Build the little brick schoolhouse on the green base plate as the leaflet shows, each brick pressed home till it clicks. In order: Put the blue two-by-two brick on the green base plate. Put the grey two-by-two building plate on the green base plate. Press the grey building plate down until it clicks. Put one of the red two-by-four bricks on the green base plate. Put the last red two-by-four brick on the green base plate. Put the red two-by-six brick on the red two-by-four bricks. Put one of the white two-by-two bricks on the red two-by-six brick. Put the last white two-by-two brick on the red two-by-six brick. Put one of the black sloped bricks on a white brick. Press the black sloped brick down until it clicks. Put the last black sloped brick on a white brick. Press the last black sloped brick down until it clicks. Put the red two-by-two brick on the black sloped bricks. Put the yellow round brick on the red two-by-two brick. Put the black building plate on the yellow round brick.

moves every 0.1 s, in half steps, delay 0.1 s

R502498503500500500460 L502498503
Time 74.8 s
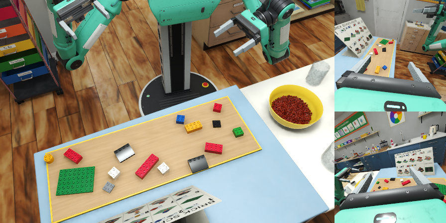C553 R438621421563513424423514438110e381701481 L542647427416535459458505591110e616709486

R504506495500500500460 L502488503
R510518482500500500460 L501470502
R524538470501498502472 L501444502500498500500
R540560461501496502500 L503418501500494500500
R553574460502494503500 L511408498500486500500e510434434
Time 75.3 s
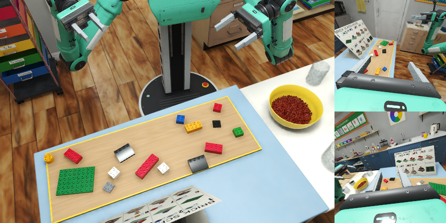C553 R441627416564514424423514437048e383704482 L542638427416535458457505590110e616705481

R562582464502494503500 L525414495500476500500e513434444
R570584473503492505500 L543456491500470500500
R577584485504490507500 L565514485498466501500
R581582496505488509500 L578558482498470501500
R583580507506486510500 L576580483500478500500
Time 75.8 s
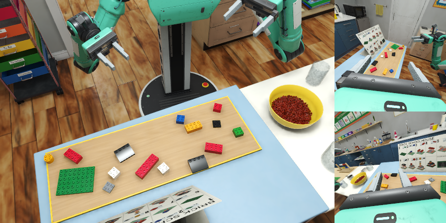C553 R459650408569519430428512432048e394716489 L552629424429534439437505577110e622694474

R584582513507482512500 L571588482500484500500e511568602
R581582515508480514500 L568590481500488500500e501564601
R576584507507476517500 L566590482500492500500e500556599
R573586494509472520500 L567590484499494498500e498546596
R566586487508470521500 L567590484499494498500e495538586
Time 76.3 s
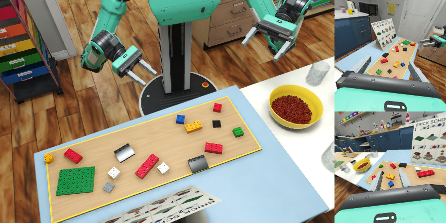C553 R480672410577532445440509421048e400720493 L571652418436534431428505569110e626711500

R561584485506470522500 L564588483e493530578
R557582487507468524500 L556580485e492524565
R554576489505468525500 L547566489500498500500
R548574491504470523500e518492448 L537552492
R542570492503472521500e523494452 L527538495
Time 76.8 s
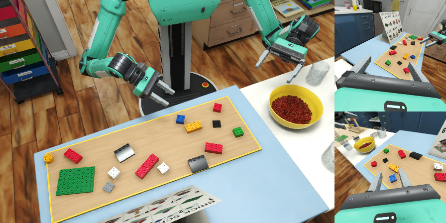C553 R496694406581551470463503407048e401717482 L586673414438534430426505568110e624718519

R535564493502474520500e521494460 L515520498
R525556495500478516500e516494468
R515544498499486510500
R507534500499492505500
R503516501499496503500
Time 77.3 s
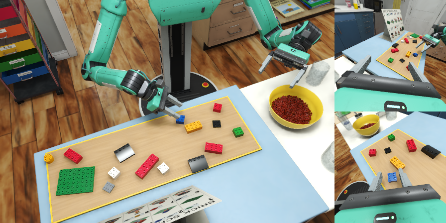C553 R504710404577562486481500402048e405716473 L589677413438534430426505567110e623719523

hold
R498500501
hold
hold
L501498502
hold
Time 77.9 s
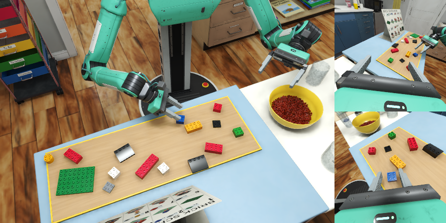C553 R504712404577563486483500402048e405716473 L589677413438534430426505567110e623719523

R499496503
hold
hold
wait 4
R505506501
R511516498
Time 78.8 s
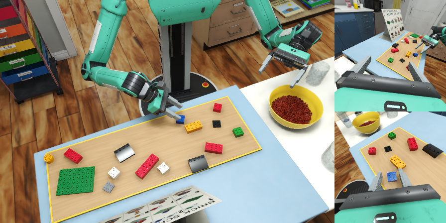C553 R504711404577563486482500402048e405716473 L589677413438534430426505567110e624719523

R511526498
R507534500500502500500
R503532501
R499526503
R499518503
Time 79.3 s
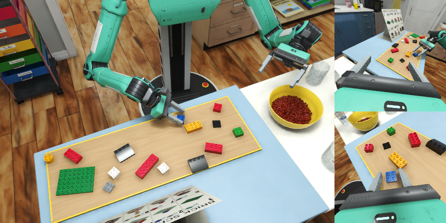C553 R506719404576563486482500402048e407718475 L589677413438534430426505567110e624719523

R499512503
hold
R500500500
hold
hold
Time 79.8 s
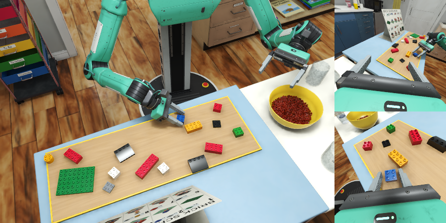C553 R506721404576563486482500402048e406718477 L589677413438534430426505567110e624719523

R499498503500500500460
R499498503500500500460
R498498501500500500460
R498498501500500500490
R498496501500500500490
R498484501500502500490
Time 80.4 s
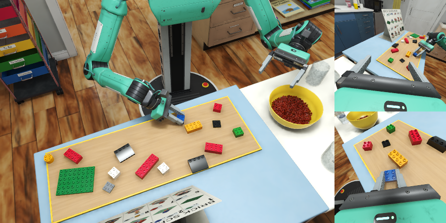C553 R506721404576563486482500402030e406718476 L589677413438534430426505567110e624719523

R497470499500508500500
R489462493500518500500e505504501
R478464485498528501500
R465470479498534501500
R453476472499536498500
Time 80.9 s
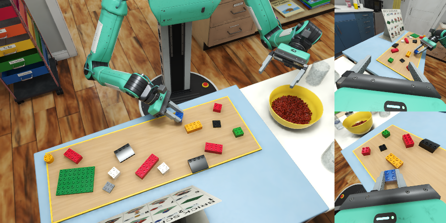C553 R504715402574563477470500405030e407719477 L589677413438534430426505567110e624719523

R444484463499538498500
R435486457500538500500
R427490455500538500500e496502516
R420492450498538501500e497504515
R414494444498538501500
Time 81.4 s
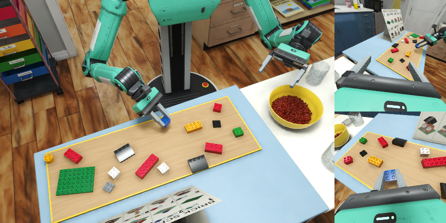C553 R488711392562563454440501420030e404719482 L589677413438534430426505567110e624719523

R409496440500538500500
R404496438500536500500
R402498439498534501500
R402498439498532501500e499496494
R404498438500532500500
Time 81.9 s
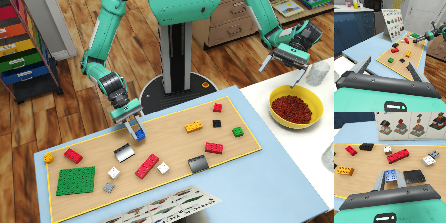C553 R464710376544563436417500444030e401718483 L589677413438534430426505567110e624719523

R406500439500530500500
R405502440498528501500
R406502442498526501500
R406502442500526500500
R407504443500526500500e504490472
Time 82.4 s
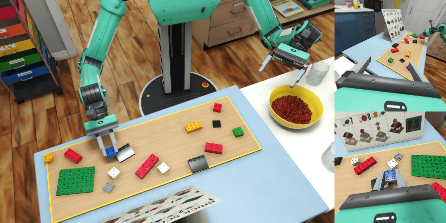C553 R438711359525563427405500467030e400716479 L589677413438534430426505567110e624719523

R409506444498524501500e506490471
R421508452498520501500e503490470
R431508457500516500500e500488472
R446508467500512500500e500490477
R458508476500510500500e502492483
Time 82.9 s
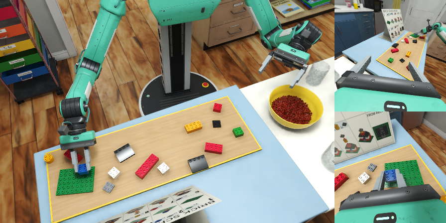C553 R416714345511563423401500486030e400713472 L589677413438535430426505567110e624719523

R473510486e503496489
R485508490498504501500
R494504497
hold
hold
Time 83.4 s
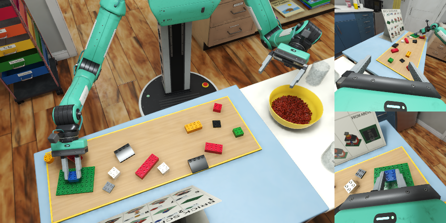C553 R409716340506563423400500492030e400712470 L589677413438535430426505567110e624719523

hold
hold
hold
R502498503
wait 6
R500502500
R499508498502498499500
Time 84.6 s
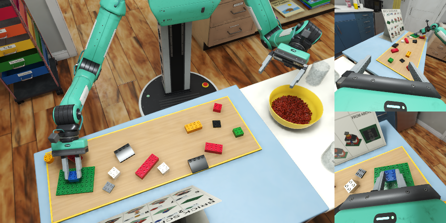C553 R409716340506563422400500492030e400712470 L589677413438534430426505567110e624719523

R498510497
R498508497
R500506500
R501504502
R499502503
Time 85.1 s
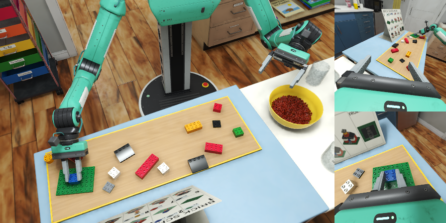C553 R409719339507563423400500491030e401712469 L589677413438535430426505567110e624719523

R499504503
R499506503
R501512502503500501500
R501516502
R501522502
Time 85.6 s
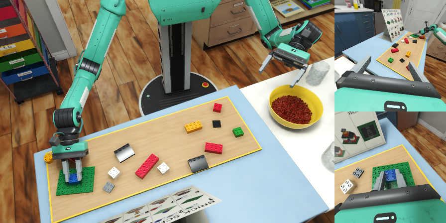C553 R409719339507563423400500491030e401712470 L589677414438534429426505567110e624719523

R501526502504500500500
R501528502
R501530502
R501528502
R501518502
R501510502502500499500
R501508502
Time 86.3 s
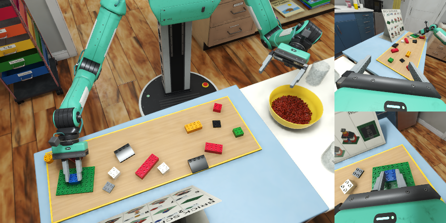C553 R409719339507564423400500491030e401712469 L589677413438534429426505567110e624719523

hold
hold
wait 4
R501502502
R501496502
R501492502
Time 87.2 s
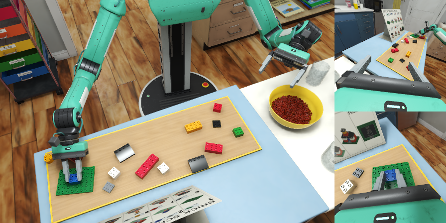C553 R409719339507564423400500491030e400712469 L589677413438534430426505567110e624719523

R499490503 L499498503
hold
R499494503
hold
hold
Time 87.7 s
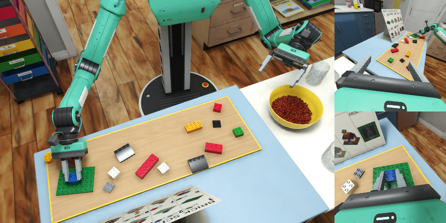C553 R409718339507564424400500491030e400711469 L589677413438535430426505567110e624719523

hold
R501498502
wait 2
R501500502
R500504504499500498500
R500504504
R499502503
R501502502
R501504502
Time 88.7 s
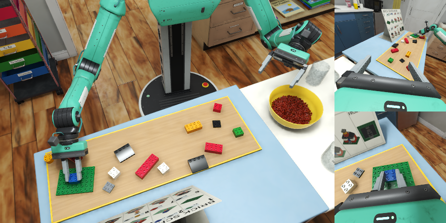C553 R409719340508564423400501491030e400712470 L589677413438535430426505567110e624719523

R501506502
R501510502
R501516502503500501500
R501520502
R501520502
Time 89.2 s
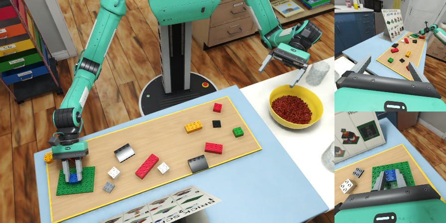C553 R409720340507563423400501491030e400712470 L589677413438534429426505567110e624719523

R501522502504500500500
hold
hold
R501512502503500498500
R501504502502500499500
R501502502
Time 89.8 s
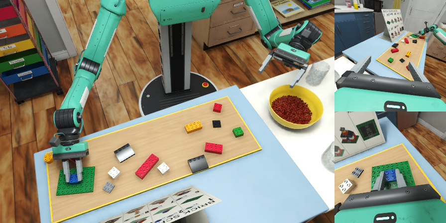C553 R409721340507563423400500491030e400712470 L589677413438534429426505567110e624719523

R501500502
hold
hold
R501500502499500498518
hold
hold
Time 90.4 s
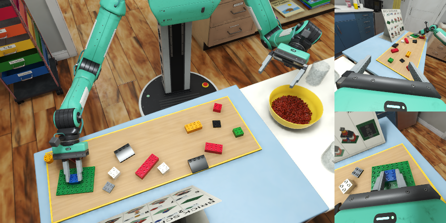C553 R409720340507563423400500491032e400712470 L589677413438534430426505567110e624719523

hold
hold
R504484502500502500500e508500490
R510472501503506501500e514500485
R527462498503514501500e529504474
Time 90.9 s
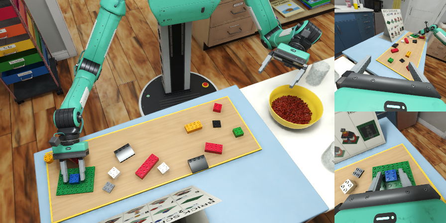C553 R410719339507563423400501492048e401712470 L589677413438535430426505567110e624719523

R544458495503524501500e543506466
R556458493503530501500e522490462
R559464493503530501500e455444459
R557472494503532501500e409400447
R552482497502534499500e418384435
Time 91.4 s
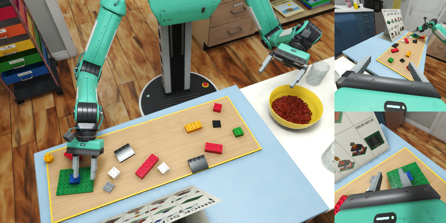C553 R423710337489566425401500515048e402708461 L589677413438534430426505567110e624719523

R554490496503534498500e455392427
R554496496503532498500e494414427
R549502497503528498500e518440436
R542510496502522499500e526462450
R530514499502516499500e525478464
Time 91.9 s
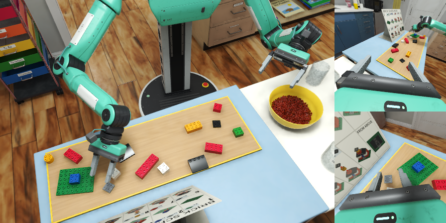C553 R437709336469568433409500542048e393684444 L589677413438535430426505567110e623719523

R516518500502508499500e516490479
R507514500502504499500e508494490
hold
hold
hold
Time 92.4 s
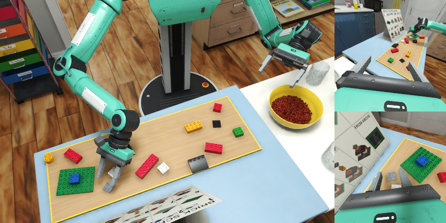C553 R440713336465569436412500548048e396680439 L589677413438535430426505567110e624719523

hold
Re497488495
Re487464486
Re483448482
R501496502e484442481
Re489442481
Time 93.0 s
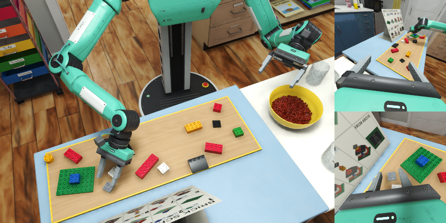C553 R440713336465569436412500548048e394674437 L589677413438534430426505567110e624719523

R501496502499500498500e493444481
Re494446482
Re497446483
Re502446483
Re503446485
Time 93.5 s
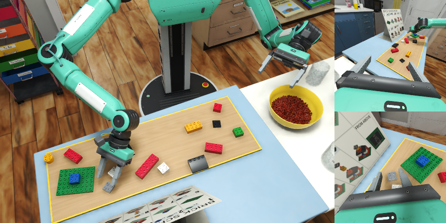C553 R440713336466569436412501548048e391659433 L589677413438534430426505567110e624719523

Re508446482
Re509446483
Re511448484
R501496502
Re508486493
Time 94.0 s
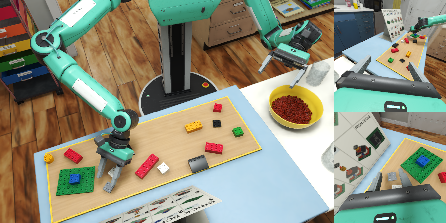C553 R440713336466569436412501548048e392645429 L589677413438534430426505567110e624719523

R499498503500500500500
hold
hold
R496508498
R493520492
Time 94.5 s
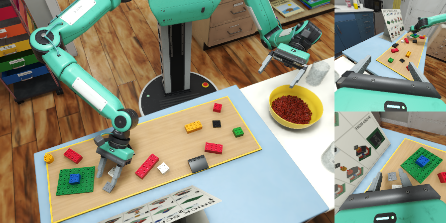C553 R440713336466569436412501548048e392643429 L589677413438534430426505567110e624719523

R495532491499498503500
R497538495
R499536498
R498528501
R499520503
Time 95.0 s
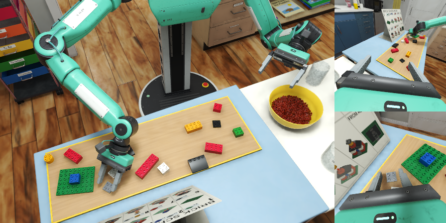C553 R439721334465568436412500547048e394647428 L589677413438535430426505567110e624719523

R499512503
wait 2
R501498502
hold
R500498500500500500460
R498498501500500500460
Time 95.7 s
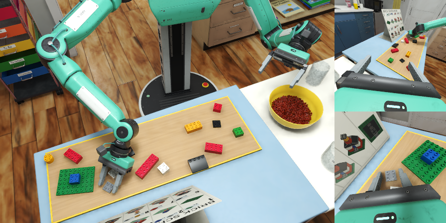C553 R439725334465568436412500547048e395648428 L589677413438534430426505567110e624719523

R499498503500500500460
R501498502500500500490
R501494502500500500490
R501484502500498500490
R498468504
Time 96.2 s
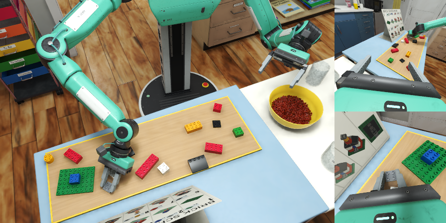C553 R439724334466568436412500547031e395648428 L589677413438535430426505567110e624719523

R491446508500492500500e477470511
R480432514500484500500e459460524
R459440524500476500500
R439460534500470500500
R426478539500466500500
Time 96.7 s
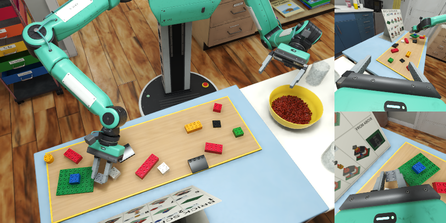C553 R432711337475568432406499534031e385641434 L589677413438534430426505567110e624719523

R422488541500464500500
R425500542500466500500
R431506540500468500500
R443514533500470500500
R457520525502474499500
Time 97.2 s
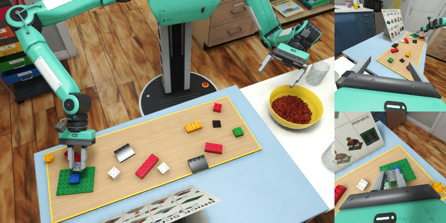C553 R413710347497568427400500504031e365638457 L589677413438534430426505567110e624719523

R475528517502482499500
R487532510500488500500
R496528505
R499518503500498500500
R501506502
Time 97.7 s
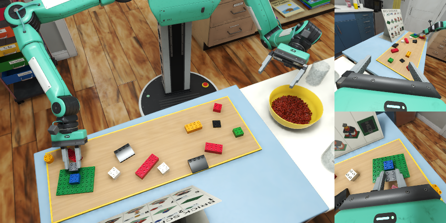C553 R408717350507568427400500491031e361639463 L589677413438535430426505567110e624719523

hold
hold
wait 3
R503502498e506494487
R508508493
R508510490500498500500
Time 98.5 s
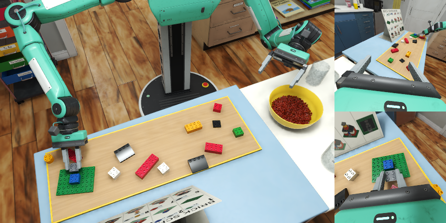C553 R408719350507569428400501491031e362639462 L589677413438535430426505567110e624719523

R508510493
R502506496
R502502499
R501502502
R502502503
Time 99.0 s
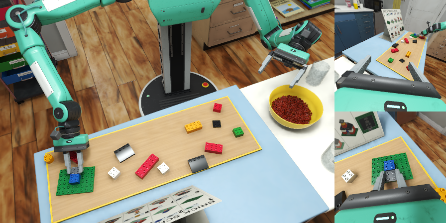C553 R409721348507569428400501490031e363640460 L589677413438535430426505567110e624719523

R502504503
R501504502
hold
R501500502
hold
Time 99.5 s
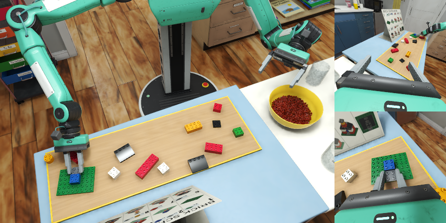C553 R409722348507568427400501490031e363640459 L589677413438534430426505567110e624719523

hold
hold
R501500502500500500510
R501500502500500500509
R501498502
hold
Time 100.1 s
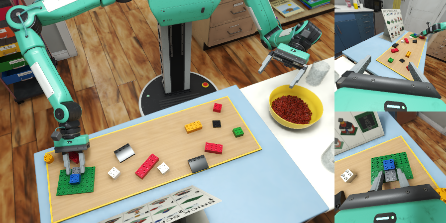C553 R409722348507569428400501490040e363640459 L589677413438535430426505567110e624719523

R502492503
R502484503
R502478503498500501500
R502480503
R501486502
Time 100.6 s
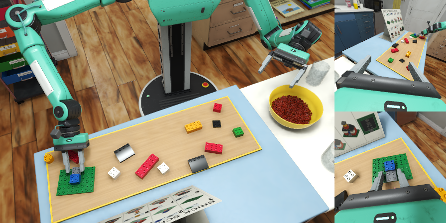C553 R409719348507568427400500490040e363639460 L589677413438535430426505567110e624719523

hold
hold
hold
R499498503499500503468
hold
R502496503500500500500
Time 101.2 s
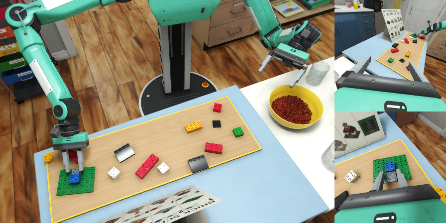C553 R409718348507568427400500490025e363639461 L589677413438535430426505567110e624719523

hold
R501500502
R501508502
R501510502
R501510502
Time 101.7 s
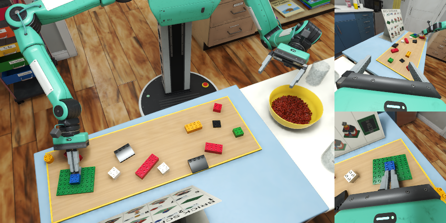C553 R409719348507568427400500490005e363639460 L589677413438535430426505567110e624719523

R501508502
R501514502
R501520502503500501500
R499526503505500501500
R499526503
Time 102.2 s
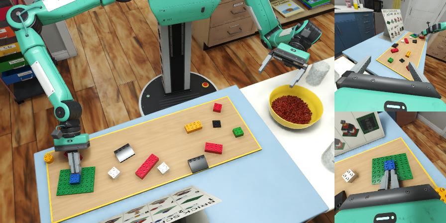C553 R409721348507568427400500490005e363640460 L589677414438534429426505567110e624719523

hold
R499520503
R499512503
R499500503503500501500
R499484503500500500500
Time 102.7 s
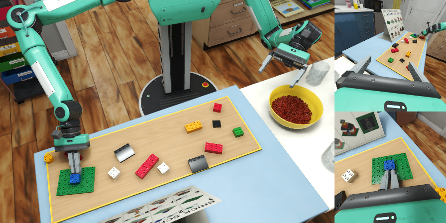C553 R409721348507568427400500490005e363640460 L589677413438534430426505567110e624719523

R502478503
R502482503
hold
hold
hold
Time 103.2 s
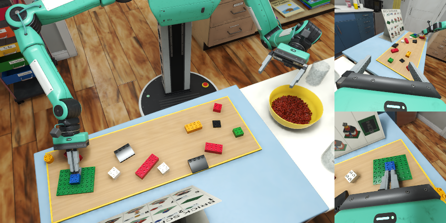C553 R409718348507568427400500490005e362640461 L589677413438535429426505567110e624719523

R500488507500504500540
R498480513500510500540
R493476520500518500540
R490476527500528500540
R489478532500534500533e498496504
R488482535498536501500e500496500
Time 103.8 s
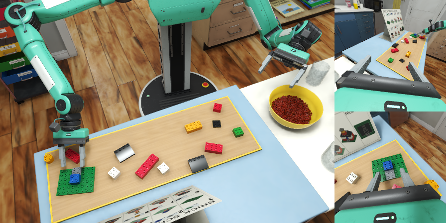C553 R408714352497568427400500503067e361639463 L589677413438535430426505567110e624719523

R487486538498538501500e501496497
R487490538499538498500
R488492535499536498500
R490494534500534500500
R491500528500530500500
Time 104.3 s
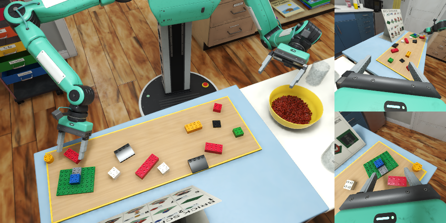C553 R404711361474568432407500536079e361639463 L589677413438535430426505567110e624719523

R493504523500524500500
R496508516500516500500
R499508510500508500500
R499504505501504502500
R499500503
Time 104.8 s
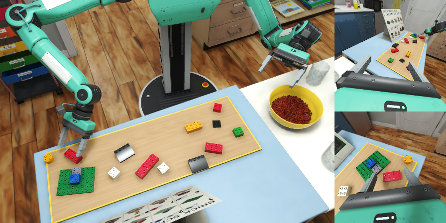C553 R402713366461568438415500553079e362640461 L589677413438535430426505567110e624719523

R501498502500500500500
hold
hold
hold
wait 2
R498506497
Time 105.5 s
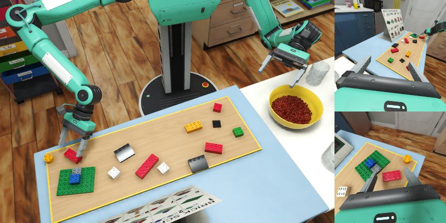C553 R402713366461568438416500554079e363640461 L589677413438535430426505567110e624719523

R496514493
R496526493502498499500
R498530497
R500530500
R501524502
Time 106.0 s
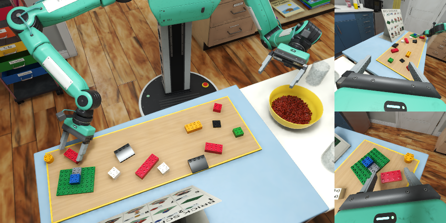C553 R401719364461569439415500553079e363641459 L589677413438535430426505567110e624719523

R501516502
R501510502
hold
hold
hold
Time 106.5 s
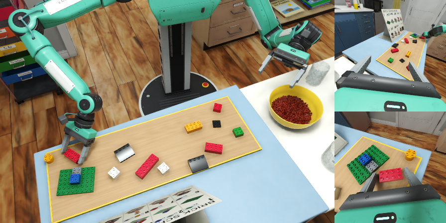C553 R401723364461569439415500553079e364643458 L589677413438535430426505567110e624719523

R501498502500500500460
R501498502500500500460
R501498502500500500460
R501496502500500500460
R501496502500500500490
R501496502500500500490
R499490503500500500490
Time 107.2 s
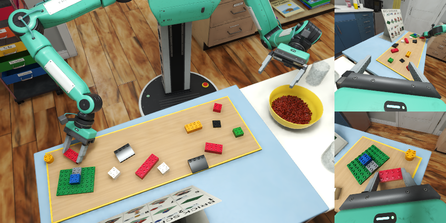C553 R401723364461569439415500553062e364643458 L589677413438535430426505567110e624719523

R499476503500502500500
R503460501500508500500e503488494
R509444495500518500500e513486479
R515444486498526501500e523488464
R520460479498532501500
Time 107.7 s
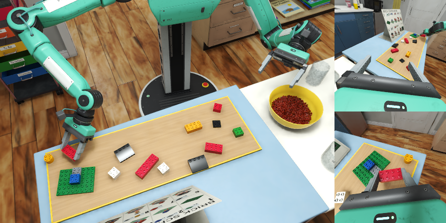C553 R402714363456569442420500560062e365641457 L589677413438535429426505567110e624719523

R523472472500536500500
R526482469500536500500
R528488469500536500500
R532492467498536501500
R531494466498536501500
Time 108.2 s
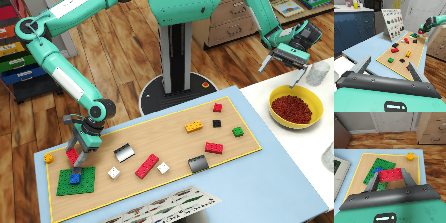C553 R409709355440569459444500583062e377641442 L589677413438535430426505567110e624719523

R531498466500536500500
R528502469500536500500
R526506473498534501500
R524510477498530501500
R519512482500526500500
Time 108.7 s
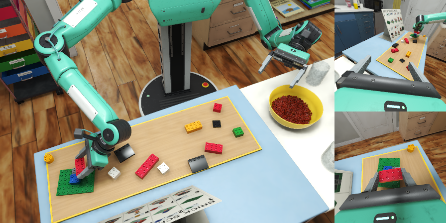C553 R416710346429568481473500596062e395645427 L589677413438535430426505567110e624719523

R514518487500522500500
R508526493498518501500
R503528498500512500500
R500522500499506498500
R499512503
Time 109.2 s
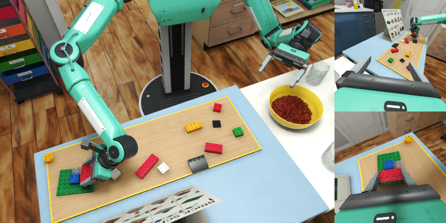C553 R418717343427568493490499599062e408650421 L589677413438535430426505567110e624719523

R499504503
hold
hold
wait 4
R493502500
R487506498501500502500
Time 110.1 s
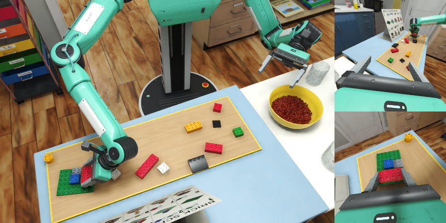C553 R418718343428568493490500599062e408651421 L589677413438534430426505567110e624719523

R485510497
R487508498
R491506501
R497502502
R499502503
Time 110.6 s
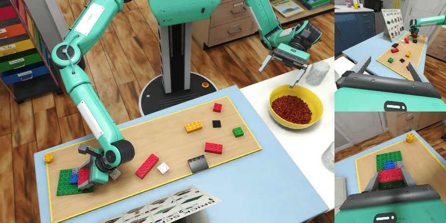C553 R415721342427568493490499599062e408652421 L589677413438534430426505567110e624719523

R501504502
R501508502
R501512502
R501520502501500497500
R501526502501500495500
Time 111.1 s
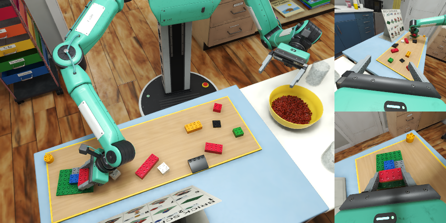C553 R415721342426567493490500600062e409653421 L589677414438534429426505567110e624719523

R501532502e507508500
R499536503501500495500
R499532503501500495500
hold
hold
hold
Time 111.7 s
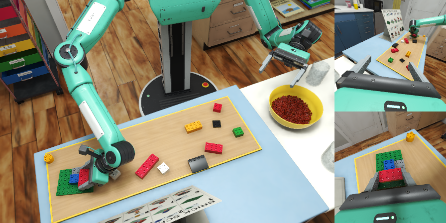C553 R415722342427568493490499600062e410653420 L589677414438534429426505567110e623719523

R499522503
R499514503499500498500
R501506502
R501500502500500500500
hold
hold
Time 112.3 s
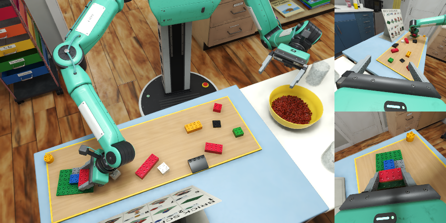C553 R415722342427568494491499600062e409652420 L589677413438534430426505567110e624719523

hold
R499500503500500500517
hold
hold
hold
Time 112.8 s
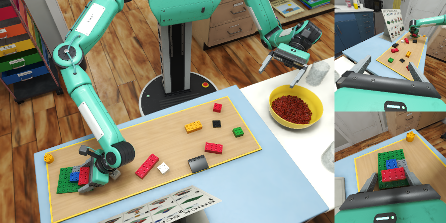C553 R415722342427568494491499600079e409652420 L589677413438534429426505567110e624719523

R502494503500498500500
R510486506500496500500
R521478508500494500500
R545474513500486500500
R568472518498478501500
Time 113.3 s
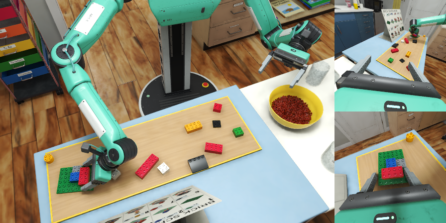C553 R419719343427568491487499599079e408651421 L589677413438534430426505567110e624719523

R588474523498472501500
R599476526500470500500
R603480525500470500500
R603482525500470500500
R604486527500468500500e530492487
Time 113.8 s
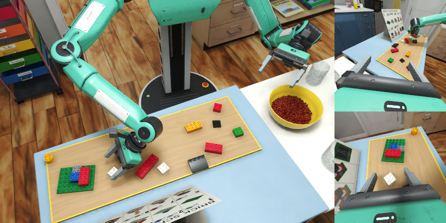C553 R443714349432568472461500592079e409648420 L589677413438534430426505567110e624719523

R604486527500468500500e535488484
R604488527500468500500
R606490526500468500500
R606490526500468500500
R604490527500468500500
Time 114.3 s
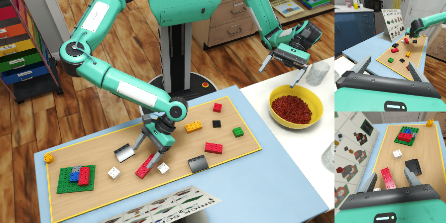C553 R471711356443568453436500577079e418646416 L589677413438534430426505567110e624720522

R607492528500466500500
R607494528500466500500
R607494528500468500500e560494488
R606496526500468500500
R607498528500468500500
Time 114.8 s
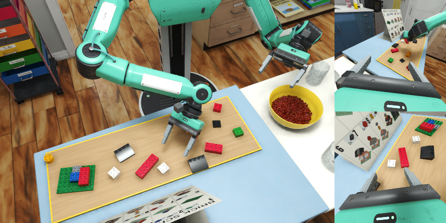C553 R500709363460568438416500554079e432646413 L589677413438534430426505567110e624719523

R604502527502468499500
R601502526502468499500
R593506524500470500500
R578510522499474498500
R561512517499480498500e538506501
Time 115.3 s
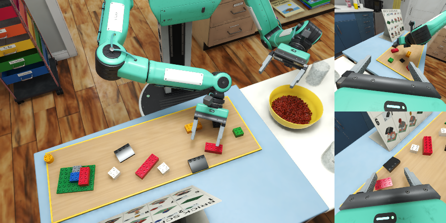C553 R527710369479568430404499528079e447646411 L589677413438534430426505567110e624719523

R538514513500488500500e531502501
R520514507500492500500
R506508503
hold
hold
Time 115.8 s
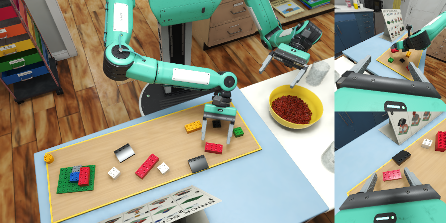C553 R535713371485568428402499520079e453647411 L589677413438534430426505567110e624719523

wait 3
R496500500
hold
R496498500
hold
hold
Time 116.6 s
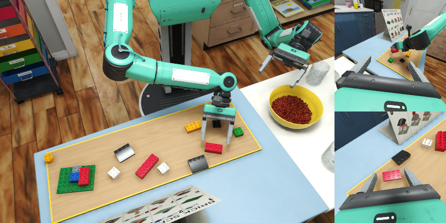C553 R534714371485568428402500520079e453648411 L589677413438534430426505567110e624719523

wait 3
R497506495
R496514489
R496526489502500499500
R497532495
R497532499
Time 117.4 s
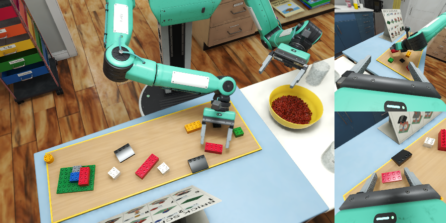C553 R534718369485569429402500520079e453649412 L589677413438534430426505567110e624719523

R498526501
R498518501
R498510501
hold
hold
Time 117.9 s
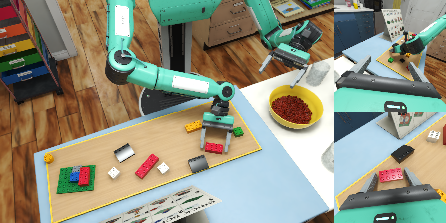C553 R534723369485569429402500520079e454653412 L589677413438534430426505567110e624719523

hold
R498498501502500499460
R498498501502500499460
R496498500500500500460
R497498502497500499490
R498488501499500498490
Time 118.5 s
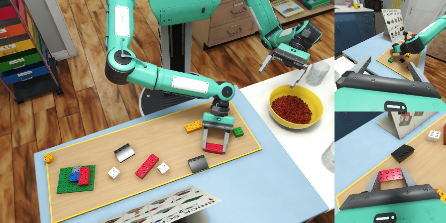C553 R534723369486569429402500520063e454653412 L589677413438534430426505567110e624719523

R497472502500500500490
R486448499500506500500
R465428495500518500500
R436428489500526500500
R408444482500532500500e450468497
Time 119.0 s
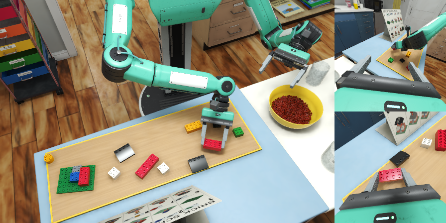C553 R531714368482569430403500525062e451649411 L589677413438534430426505567110e624719523

R390464479500532500500e440478500
R385476477500532500500e435484503
R383484478500530500500
R383488478500528500500
R383490478500526500500
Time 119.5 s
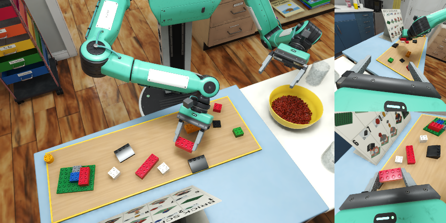C553 R503705362463569438414500551062e434643412 L589677413438534430426505567110e624719523

R383492478500526500500
R385494477500526500500
R385496477500526500500e441494518
R385498477498524501500e442490520
R387498478498524501500
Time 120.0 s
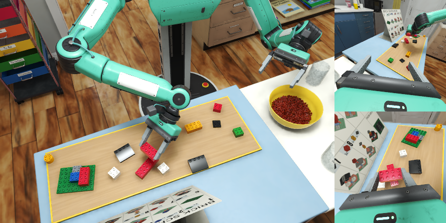C553 R472703356449569449429500570062e415642417 L589677413438534430426505567110e624719523

R386500479500524500500
R386500479500524500500
R385500477500526500500
R387502478500526500500
R387504478500526500500
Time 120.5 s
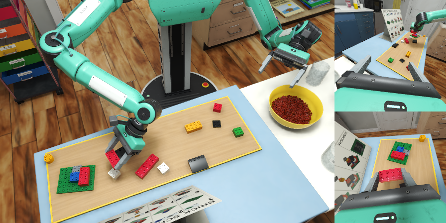C553 R442704349439569461446500584062e402641423 L589677413438534430426505567110e624719523

R388506480500526500500e478500513
R388508480500528500500e486498508
R388512480498530501500
R401522482498530501500
R415532485500528500500
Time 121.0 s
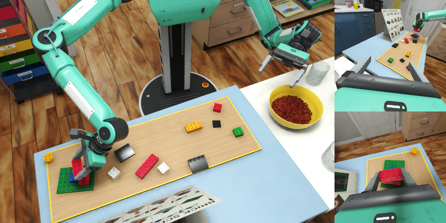C553 R412706343431569478470500595062e395642426 L589677413438534430426505567110e624719523

R438540490500524500500
R465544495498518501500
R486542499498510501500
R497530502500504500500
R501516502
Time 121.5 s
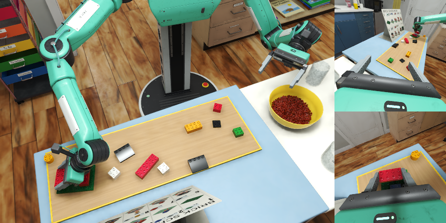C553 R397717340428569492489500599062e400648425 L589677413438535430426505567110e624719523

R501506502
hold
hold
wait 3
R502496503
hold
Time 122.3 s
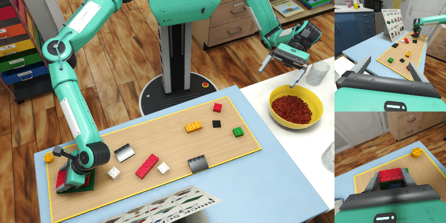C553 R397720340428569493490500599062e401650424 L589677413438535430426505567110e624719523

R502496503
hold
hold
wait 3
R503496510
R506496515501502502500
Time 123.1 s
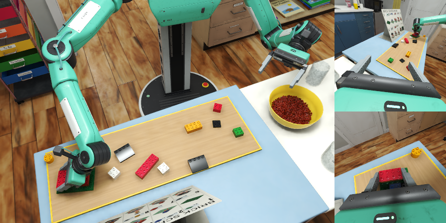C553 R398720340428569493490500599062e400650424 L589677413438535430426505567110e624719523

R505498513
R505502509501502502500
R503502505500502500500
hold
hold
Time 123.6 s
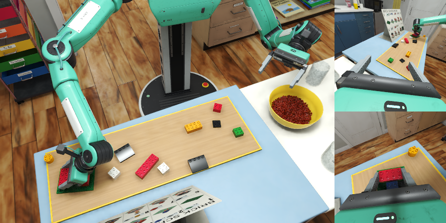C553 R399720342427568494491499600062e400650425 L589677413438535430426505567110e624719523

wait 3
R502500503
R505500504
R504502502
hold
R501502502
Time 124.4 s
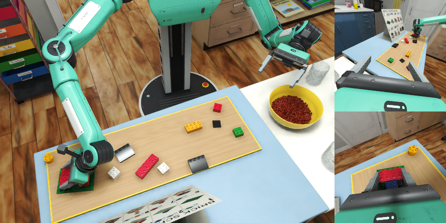C553 R399721342427568494491499600062e400650425 L589677413438534430426505567110e624719523

R501504502
R501508502
R501514502
R501520502501500497500
R499526503501500495500
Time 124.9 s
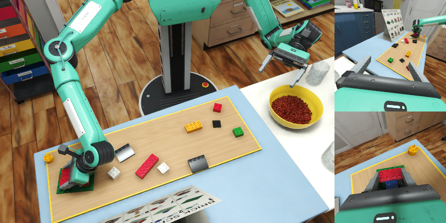C553 R399721342427568494491500600062e401651424 L589677414438534429426505567110e624719523

R499532503
R499534503501500495500
R499532503
hold
hold
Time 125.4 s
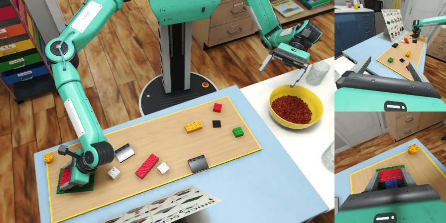C553 R399722342427568494491499600062e402652424 L589677414438534429426505567110e624719523

R499524503
R499514503501500497500
R499506503499500498500
R499500503500500500500
hold
hold
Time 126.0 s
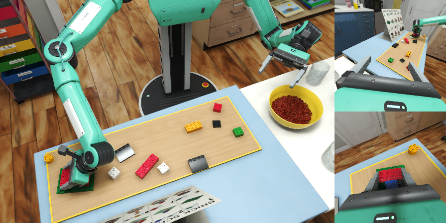C553 R399722342427568494491499600062e401651424 L589677413438535430426505567110e624719523

hold
R499500503500498500540
R501500502500498500540
R502498503500500500537
hold
R499496503
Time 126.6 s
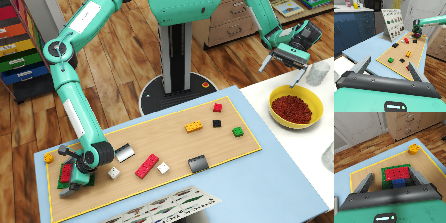C553 R399722342427568494491499600110e401651424 L589677413438535429426505567110e624719523

R499482503500496500500
R501468502500492500500
R503460501499482498500
R505462501499472498500
R511468503499464498500
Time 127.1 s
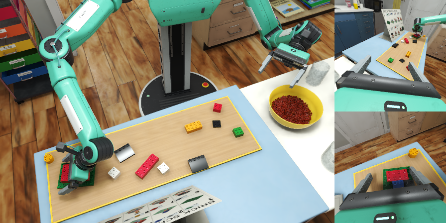C553 R400717342428569489484499599110e397648426 L589677413438534430426505567110e624719523

R515476503500462500500
R518480503502462499500
R520484502502462499500e469480523
R521486504501462497500
R523488503501462497500
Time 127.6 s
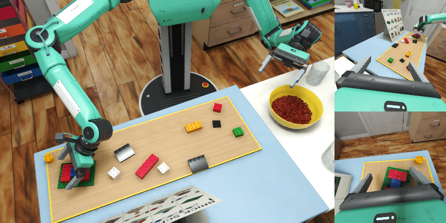C553 R404711342437570466452499588110e386643433 L589677413438534430426505567110e624719523

R525490504502460499500
R528492504502460499500
R529492506502462499500
R531492505502462499500
R534494506502462499500
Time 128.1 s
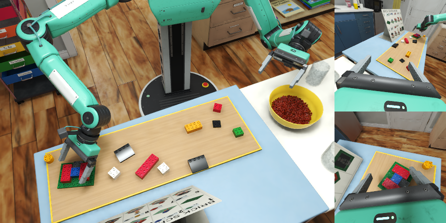C553 R411709343454571447424499565110e378640440 L589677413438534430426505567110e623719523

R534496506501462497500
R536496507501462497500
R537496508502462499500e486492515
R542496508502462499500e490488511
R542496508502462499500
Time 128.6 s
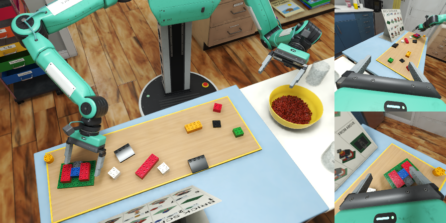C553 R420708345476572435406500534110e373639446 L589677413438534430426505567110e624719523

R545498509503462501500
R545496509501460502500
R547498509502460499500
R547498509502462499500
R550500510503462501500
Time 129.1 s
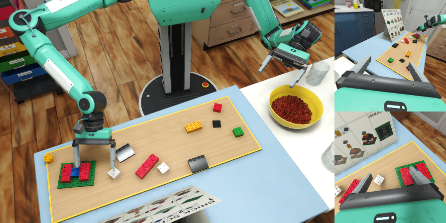C553 R432708347500574432400499499110e371638449 L589677413438535430426505567110e624719523

R553500511503462501500
R555500512502462499500e509490488
R556502513502460499500
R556502513503460501500
R557504515503462501500
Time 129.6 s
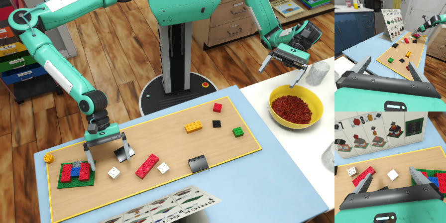C553 R446708349524575438406500465110e372636447 L589677413438535430426505567110e624719523

R564502514501462502500
R565504515501460502500e523492472
R562506515503462501500e527494470
R560508516503464501500e527500470
R555512514501470502500e528506472
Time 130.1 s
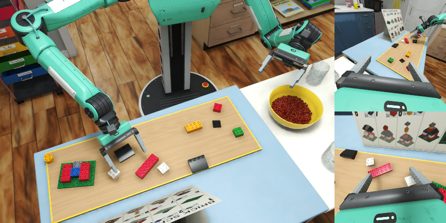C553 R462710352543576451424500435110e376634442 L589677413438534430426505567110e623719523

R546512510501476502500
R531512510500482500500
R518512508500490500500
hold
R504502502
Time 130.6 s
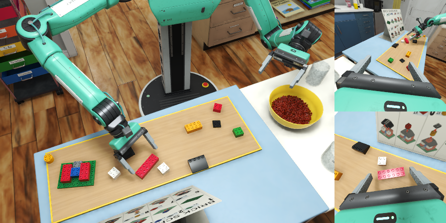C553 R472713355551577460439500421110e381636437 L589677413438535430426505567110e623719523

hold
hold
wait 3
R505502497
R509510492
R509522492
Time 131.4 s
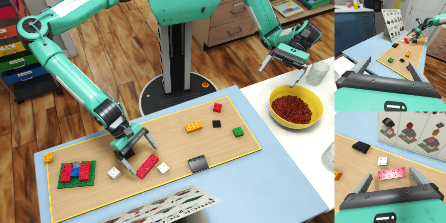C553 R473714354551577461439500421110e382637436 L589677413438534430426505567110e624719523

R505530497
R503530501501498502500
R501524502
R499514503500500500500
R499510503
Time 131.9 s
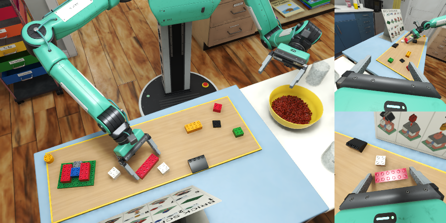C553 R474721353551577461439500420110e385640434 L589677413438535430426505567110e624719523

hold
R501500502
hold
hold
R499498503500500500460
R501498502500500500460
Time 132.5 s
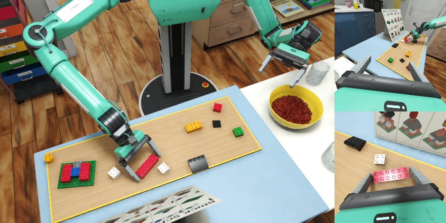C553 R474723353551577461439500421110e385641434 L589677413438534430426505567110e624719523

R501498502500500500460
R501496502500500500490
R499490503500500500490
R499476503500502500490
R494458501500508500500
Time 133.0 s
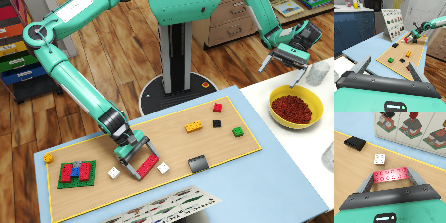C553 R474722353551577462439500421094e385641434 L589677413438535430426505567110e624719523

R485442497498518501500e490464506
R471444494498528501500
R455454491499534498500
R438470485499536498500
R426480481500536500500
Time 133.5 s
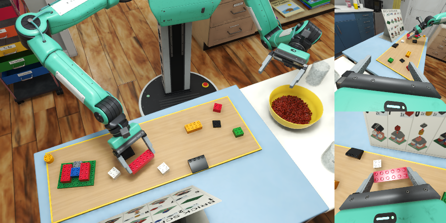C553 R468711351543577452426500433094e381634438 L589677413438534430426505567110e624719523

R416488480500536500500
R406492478500536500500e476498526
R396498477498536501500e476500526
R394498477498534501500e479502524
R396502477500532500500e483504519
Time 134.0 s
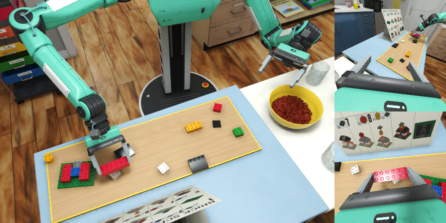C553 R445708345525577441408500461094e374633445 L589677413438534430426505567110e624719523

R396506477500530500500e485504518
R409508479498524501500e490506511
R420510482498520501500e493506509
R434510486500516500500e498506504
R448512491500512500500e500506500
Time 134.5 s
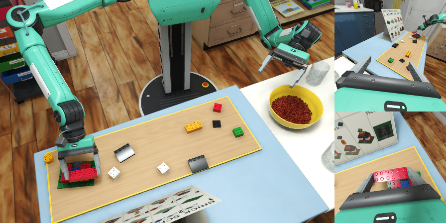C553 R419710339510577436401500484094e370634450 L589677413438535430426505567110e624719523

R464512493500508500500
R480512498
R490508499
hold
hold
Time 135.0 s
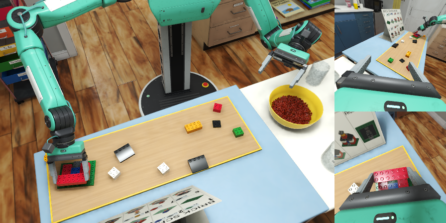C553 R410714337506577436400500491094e369636450 L589677413438535430426505567110e624719523

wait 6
R502494503
R502486508
R501480513498502501500
R498488524
R498500532
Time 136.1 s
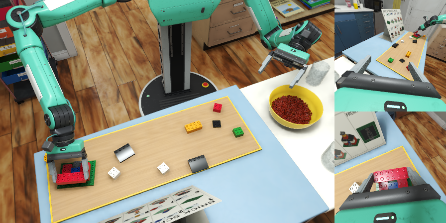C553 R410712338506577436400500491094e368635452 L589677413438535430426505567110e624719523

R499510526
R501510513
R500506504
hold
hold
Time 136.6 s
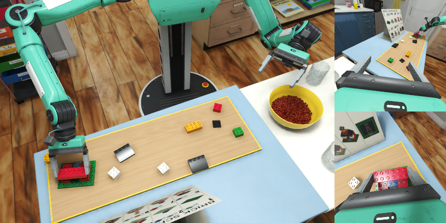C553 R410714342505576436400500491094e366636455 L589677413438535430426505567110e624719523

hold
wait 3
R501502502
R501506502
R501506502
R501502502
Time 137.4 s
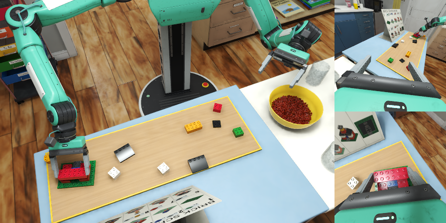C553 R410715342505576436400500492094e366636454 L589677413438535430426505567110e624719523

R502502503
R502502503
R502508503503500501500
R499514503
R499520503
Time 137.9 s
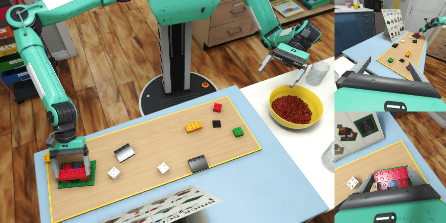C553 R410716342506577436400500492094e367637454 L589677413438534429426505567110e624719523

R499526503504500502500
R499532503
R499538503
hold
R499538503
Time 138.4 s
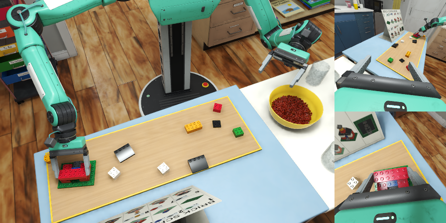C553 R410716342506576436400501492094e367637454 L589677414438534429426505567110e623719523

hold
hold
R499544503506500503500
R499548503
R499552503
R499554503
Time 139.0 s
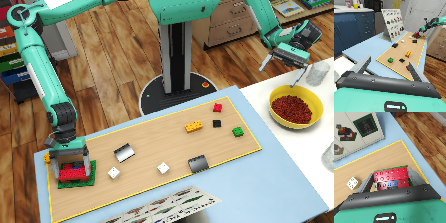C553 R410716342506577436400501492094e367637453 L589677414438534429426505567110e623719523

R499556503507498505500
hold
hold
hold
R496540505e511498484
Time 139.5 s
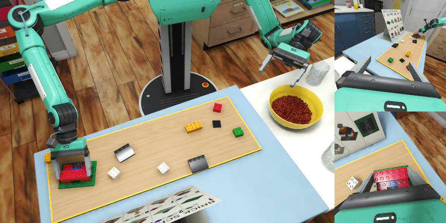C553 R410717342507576435400501491094e367638453 L589677414438534429426505567110e624719523

R496532505509502504500
R496520505506502503500
R496510505505502504500
R496504505504500502500
R496500505
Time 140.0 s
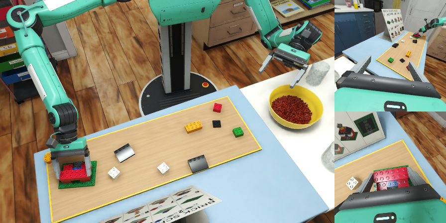C553 R410717342506576435400501491094e367637453 L589677413438534429426505567110e624719523

R498498504
hold
hold
R499500503499500503510
R499500503499500503509
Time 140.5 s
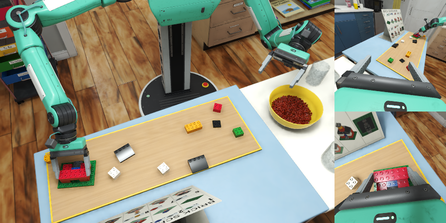C553 R410717342506577436400501491094e367637454 L589677413438535430426505567110e624719523

hold
hold
R502494503
R504484502
R503474501
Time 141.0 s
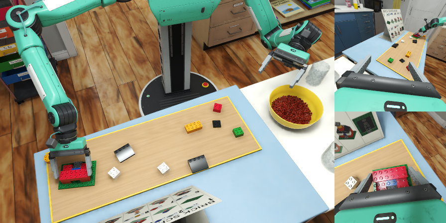C553 R410717343505577436400500491103e367637454 L589677413438535430426505567110e624719523

R504472500
R504476500
R503486501499502503500
R501494502
R501498502500500500500
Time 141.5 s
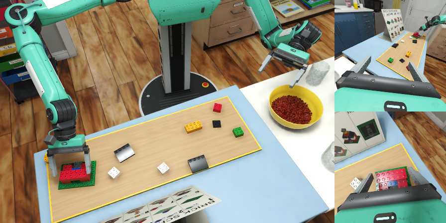C553 R410712342504577436400498492103e366636454 L589677413438535430426505567110e624719523

hold
hold
R502496503500500500460
R502496503500500500460
R501498502500500500460
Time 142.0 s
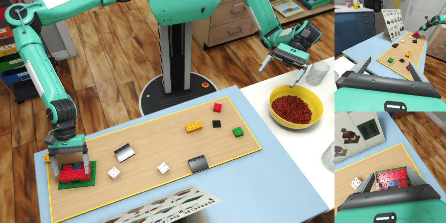C553 R410712342505577436400499492082e366636454 L589677413438535430426505567110e624719523

R501498502500500500464
hold
hold
R501498502
R501504502
R501510502
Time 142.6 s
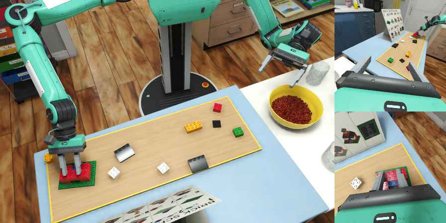C553 R410712342505577436400499492036e366636454 L589677413438535430426505567110e624719523

R501510502
R501508502
R499512503
R499518503
R499524503504500502500
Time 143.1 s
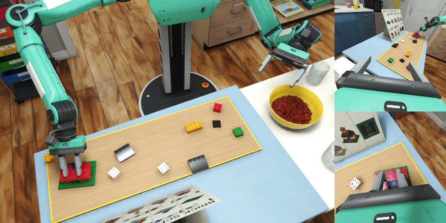C553 R410713342505576436400500492035e367636454 L589677413438534429426505567110e624719523

R499528503
R499534503506500503500
R499540503e511504484
R499546503e514502480
R499550503509500504500
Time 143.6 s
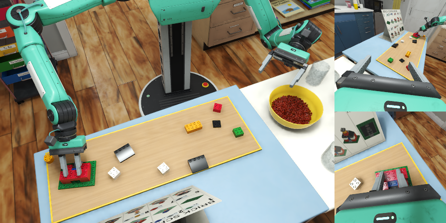C553 R410713342505576435400500492035e367636454 L589677414438534429426505567110e623719523

R498552504
R498550504
R498538504507500505500
R499522503505500504500
R499504503
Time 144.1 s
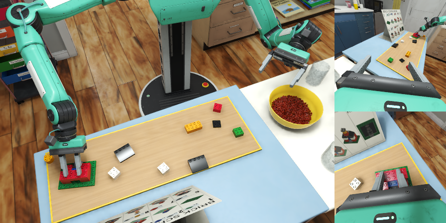C553 R410713342505576435400500492035e367636453 L589677414438534429426505567110e623719523

R499488503
R501486502502500503500
R502486503
hold
hold
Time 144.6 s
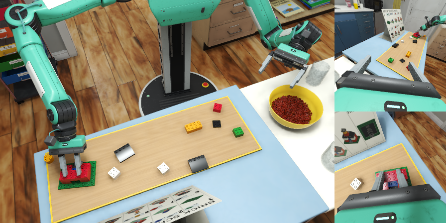C553 R410712342504577436400499492036e367635454 L589677413438535429426505567110e624719523

hold
hold
R509488504500498500512
R524476505499494498500
R551470507497488499500
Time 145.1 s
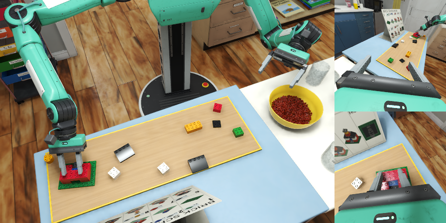C553 R411710342505577436400499491048e366635454 L589677413438535430426505567110e624719523

R578472510496482500500
R599476514496478500500e516492476 Le501500497
R610482514495474499500e521492472
R613486515495474499500e526494466
R613494515495474499500
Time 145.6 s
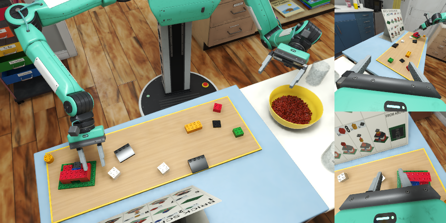C553 R434705345518574435404499472048e369633451 L589677413438535430426505567110e624719523

R612496513496474498500
R613500515496472498500
R614502517495472496500e540504458
R611506516495474496500e544502456
R605510513496476498500e545504455
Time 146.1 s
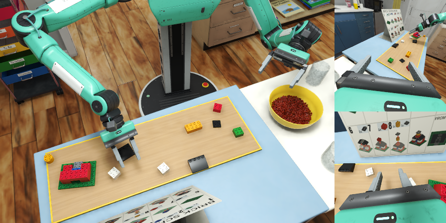C553 R464705349535571439413500450048e377634441 L589677413438535430426505567110e624719523

R598516512496478498500e549510457
R582520512496480498500
R562522510496484498500
R536520507
R516518504499496498500
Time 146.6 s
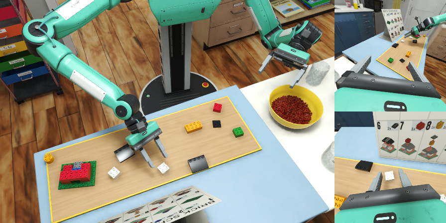C553 R486710351547568444423500436048e388637432 L589677413438534430426505567110e624719523

R506510503
hold
hold
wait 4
R503506498
R508514493501500502500
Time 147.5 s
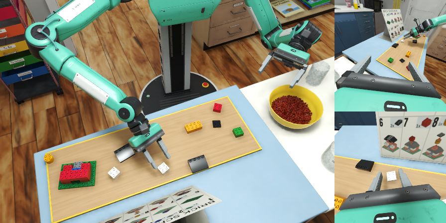C553 R487712351548568444424500435048e389639431 L589677413438534430426505567110e624719523

R508526493
R505532497
R501532502
R498524501500498500500
R498516501
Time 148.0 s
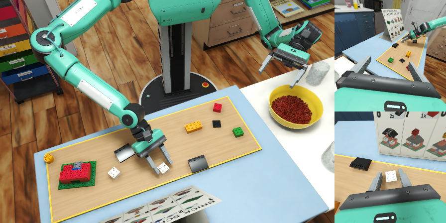C553 R488720350547569445424500435048e392643429 L589677413438534430426505567110e624719523

R501510502500500500500
hold
hold
hold
R499498503500500500460
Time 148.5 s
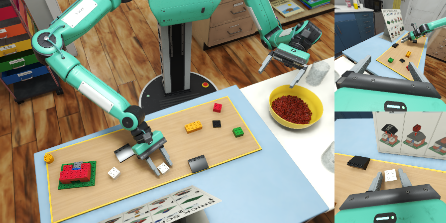C553 R489722350548569445424500434048e392644429 L589677413438534430426505567110e624719523

R499498503500500500460e505496497
R501498502500500500465e505496497
R501498502e508494493
R499498503e506496494
R499482503
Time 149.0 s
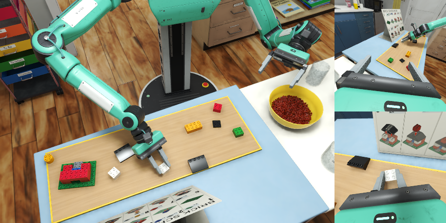C553 R488722350548569445424500434030e393644428 L589677413438534430426505567110e624719523

R497464502500502500500
R484444505500508500500
R467432503500514500500
R436438505500520500500e456476532
R411454506499524498500e448482542
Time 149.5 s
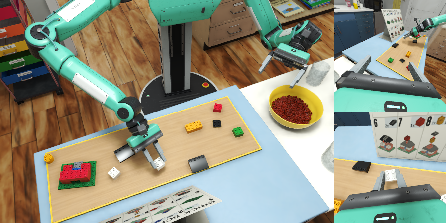C553 R483710350543569442420500440030e389639431 L589677413438534430426505567110e624719523

R396474505499524498500e445492548
R390484506500524500500e447498552
R390490506498524501500e451498552
R390494506498524501500
R393498507500522500500
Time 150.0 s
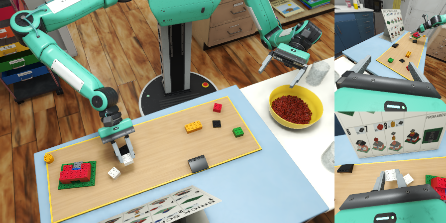C553 R456705351530568433409500459030e374636445 L589677413438534430426505567110e624719523

R393498507500522500500
R395502506500524500500
R399506506500524500500
R411510506498522501500e480500533
R424516505498522501500e487498521
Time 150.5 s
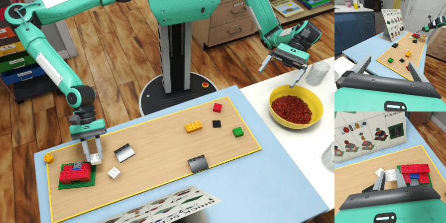C553 R428706352515568429402500479030e364638459 L589677413438535430426505567110e624719523

R446524504500518500500
R469530502500514500500
R488526503
R497518502
R501508502
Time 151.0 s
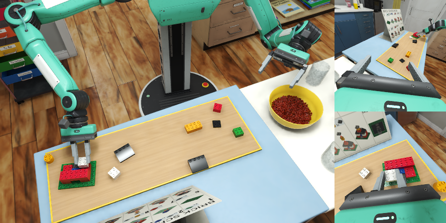C553 R417713353506568427400500491030e362639462 L589677413438535430426505567110e624719523

hold
hold
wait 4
R501498497
R501498495
R502500492502498499500
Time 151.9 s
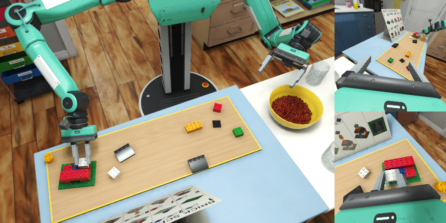C553 R417714352507568427400500491030e362639461 L589677413438535430426505567110e624719523

R503500494
R502500496
R501500502
R501502502
R501504502
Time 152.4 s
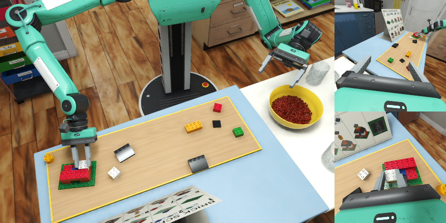C553 R418715351507569428400501490030e363639460 L589677413438535430426505567110e624719523

R501506502
R501510502
R501514502503500501500
R501518502504500500500
R501522502
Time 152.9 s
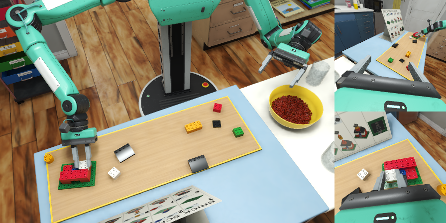C553 R418715350507569428400500490030e363640460 L589677414438534429426505567110e624719523

R502522503
hold
R502520503
R500512504
R500502504501500497500
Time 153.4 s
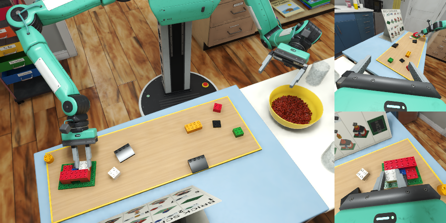C553 R418716350507569428400500490030e364640459 L589677414438534429426505567110e624719523

R500500504
hold
hold
hold
R501500502500500500518
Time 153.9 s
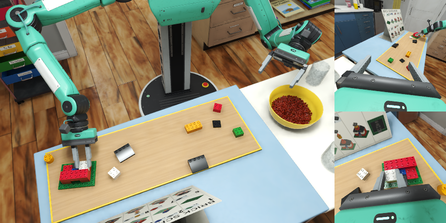C553 R418716351507569428400500490030e363640460 L589677413438535429426505567110e624719523

hold
hold
hold
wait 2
R502494503
R506484503500504500500
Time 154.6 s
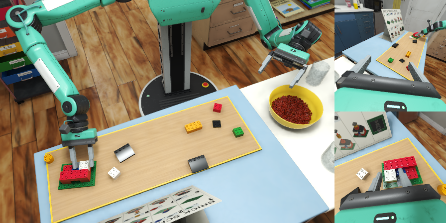C553 R418716351507569428400501490048e363640460 L589677413438535430426505567110e624719523

R510472501500508500500
R522466499500518500500
R533466497499528498500
R541470499497534499500e529496455
R543476498498538501500
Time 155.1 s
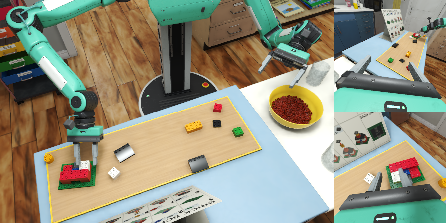C553 R423710350497569428400501506048e365640456 L589677413438535430426505567110e624719523

R545480497498538501500
R544488500500538500500
R544492500500538500500
R544498500500538500500
R543502498498538501500
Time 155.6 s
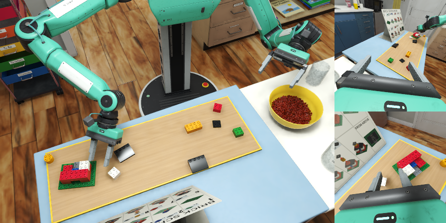C553 R434707349472569433408501540048e377641442 L589677413438535430426505567110e624719523

R538506498498534501500
R535512500500528500500
R529516502500524500500
R517518502500516500500e537510476
R508518502500508500500e525504483
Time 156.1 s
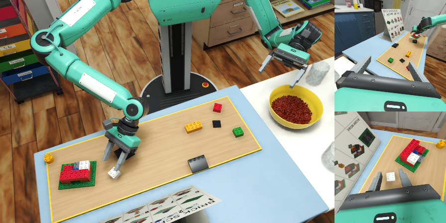C553 R443710348454568443422500563048e392645429 L589677413438535430426505567110e624719523

R501512502e510506494
Re505506497
hold
hold
hold
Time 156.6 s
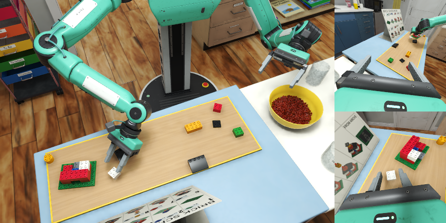C553 R444712348453568444424500564048e394646427 L589677413438534430426505567110e624719523

R501498502
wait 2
R495504496
R492514491
R492526491
R496534493501498502500
R498532497
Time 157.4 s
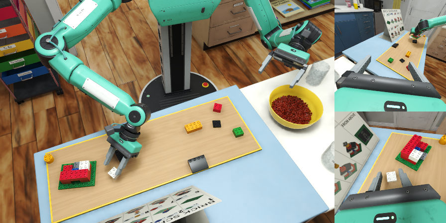C553 R443715347453569444424500564048e395647427 L589677413438534430426505567110e624719523

R500526500
R499518503
R499512503
hold
hold
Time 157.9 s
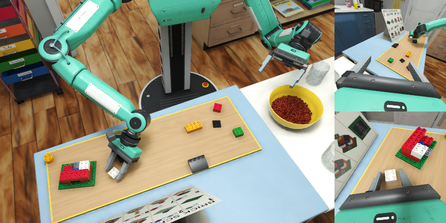C553 R442722346453568444423499564048e396650427 L589677413438534430426505567110e624719523

hold
R501498502500500500460
R501498502500500500460
R501498502500500500460
R499498503500500500469
hold
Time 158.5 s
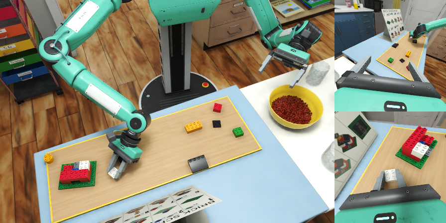C553 R442723346453569444423499564030e397650427 L589677413438534430426505567110e624719523

hold
R501488502
R499474503
R495452503499494498500
R486430504499486498500e463462520
R468426505500476500500
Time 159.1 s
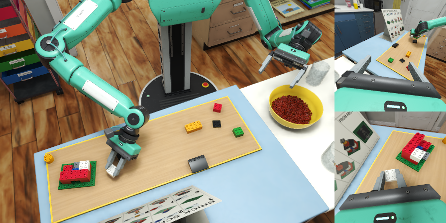C553 R442716346455569443421500561030e394648428 L589677413438534430426505567110e624719523

R448442507500470500500
R432464510500464500500
R423478511500462500500
R420488510500462500500
R418494511498462501500
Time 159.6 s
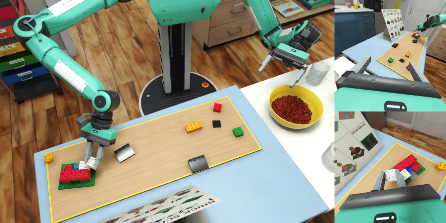C553 R426704348475569432406500535030e375640443 L589677413438534430426505567110e624719523

R421500512498464501500e443484577
R424506512500464500500
R433508509500466500500
R447514508500470500500
R465520507500474500500
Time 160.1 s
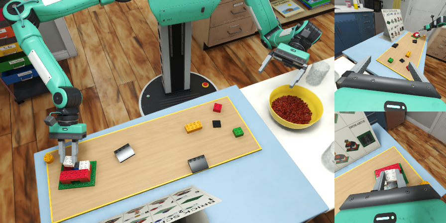C553 R406706350498568427400500503030e361637464 L589677413438534430426505567110e624719523

R478528506500480500500
R489530504500488500500
R497524502500494500500
R501512502
R501504502
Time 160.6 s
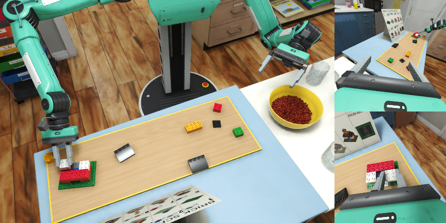C553 R402713351508568427401500490030e359638468 L589677413438535430426505567110e624719523

hold
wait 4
R503500498
R503502494
R503502494
R501500495
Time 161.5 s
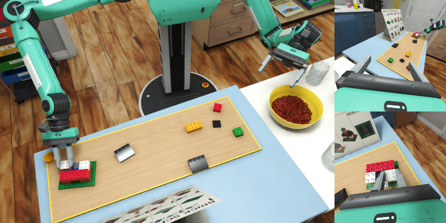C553 R402714350508568427400500490030e359638467 L589677413438535430426505567110e624719523

R501500497
R501502502
R502502503
R501502502
R501508502
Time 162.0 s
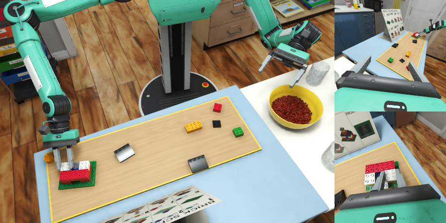C553 R402715349507568427400500490030e360639466 L589677413438535430426505567110e624719523

R501512502
R501516502502500499500
R501522502
R501526502504498500500
R501530502506498499500
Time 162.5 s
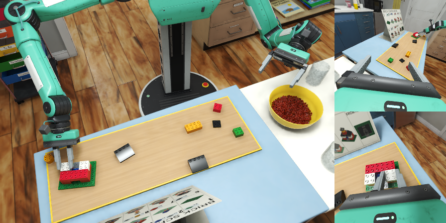C553 R402715349507567426400500490030e360639465 L589677414438534429426505567110e624719523

R501530502505500497500
R501528502
R501520502
R501510502501500497500
R501508502
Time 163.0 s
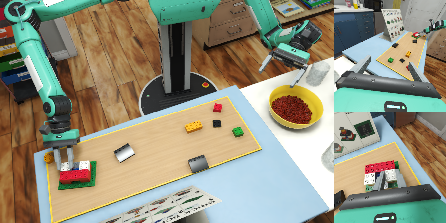C553 R402715349507568427400499490030e360639465 L589677414438534429426505567110e624719523

hold
hold
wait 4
R501502502
R501498502
R501494502501498497500
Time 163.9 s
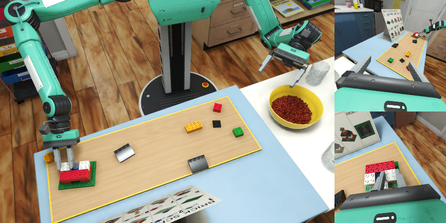C553 R402715349507568427400500490030e360639466 L589677413438534429426505567110e624719523

R501490502
hold
hold
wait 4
R501498502
R499500503499500498500
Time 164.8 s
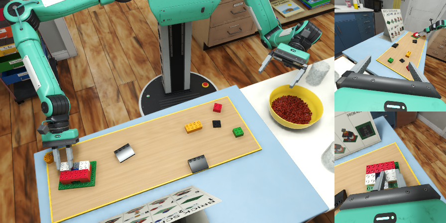C553 R402714349509568427401501489030e360639466 L589677413438535430426505567110e624719523

R499502503
R499502503
R501502502
R503504501
R501506502
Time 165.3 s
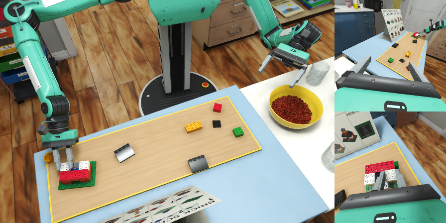C553 R402715349509568427401502489030e360639466 L589677413438535430426505567110e624719523

R501510502
R501514502503500501500
R501518502
R501518502504500500500
R501522502504500500500
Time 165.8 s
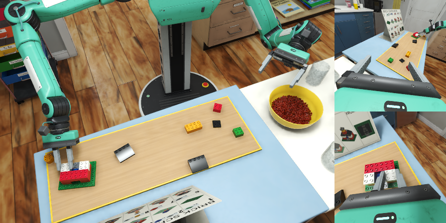C553 R402716349509567427401501489030e360640466 L589677414438534429426505567110e624719523

hold
R501520502
R501512502502500499500
R499502503501500497500
R502500503
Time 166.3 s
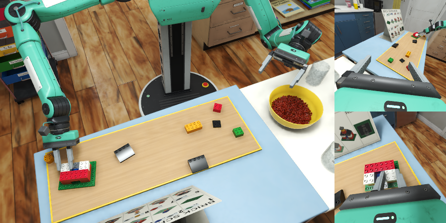C553 R402716349509568427401501489030e360640465 L589677413438534430426505567110e624719523

hold
R502500503
hold
R501500502500500500510
R501500502500500500509
hold
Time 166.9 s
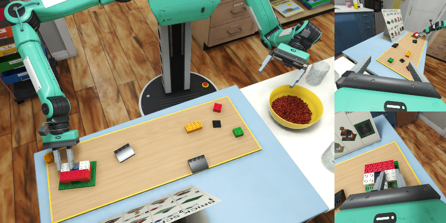C553 R402716349509568427401502489031e360640466 L589677413438535430426505567110e624719523

hold
R502494503
R502482503500498500500
R507468505502494499500e497484502
R530460512504482500500
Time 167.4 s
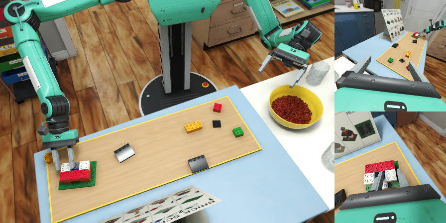C553 R402714349510568428401502488039e360639466 L589677413438535430426505567110e624719523

R555464523506472503500
R582478533507468505500
R604488539507466505500
R611498544506468503500
R611502544506472503500e513494471
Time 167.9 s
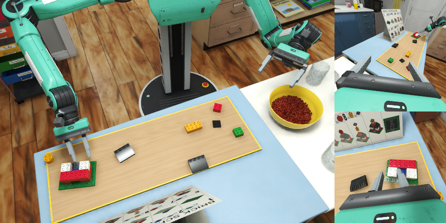C553 R421708356526573436407500463039e360636466 L589677413438535430426505567110e624719523

R609506543506476503500e520494463
R602510540504480502500e523500461
R587516535504484502500e521504465
R566518526503488501500e520502467
R542518517e516508476
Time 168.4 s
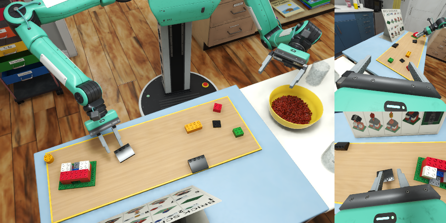C553 R447711366535576445416500446039e364636458 L589677413438535430426505567110e624719523

R523516512500496500500e511510484
R509510507e505504493
hold
hold
hold
hold
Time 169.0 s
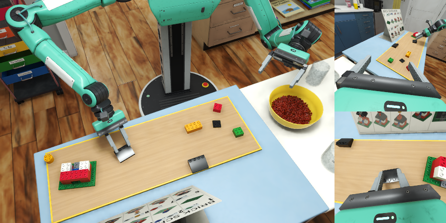C553 R451714368536576447417501444039e366637455 L589677413438535430426505567110e624719523

hold
hold
R501496502500500500540
hold
R501498502
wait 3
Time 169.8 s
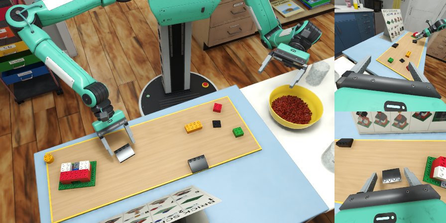C553 R451714367536576447417501444079e366637455 L589677413438535430426505567110e624719523

R503502501
R505508497501500502500
R506516494
R504526495501500502500
R502530499501500502500
R501526502
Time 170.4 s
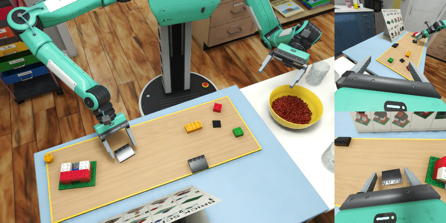C553 R452718366536577447417500444079e368638452 L589677413438535430426505567110e624719523

R501520502
R501512502
R501506502
hold
hold
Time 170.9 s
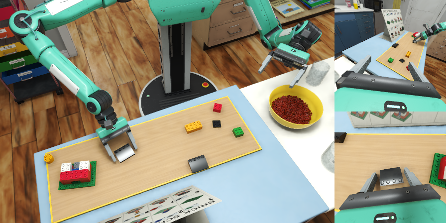C553 R452723366536577447417500444079e369640451 L589677413438535430426505567110e624719523

hold
R501498502500500500460
R501498502500500500460
R501498502500500500460
R499498503500500500490
R499488503498500501490
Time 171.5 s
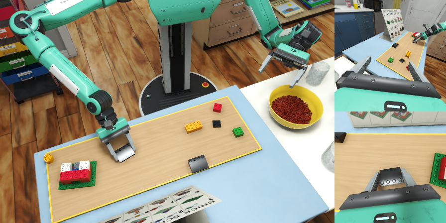C553 R452723366536577448417500444063e369640451 L589677413438535430426505567110e624719523

R499472503498502501490
R498456501500512500500
R496446500500524500500
R492444498500532500500e498490501
R489456497499536498500e502490496
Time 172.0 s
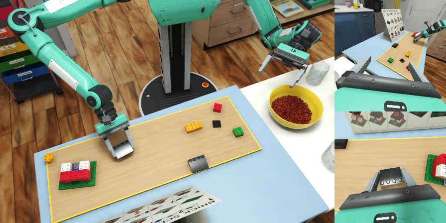C553 R451716366531577444413500452063e368639453 L589677413438535430426505567110e624719523

R485468495497538499500e509492488
R483474494498540501500e511496484
R481480495500540500500e511504484 Le501506495
R481482495500538500500
R478486494500538500500
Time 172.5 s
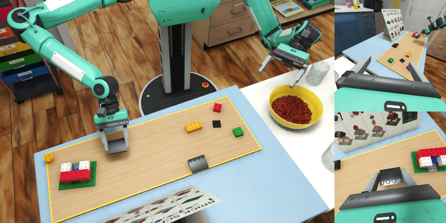C553 R447708364510577437401500484063e369637451 L589677413438535430426505567110e624719523

R475486494498540501500
R474488492498540501500
R473490490500538500500
R472492491499538498500
R470492492499538498500
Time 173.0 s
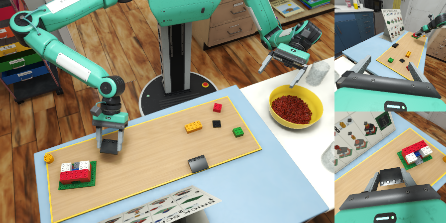C553 R440705362487577438402500520063e372638446 L589677413438535430426505567110e624719523

R467492491498538501500e523494475
R467494491498540501500e524496474
R466494490500540500500
R464498491500538500500
R463496489500538500500
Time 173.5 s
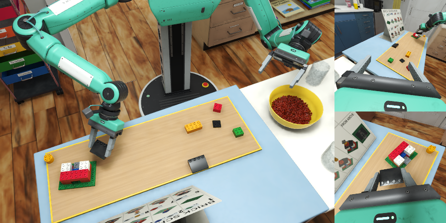C553 R432704359466577446415500553063e377638442 L589677413438534430426505567110e624719523

R461498488500538500500
R459498489500538500500
R458500488498540501500
R458500488498540501500
R457502486500538500500
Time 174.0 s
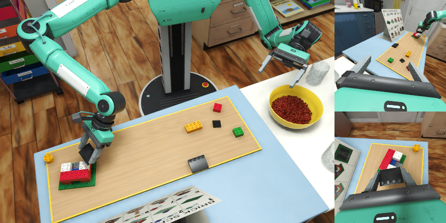C553 R421704355449577461439500580063e381640437 L589677413438535430426505567110e624719523

R455502487500536500500e525502479
R454504485500538500500e524502481
R455504487500536500500e524504481
R458508488500530500500
R463508489498526501500
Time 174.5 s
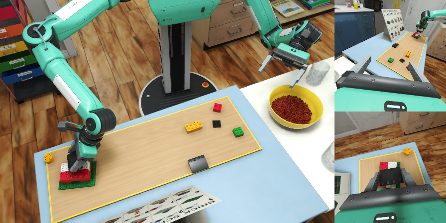C553 R409706350439577481471500596063e387641433 L589677413438535430426505567110e623719523

R469508490498522501500
R478510494500516500500
R486512496500510500500
R493508500
R498502501
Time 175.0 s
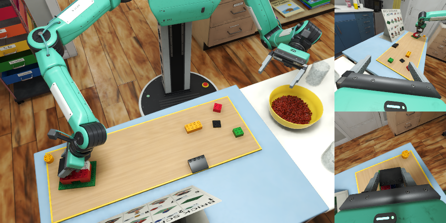C553 R401709347436576493488500599063e390643430 L589677413438535430426505567110e624719523

hold
hold
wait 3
R502500499
R504504495502502499500
R506504494
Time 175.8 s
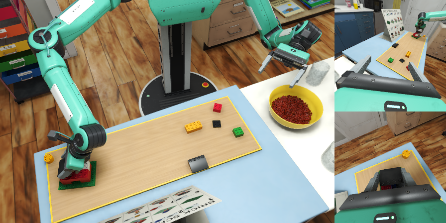C553 R401710347436576493489500599063e391643430 L589677413438535430426505567110e624719523

R504504495
R501502497499500498500
R501502502
R499502503
R499502503
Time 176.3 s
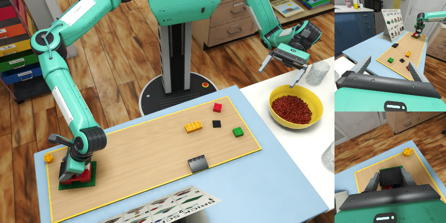C553 R402712346437577494489499599063e393644428 L589677413438534430426505567110e624719523

R501504502
R501506502
R501504502
R499502503
hold
hold
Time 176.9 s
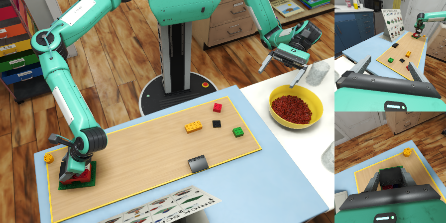C553 R402712346436577494489499599063e393644428 L589677413438534430426505567110e624719523

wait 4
R501498502
R499494503
R498492501501500497500
R498492501501500497500
R499494503
hold
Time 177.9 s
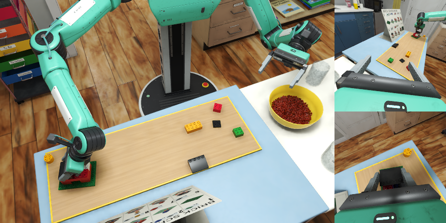C553 R401711346437578494489499599063e392644429 L589677413438535430426505567110e624719523

hold
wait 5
R501500502499498498500
hold
R499502503
R501502502
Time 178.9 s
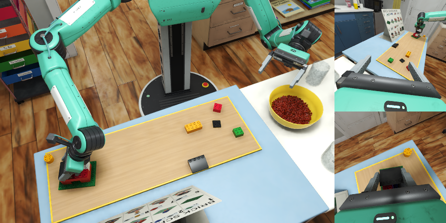C553 R401711346438578493489499599063e392644429 L589677413438535430426505567110e624719523

R501504502
R501504502
R501504502
R501502502
R501500502
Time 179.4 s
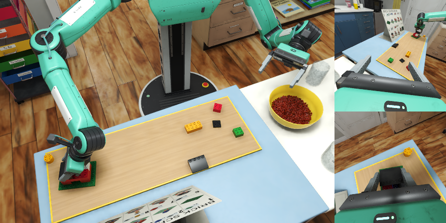C553 R401712346438578493489499599063e392644429 L589677413438534429426505567110e624719523

hold
hold
R499500503500500500510
R499500503500500500509
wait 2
R502490503500500496500
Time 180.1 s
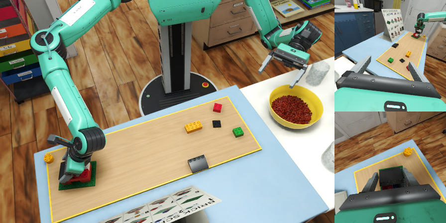C553 R401712346438578494489499599072e392645429 L589677413438535430426505567110e624719523

R501478502499500491500
R499472503501500481500
R499474503503500470500
R498482504504500463500
R497488502503500461500
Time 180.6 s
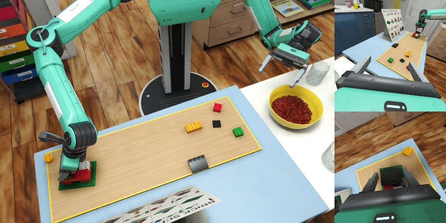C553 R401708346449586494489500599072e388643431 L589677413438534430426505567110e624719523

R499492503503498461500
R501494502505498460500
R498494501504498463500
R498494501504500463500
R499496503502500468500
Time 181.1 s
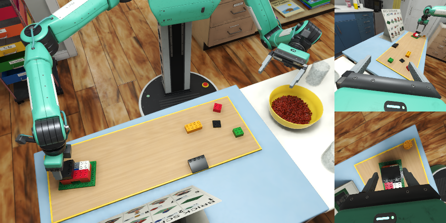C553 R401706346482598498488500599072e383643436 L589677413438535430426505567110e624719523

R499496503502500476500
R501496502501500486500
hold
hold
hold
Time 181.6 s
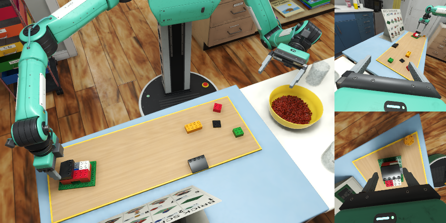C553 R400706345500600500488501599072e381644437 L589677413438535430426505567110e624719523

hold
hold
R499496503500500500464
hold
hold
hold
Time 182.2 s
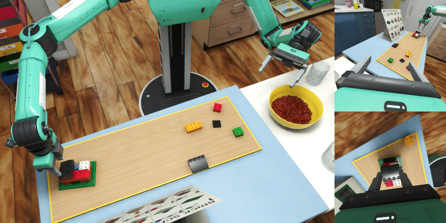C553 R400706345500600500488500599038e381644438 L589677413438535430426505567110e624719523

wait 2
R502504503
R504514502501500502500
R501520502
R501520502
R499516503
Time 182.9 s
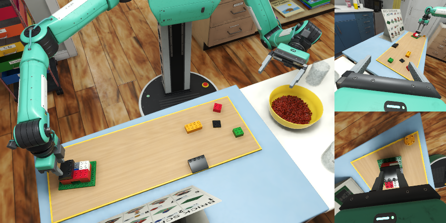C553 R400708345500600500488500599036e382645437 L589677413438535430426505567110e624719523

R501510502
R501508502
R501512502
R501518502
R501522502
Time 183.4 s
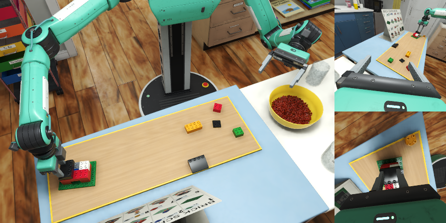C553 R400711345500600500488500599036e383646437 L589677414438534429426505567110e624719523

R499526503
R499530503
R499530503
hold
R499524503
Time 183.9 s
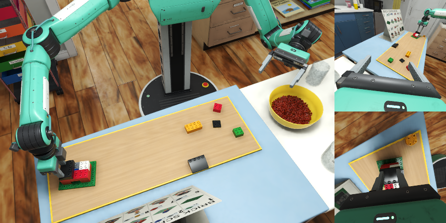C553 R400711345500600499488501599036e383646437 L589677414438534429426505567110e623719523

R499514503
R499498503
R499478503
R501468502
hold
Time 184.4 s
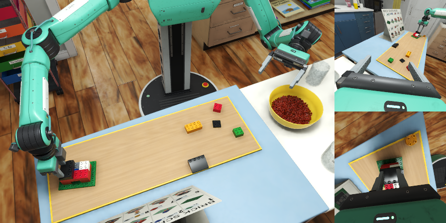C553 R400710345500600500488500599036e382646437 L589677413438535430426505567110e624719523

R501490506
hold
R501498502
R501490502
R501478502
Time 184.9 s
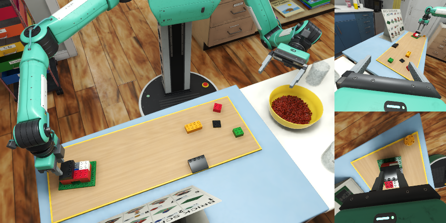C553 R400708345500600500488500599036e382645437 L589677413438535430426505567110e624719523

R501460502e502482496
R502440503e501474497
R502430503e501470497
R502434503e505478493
R501448502
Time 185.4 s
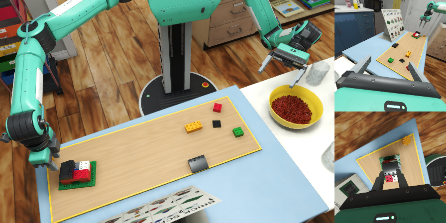C553 R400696345500600500488500599036e381640437 L589677413438535430426505567110e624719523

R501466502
R501482502
R502490503
hold
hold
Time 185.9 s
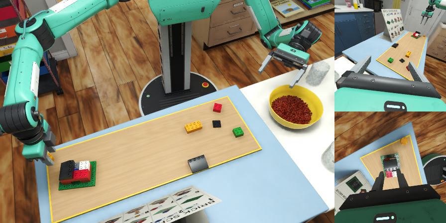C553 R400688345499600500488500599036e381637437 L589677413438535430426505567110e623719523

hold
R507498500500498500500
R531504493498486504500
R573512483493464511500e530514473
R628522474488438519500e548528463
R680526471483416522500e565540453
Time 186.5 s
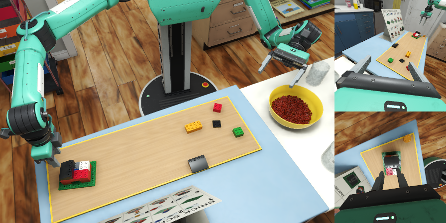C553 R407690343496600498476501597036e384638435 L588677413438535429426506567110e623719523

R724526475475398524500e581556448
R755520492469388525500e590566452
R774506513464386521500e599570456
R769488535461392516500e597574468
R747474554458402511500e592572479
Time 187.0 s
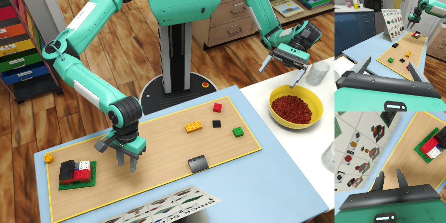C553 R467696340492594466408506538036e404652423 L589677413438535430426505567110e624719523

R709462563458418508500e579564488
R661460561465438504500e564554495
R605466545475458501500e544540500
R549480525487480498500
R514492508
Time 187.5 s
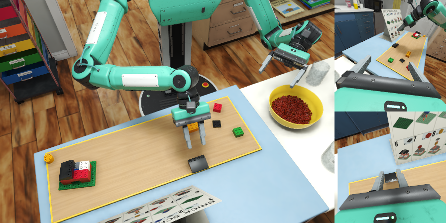C553 R518687354518578440405500470036e423668420 L589677413438534430426505567110e624719523

hold
R497500502500500500500
hold
R497502502500500500540
R498506501500500500540
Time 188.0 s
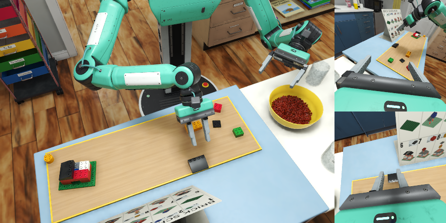C553 R520687355521577439405500467036e424668420 L589677413438534430426505567110e624719523

R496522500500500500540
R496548500500500500523
R496572500
R497582502
R497580502
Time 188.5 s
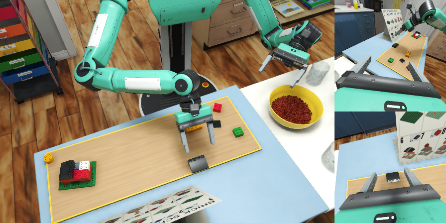C553 R519696355521577439405500467080e423672422 L589677413438534430426505567110e624719523

R498566501
R498550501
R498532501
R499518503
hold
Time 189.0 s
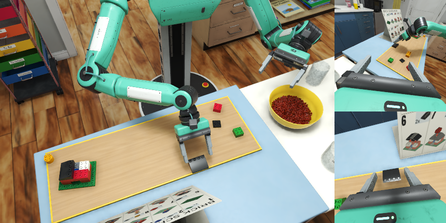C553 R519713355521577439405500467080e422680425 L589677413438534430426505567110e624719523

hold
hold
R498498501
hold
R496498500
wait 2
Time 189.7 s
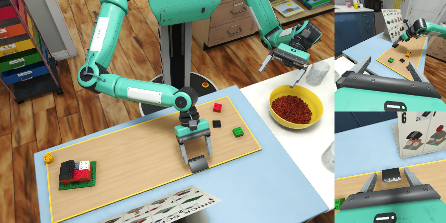C553 R519714355521577439405500467080e422680426 L589677413438534430426505567110e624719523

hold
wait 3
R504506495
R507514491
R507526491
R504534495502498499500
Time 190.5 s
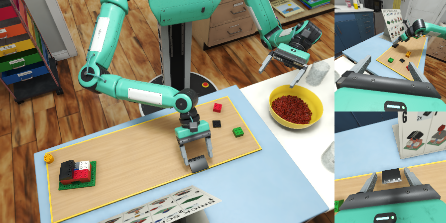C553 R519715354521577439405500467080e423681425 L589677413438534430426505567110e624719523

R500532500
R498524501
R498518501
R498510501
R499504503
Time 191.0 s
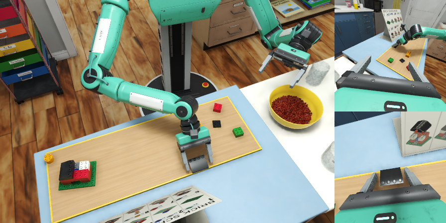C553 R520723353522577440406501467080e424683427 L589677413438534430426505567110e624719523

hold
hold
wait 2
R498498501500500500460
R498498501500500500460
R498498501500500500460
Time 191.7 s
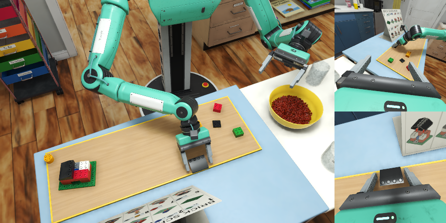C553 R520724353522577440406501467069e424684427 L589677413438534430426505567110e624719523

R499498503500500500490
R498496501500500500490
R491486501500496500490
R479472500500492500500
R453462500500482500500
R426460497500472500500
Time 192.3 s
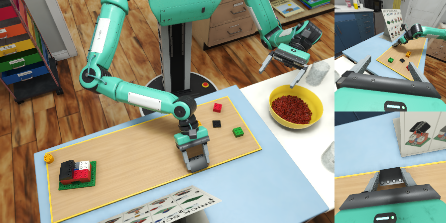C553 R518721353523577441407500464063e422682427 L589677413438534430426505567110e624719523

R407462496499466498500
R403468497499462498500e401454528
R401474498500460500500
R398474497500460500500
R400476496500460500500
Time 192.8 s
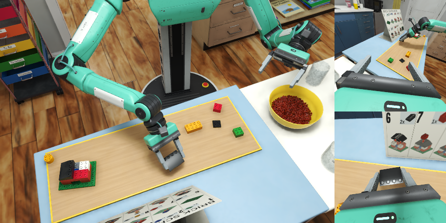C553 R495713352540577450422500438063e397672433 L589677413438534430426505567110e624719523

R401480498500460500500
R401482498500460500500
R400484499502460499500
R402486499502458499500
R402486499500458500500
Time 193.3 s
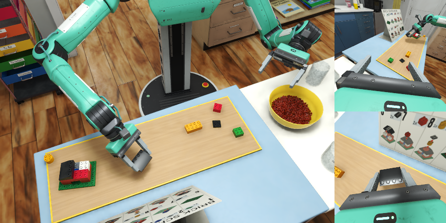C553 R468708350555577467448500414063e382664443 L589677413438534430426505567110e624719523

R402488499498460501500
R401490500500460500500
R405494500500460500500
R407494499500462500500
R414498499498464501500
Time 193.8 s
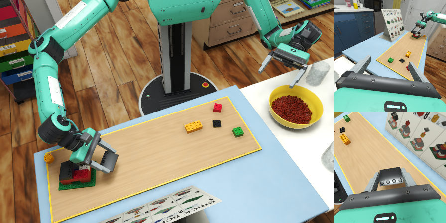C553 R442706349564576489483500402063e379662444 L589677413438535430426505567110e624719523

R424502501498468501500
R440506500501476502500
R453510500501482502500
R469512499499488503500
R483512503498492501500
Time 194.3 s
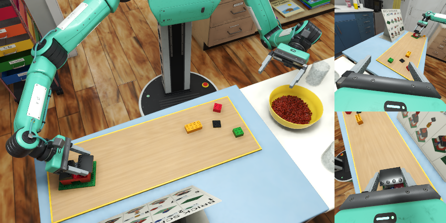C553 R423707348565576505508500400063e385660439 L589677413438535430426505567110e624719523

R495506503
hold
hold
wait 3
R504496502
R505496504
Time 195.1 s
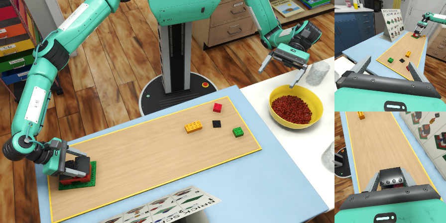C553 R420709348564576507512500401063e386660437 L589677413438535430426505567110e624719523

hold
hold
hold
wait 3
R494502501
R487506498500502500500
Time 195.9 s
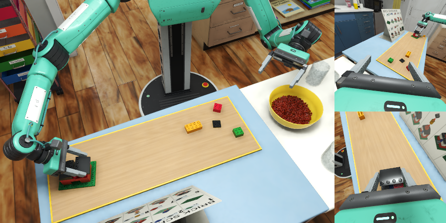C553 R421709348564576507512500401063e386660438 L589677413438535430426505567110e624719523

R486506496
R489506497
R496504500
R499502503
R501502502
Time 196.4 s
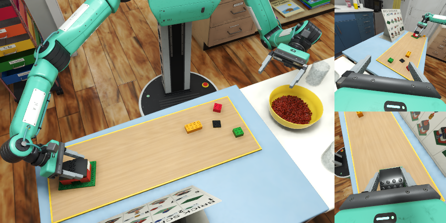C553 R418711347564576507511500401063e387661437 L589677413438535430426505567110e624719523

R501502502
R501504502
hold
hold
R502500503
hold
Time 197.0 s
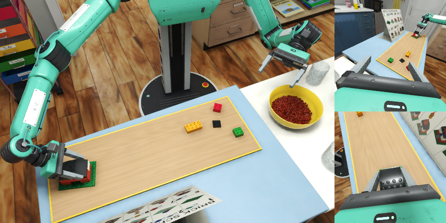C553 R418712347564576507511499401063e388661436 L589677413438534430426505567110e624719523

hold
hold
R499500503501500502510
R499500503501500502509
R502498503500500500500
R502496503
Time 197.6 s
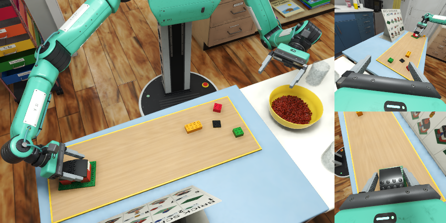C553 R417712347564577507511500401072e388661436 L589677413438535430426505567110e624719523

R502490503499500503500
R501478502499500510500
R501472502498500520500
R502474503496502533500
R502480503497502539500
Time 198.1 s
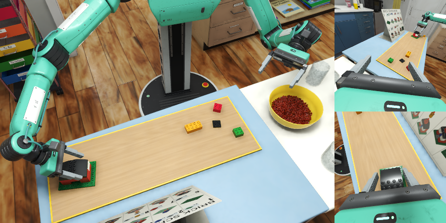C553 R418709347558581506511500401072e386659437 L589677413438535430426505567110e624719523

R504484502495500540500
R504490502495500540500
R501492502495500540500
R501494502497500539500
R502496503497500539500
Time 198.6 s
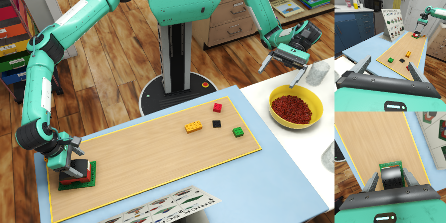C553 R418706347526597503511500401072e384653437 L589677413438535430426505567110e624719523

R504494502496500533500
R504494502496500525500
R502496503497502515500
R501496502
hold
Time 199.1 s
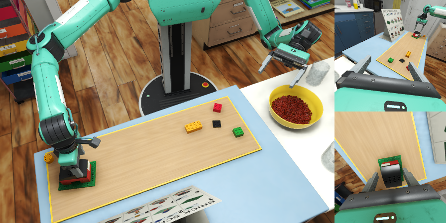C553 R419705347500600500510500401072e386650435 L589677413438534430426505567110e624719523

R501498502
hold
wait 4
R501498502500500500464
hold
hold
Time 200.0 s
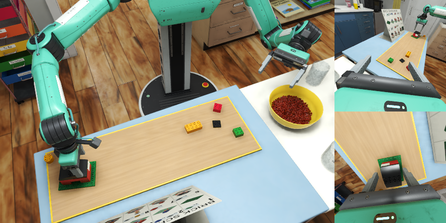C553 R419705347500600500510500400065e386650435 L589677413438535430426505567110e624719523

hold
hold
hold
R502504503500498500500
R502516503500496500500
R502522503
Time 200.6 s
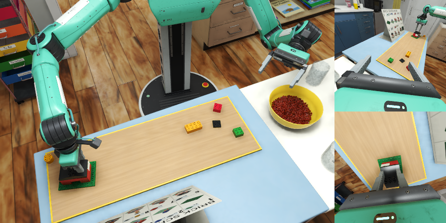C553 R419706347500600500511500401036e386650435 L589677413438535430426505567110e624719523

R501520502
R501514502
R501510502
R499508503
R499514503
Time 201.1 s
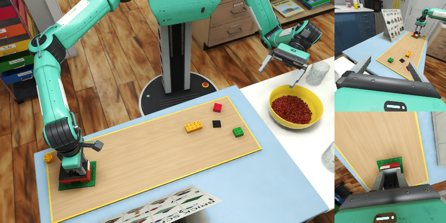C553 R419711347500600500512500401036e386652435 L589677413438534430426505567110e624719523

R499518503
R499522503
R499528503
R499532503
R499530503
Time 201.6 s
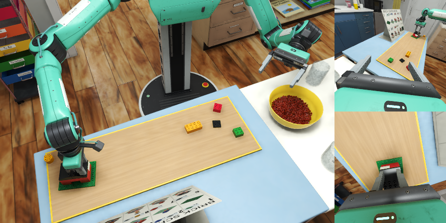C553 R419711347499600499511499401036e386653435 L589677414438534429426505567110e623719523

R499530503
R499524503
R499516503
R499500503
R499478503
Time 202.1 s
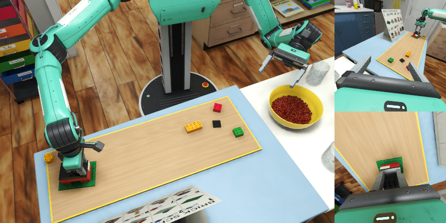C553 R419711347499600500511500401036e387653435 L589677413438534430426505567110e623719523

R500468504
hold
R500490504
hold
hold
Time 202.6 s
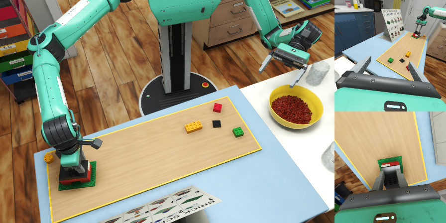C553 R419708347500600500512500401036e386651435 L589677413438534429426505567110e624719523

hold
R512492509501500497512
R529486518501502495500
R553486531501504490500
R576486543500506484500
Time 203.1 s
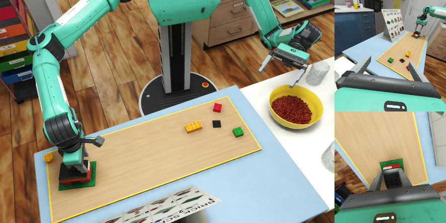C553 R423706350503600501511501401048e385651435 L589677413438535430426505567110e624719523

R591488553501508481500
R599492558502510480500
R602494559501510478500
R603494560500510477500e493510509
R604494559500510477500
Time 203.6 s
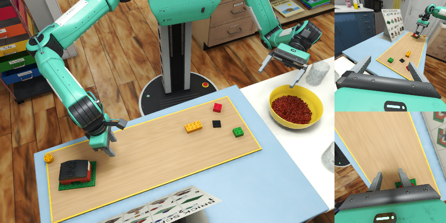C553 R448704364520598500503500400048e382654439 L589677413438535430426505567110e624719523

R602496559501510478500
R602498559500510479500
R601498557499510478500
R602500559499510478500
R602502559499508478500
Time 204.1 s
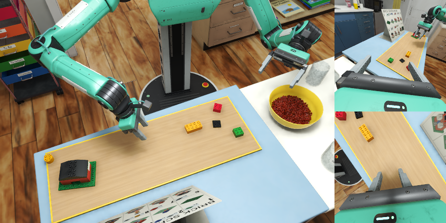C553 R475703379539592497493500400048e382658440 L589677413438534430426505567110e624719523

R601500557497508479500
R599500558497510479500
R599502558497510479500
R600504560497510479500e528530488
R599506558497510479500
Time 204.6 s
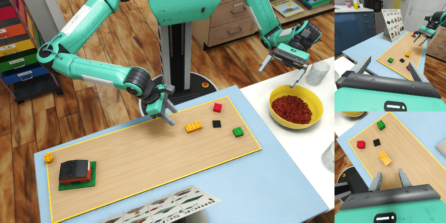C553 R501704394555583491484500401048e386666439 L589677413438534430426505567110e624719523

R599506558494508478500
R599508558494508478500
R595510556495510480500
R591514553496510481500
R586516552494508482500
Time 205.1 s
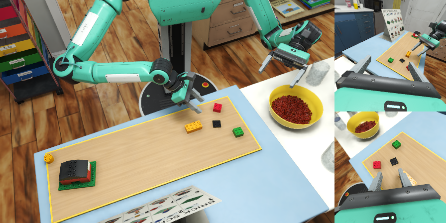C553 R527706409569571483476500403048e397678437 L589677413438534430426505567110e624719523

R573518545495506484500
R558520536496506486500
R534520522
R517518513498502497500
hold
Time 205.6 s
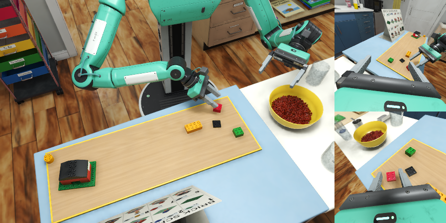C553 R543711418575562477471500404048e410693439 L589677413438534430426505567110e624719523

hold
R498498501
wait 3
R498500501
R497500499
hold
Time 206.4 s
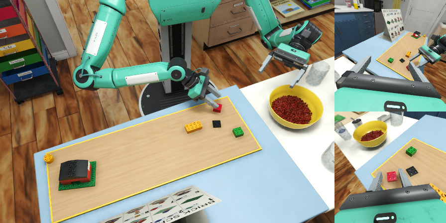C553 R543712419575562477471500404048e410694440 L589677413438534430426505567110e624719523

hold
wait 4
R505504501
R512510500
R510522501
R504530500
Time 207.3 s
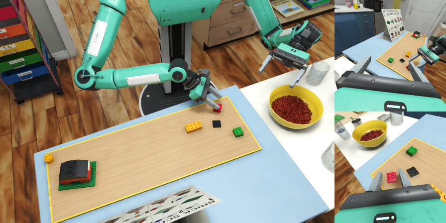C553 R545714418575562477471500404048e412695440 L589677413438534430426505567110e624719523

R500530500
R498524501e498502504
R498518501
R498510501
R499504503
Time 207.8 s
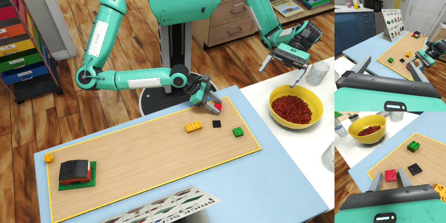C553 R545721418575562477471500404048e412697442 L589677413438534430426505567110e624719523

hold
hold
R498498501500500500460
R498498501500500500460
R498498501500500500460
R498498501500500500490
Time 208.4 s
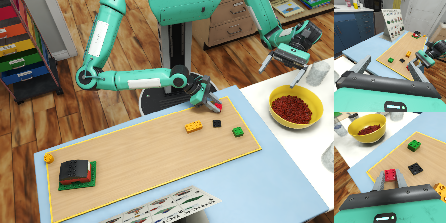C553 R545721418575562477471500404031e412697442 L589677413438534430426505567110e624719523

R498496501500500500490
R498482501500500500490
R498462501499502498500
R489436497499512498500
R475420489500522500500
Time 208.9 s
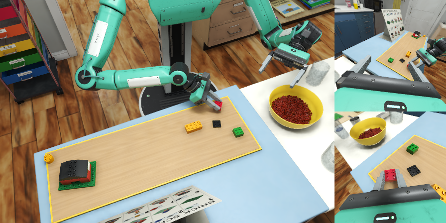C553 R544716418575561476469500405030e412696441 L589677413438534430426505567110e624719523

R453426479500530500500
R432442468500536500500e469488507
R412458457499540498500e452484517
R402470451499538498500e441482523
R396480450500534500500e436480529
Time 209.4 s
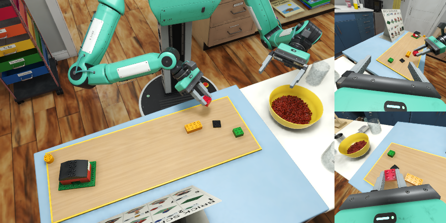C553 R528701409565561455442501418030e405693442 L589677413438534430426505567110e624719523

R395486448498532501500e434474530
R392490447498532501500
R396492450500528500500
R393492449500526500500
R393494449500526500500
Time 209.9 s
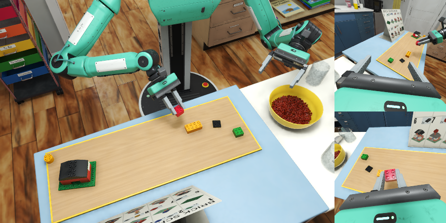C553 R500698395550562439422501437030e388686451 L589677413438534430426505567110e624719523

R393496449500524500500e441454534
R395496448498522501500e444452535
R396496450498522501500e450454534
R395500451500522500500
R396500450500520500500
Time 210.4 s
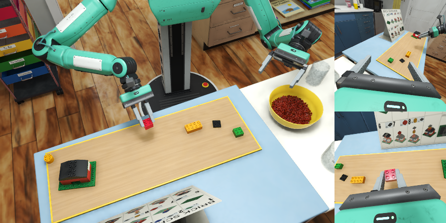C553 R472698381535562430411500455030e372674461 L589677413438534430426505567110e624719523

R399500450498520501500
R397500451498520501500
R397500451500518500500
R397502451500516500500
R397502451500516500500e481464516
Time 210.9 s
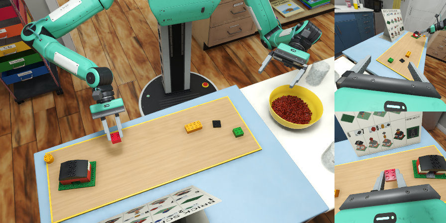C553 R445699367523562425404500471030e363664469 L589677413438534430426505567110e624719523

R397504451500518500500
R400504452498516501500
R413508458498514501500
R423506464500512500500
R440506473500508500500
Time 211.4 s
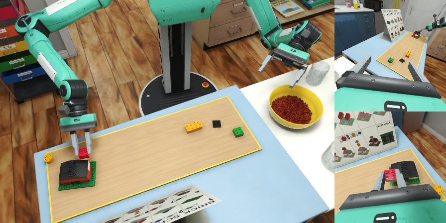C553 R419701354512562422401500485030e359657473 L589677413438535430426505567110e624719523

R452506477498506501500
R469508486500506500500
R483510494
R493504500
hold
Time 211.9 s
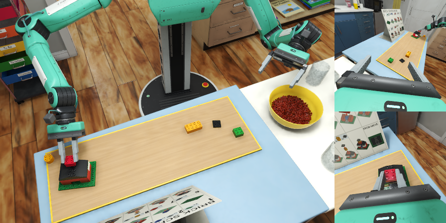C553 R409704349508562422401500490030e359657473 L589677413438535430426505567110e624719523

hold
hold
hold
hold
R504496502
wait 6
R501502502
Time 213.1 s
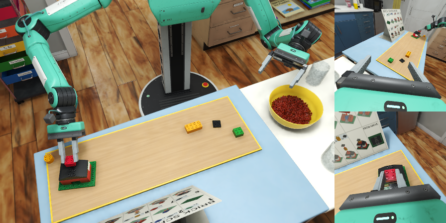C553 R410704349508562422401500489030e359658473 L589677413438535430426505567110e624719523

R503504501500498500500
R503506501
R501504502500498500500
R502502503
R501502502
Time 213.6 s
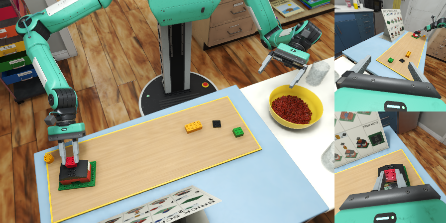C553 R410705349510562422401500488030e360658473 L589677413438535430426505567110e624719523

R501502502
R501504502
R502508503
R501512502
R501518502
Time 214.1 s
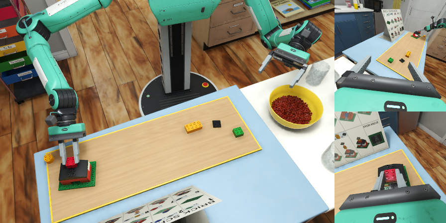C553 R410706349509561422401500488030e360659473 L589677413438534429426505567110e624719523

R501522502504500500500
R501526502506500499500
R501530502
hold
hold
R501520502505500497500
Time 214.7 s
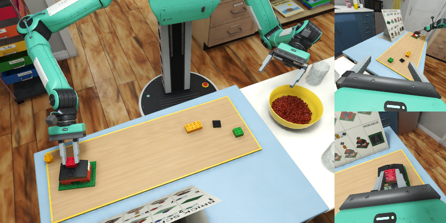C553 R410706349509561421401499488030e360659472 L589677414438534429426505567110e623719523

R501512502502500496500
R501508502
hold
hold
hold
hold
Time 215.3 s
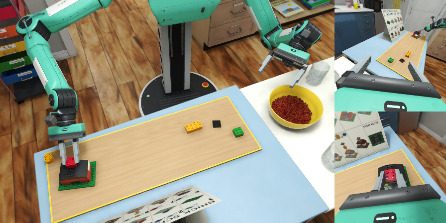C553 R410706349510562422401500488030e360659473 L589677413438534429426505567110e624719523

hold
hold
R501504502
R501498502
R501494502
R499490503498500501500
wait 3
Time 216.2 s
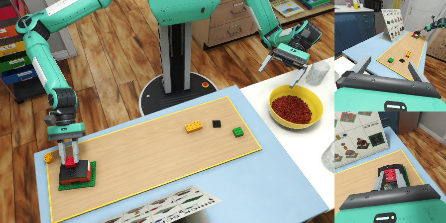C553 R410705349510562422401500488030e359658473 L589677413438535430426505567110e624719523

hold
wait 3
R501498502503500501500
R501500502
R504502502
R502502503
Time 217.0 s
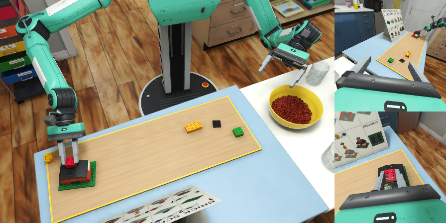C553 R410705349509563423401500488030e360658472 L589677413438535430426505567110e624719523

R501502502
R501504502
R502506503
R502510503501500502500
R502514503503500501500
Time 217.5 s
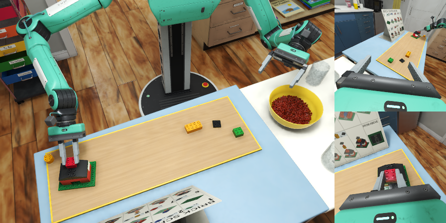C553 R410706349509562422401500488030e360659473 L589677413438534430426505567110e624719523

R502518503
R502518503504500500500
R502520503
R502522503
R502520503
R502510503503500501500
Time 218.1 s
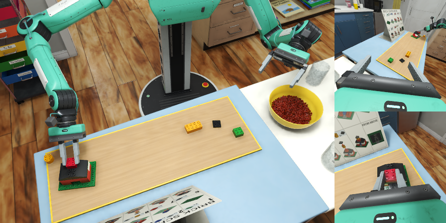C553 R410707349509562422401500488030e360659472 L589677414438534429426505567110e623719523

R502502503500500500500
R502500503
hold
hold
hold
R502500503500500500518
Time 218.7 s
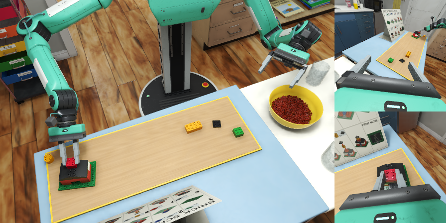C553 R410707349509563422401500488030e360659472 L589677413438535430426505567110e624719523

hold
R501498502
hold
R501494502
R501484502
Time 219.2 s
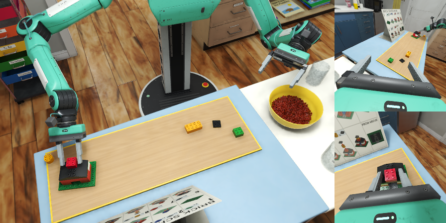C553 R410707349509563423401500488048e360659472 L589677413438535430426505567110e624719523

R498472504500498500500
R482460513503492501500
R461456525504488502500
R440466535505484501500
R425482542505482501500
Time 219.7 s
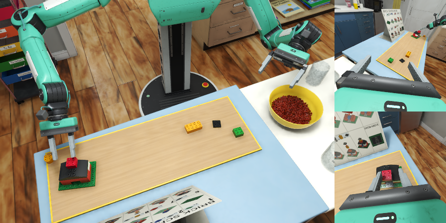C553 R404699352513564424402499482048e357652476 L589677413438535430426505567110e624719523

R417496544504482500500
R420508545504482500500
R428522540505484501500
R445536532505484501500
R468546521503488501500
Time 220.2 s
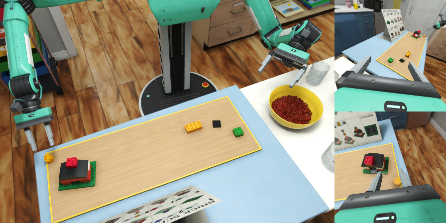C553 R383702363524568430405500468048e352633487 L589677413438534429426505567110e624719523

R485546511
R499536505500498500500
R502524503
R501510502
R501502502
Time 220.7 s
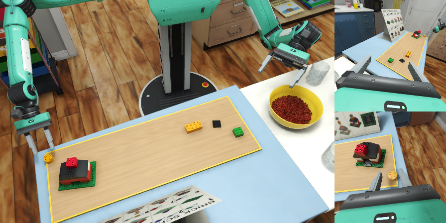C553 R380712364526568432407500464048e352635486 L589677413438535430426505567110e624719523

hold
hold
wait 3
R501506495
R503516489
R503528489
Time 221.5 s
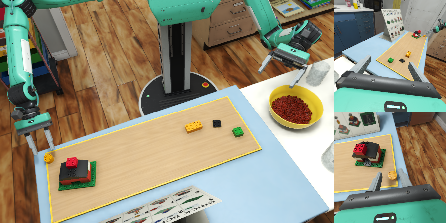C553 R380712364526568432407500464048e352636486 L589677413438535430426505567110e624719523

R502534492
R502534496
R500528500
R499518503
R502510503
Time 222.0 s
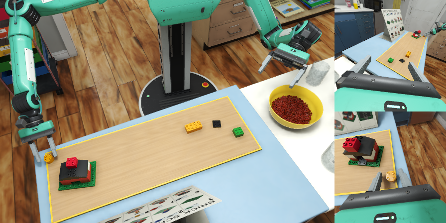C553 R380721361526568432407500464048e353643483 L588677413438535430426505567110e624719523

R501502502
hold
hold
hold
hold
R501498502502500499460
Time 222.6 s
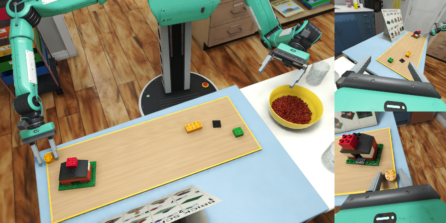C553 R380723361526568432407500464048e354644482 L589677413438535430426505567110e624719523

R501498502502500499460
R501496502500500500462
hold
R502494503
R502482503
R501466502
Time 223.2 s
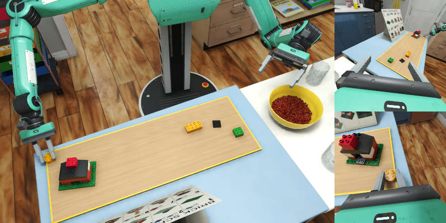C553 R380722361527569432407500464030e354644482 L589677413438535430426505567110e624719523

R501440502500502500500
R504420502500504500500
R511406498500506500500
R522404494500510500500
R544420484501516502500
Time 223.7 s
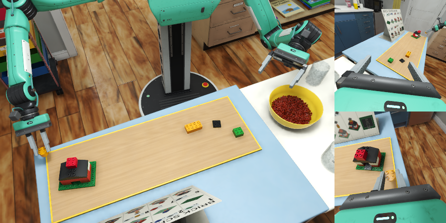C553 R381707361525569432406501466030e352636485 L589677413438535430426505567110e624719523

R566442475500520500500
R580466467498520501500
R580486467498518501500e520564451
R572502469498516501500e526560445
R564508474497512499500e526552453
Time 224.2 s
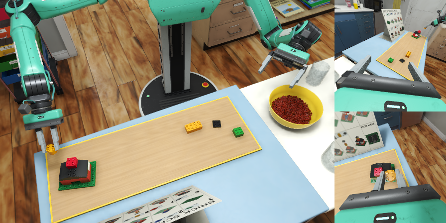C553 R398694354514569429402500481030e355645479 L589677413438535430426505567110e624719523

R550514482499508498500e525548460
R537518488500504500500
R522516494500502500500
R511514498
R504506502
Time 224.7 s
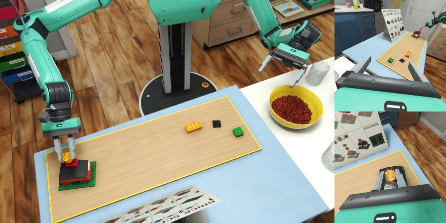C553 R410698349509569428401500488030e360655470 L589677413438535430426505567110e624719523

R502500503
hold
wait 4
R501502502
R498506501497500499500
R498506501
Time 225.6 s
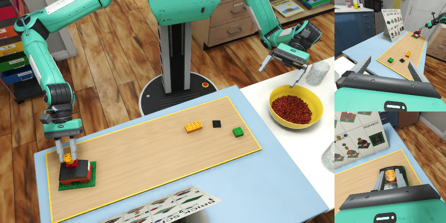C553 R410700349509569428401500488030e360656470 L589677413438535430426505567110e624719523

R499502503
R501500502
R503502501
R501506502
R501510502502502499500
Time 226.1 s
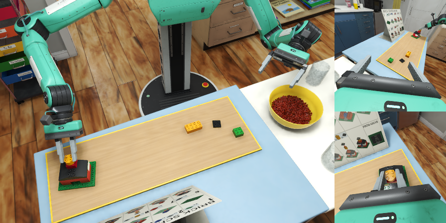C553 R410701348509568427401501488030e360656470 L589677413438535430426505567110e624719523

R501514502
R501518502503500501500
R501520502
R501520502504500500500
R501522502
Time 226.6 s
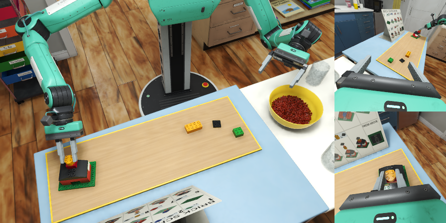C553 R410702348509568427401501488030e360657470 L589677413438534429426505567110e623719523

R502520503
R502510503503500501500
R502502503500500500500
R502500503
hold
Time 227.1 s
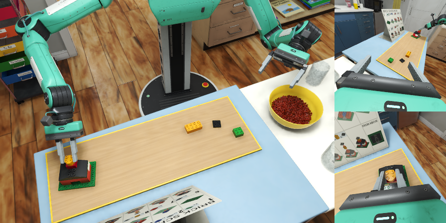C553 R410702348509568427401501488030e360657470 L589677413438535430426505567110e623719523

hold
hold
R501500502500500500518
hold
hold
hold
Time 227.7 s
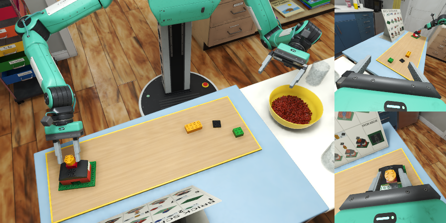C553 R410702348509568427401501488048e360657470 L589677413438535430426505567110e624719523

R502494503
R502480503500498500500
R507462505500494500500
R526446513500484500500
R552440521501474502500
R578450531501466502500
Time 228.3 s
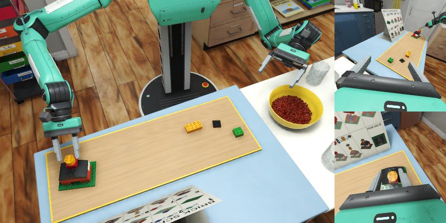C553 R412696349513568428401501483048e360654471 L589677413438535430426505567110e624719523

R599464539500462500500
R610478542500462500500
R613484543500464500500
R613490543500468500500e520518470
R612492545500468500500
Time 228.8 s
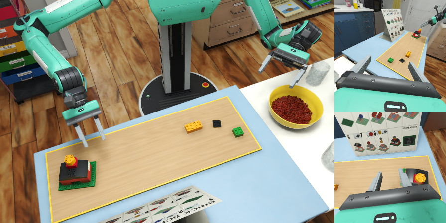C553 R437687359535568436412500453048e361655468 L589677413438535430426505567110e624719523

R612494545500470500500
R612496545500470500500
R611498544500470500500
R610500542500470500500
R611500544500470500500
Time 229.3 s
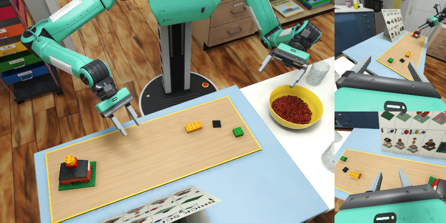C553 R467686370551568448428500430048e368662458 L589677413438535430426505567110e624719523

R612502545502470499500
R612502545502472499500
R610504545500472500500e560526448
R610508545500470500500
R607510544500470500500
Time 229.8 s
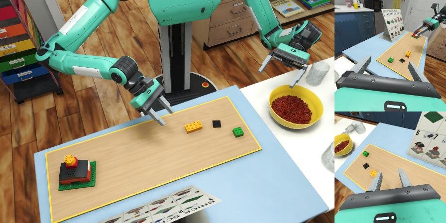C553 R496687381563568464449501414048e383671445 L589677413438535430426505567110e624719523

R609512543500468500500
R607516544500466500500
R606526542500464500500
R599536542500464500500
R584556537500466500500
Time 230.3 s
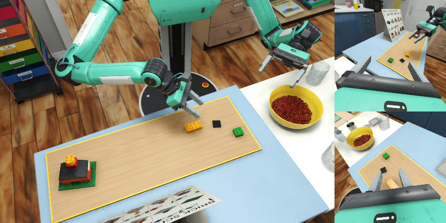C553 R525692392571569484477501403048e402678434 L589677413438535429426505567110e624719523

R564572530500470500500
R536574518500478500500
R516566507499488498500
R502552503499494498500
R499536503500498500500
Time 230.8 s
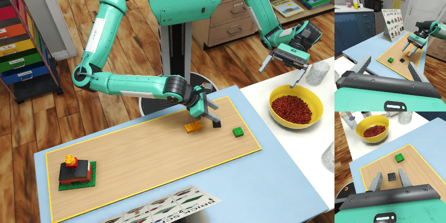C553 R540709399573568501501500400048e414687432 L589677413438534430426505567110e624719523

R498516501
hold
hold
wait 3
R497498502
hold
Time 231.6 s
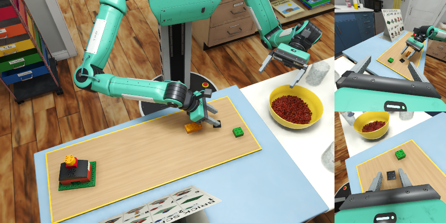C553 R540714399573568501501500400048e414688434 L589677413438534430426505567110e624719523

hold
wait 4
R508502502
R515510503
R514522504
R506530503
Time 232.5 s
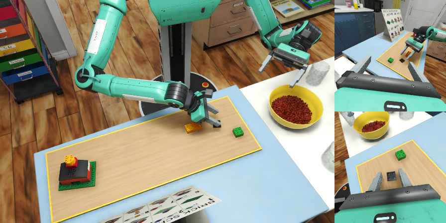C553 R541715399573568501501500400048e416689433 L589677413438534430426505567110e624719523

R501530502
R498524501
R498516501
R501510502
R501504502
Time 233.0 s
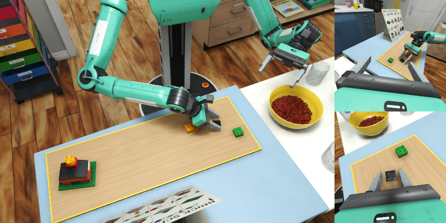C553 R542722399573568501501501400048e417692435 L589677413438534430426505567110e624719523

hold
R498498501
hold
R498498501498500501460
R498498501498500501460
R499498503500500500460
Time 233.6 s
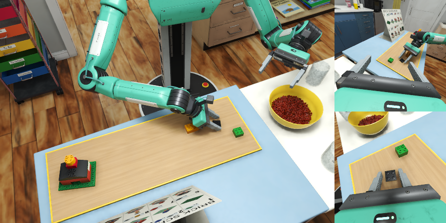C553 R542723399573569501501500400035e417692435 L589677413438534430426505567110e624719523

R499498503500500500490
R498494501500500500490
R498480501500500500490
R498460501500502500500
R496430500500508500500
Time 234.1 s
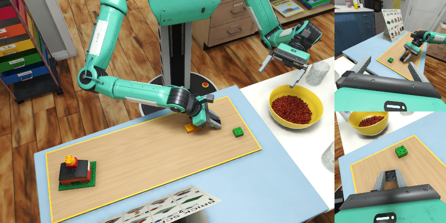C553 R542720399573569501501500400031e417692435 L589677413438534430426505567110e624719523

R489410497500516500500
R474406492499528498500
R457420486499536498500
R442436481499538498500
R432452475500538500500
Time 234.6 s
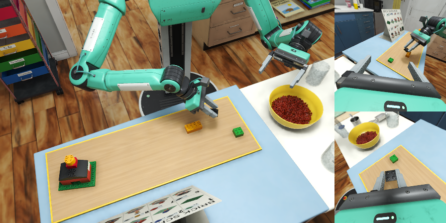C553 R535699396571568484479500402031e412685432 L589677413438534430426505567110e624719523

R423466471500540500500
R411472467500540500500
R403478464500540500500
R394482462498540501500
R392486462497538499500
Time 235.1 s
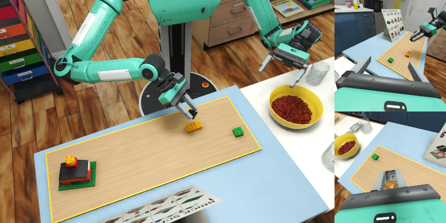C553 R513692387561569461446500416031e397680438 L589677413438534430426505567110e624719523

R389488461499536498500e434472541
R389492461500534500500
R388492459500532500500
R389494461500530500500
R389496461498530501500
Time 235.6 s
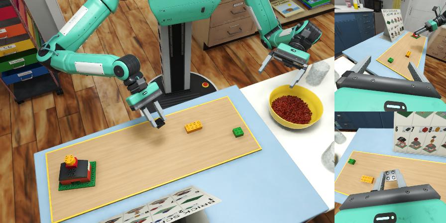C553 R483690376546568443422500437031e380674450 L589677413438534430426505567110e624719523

R386498460498530501500
R389498461500528500500
R390498463500526500500e464462533
R390500463500526500500
R389500461498524501500
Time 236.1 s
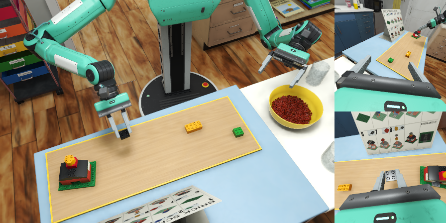C553 R454690365530568433409500459031e368665461 L589677413438534430426505567110e624719523

R390502463498524501500
R390502463500524500500
R395506464500522500500
R404506466498518501500
R417506472498516501500
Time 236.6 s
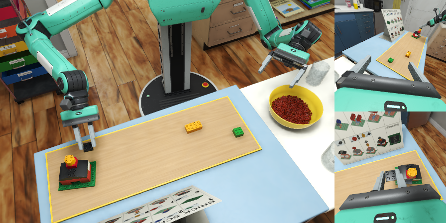C553 R425691354516568429402500479031e361658468 L589677413438535430426505567110e624719523

R434506478500512500500
R449508484500510500500
R466510490
R479508496500504500500
R491504501
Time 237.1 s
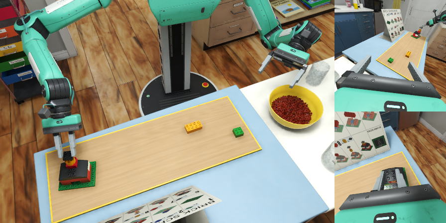C553 R410694349509568427401500487031e360656471 L589677413438535430426505567110e624719523

hold
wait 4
R504496502
R505496501
R504498502
hold
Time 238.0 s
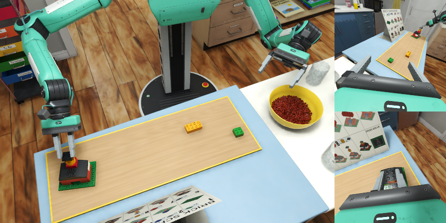C553 R410695349509568427401500488031e360656471 L589677413438535430426505567110e624719523

hold
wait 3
R501500502
R500504500
R500506500
R500506500
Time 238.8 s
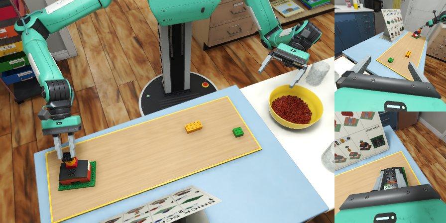C553 R410695349509568427401500488031e360656471 L589677413438535430426505567110e624719523

R500504500
R501502502
R501502502
R502502503
R502504503
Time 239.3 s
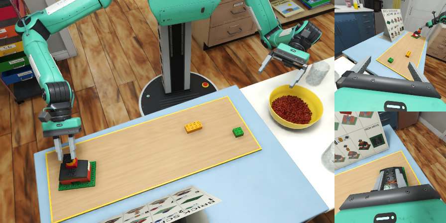C553 R410697349509568427401500488031e360657471 L589677413438535430426505567110e624719523

R501508502
R501512502503500501500
R501516502
R501518502504500500500
R501520502
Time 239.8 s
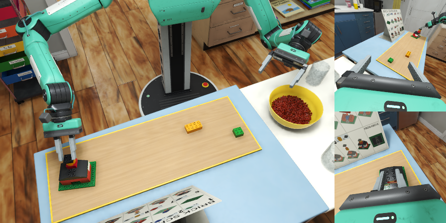C553 R410698349509568427401500488031e360658470 L589677413438534429426505567110e624719523

hold
R501518502
R501510502502500499500
R501500502
R501498502500500500500
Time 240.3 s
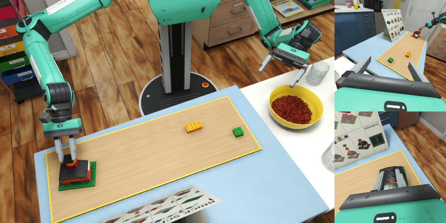C553 R410698349509568427401500488031e360658470 L589677413438534430426505567110e624719523

hold
hold
hold
R502498503500500500539
hold
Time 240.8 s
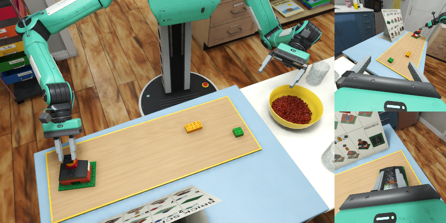C553 R410698349509568427401500488031e360658470 L589677413438535430426505567110e624719523

hold
hold
R499494503
R499484505
R497472511
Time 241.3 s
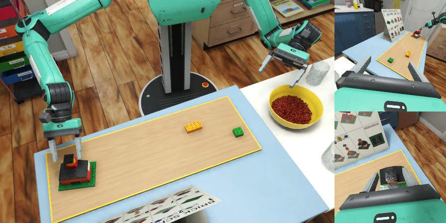C553 R410698349509568428401500488070e360657471 L589677413438535430426505567110e624719523

R493456527
R483442547
R477438567
R472442579
R471452582
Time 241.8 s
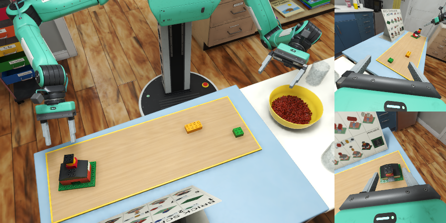C553 R405686360509568427401500488070e355645479 L588677413438534430426505567110e624719523

R472458579
R477468567e494410561
R482474552e501432548
R487482538e501456537
R490490527e503470521
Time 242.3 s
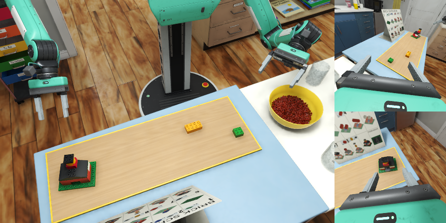C553 R399677377509568427401500488070e352618496 L589677413438534429426505567110e624719523

R496492514
hold
hold
hold
hold
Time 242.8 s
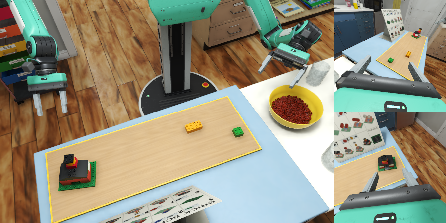C553 R398676379509568428401500488070e352614499 L589677413438535430426505567110e624719523

hold
hold
hold
hold
hold
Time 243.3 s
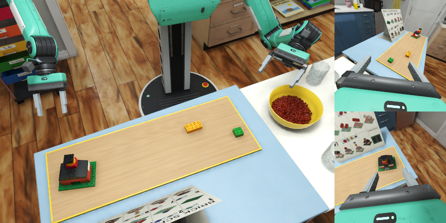C553 R398676379509568428401500488070e352614499 L589677413438535430426505567110e624719523

done
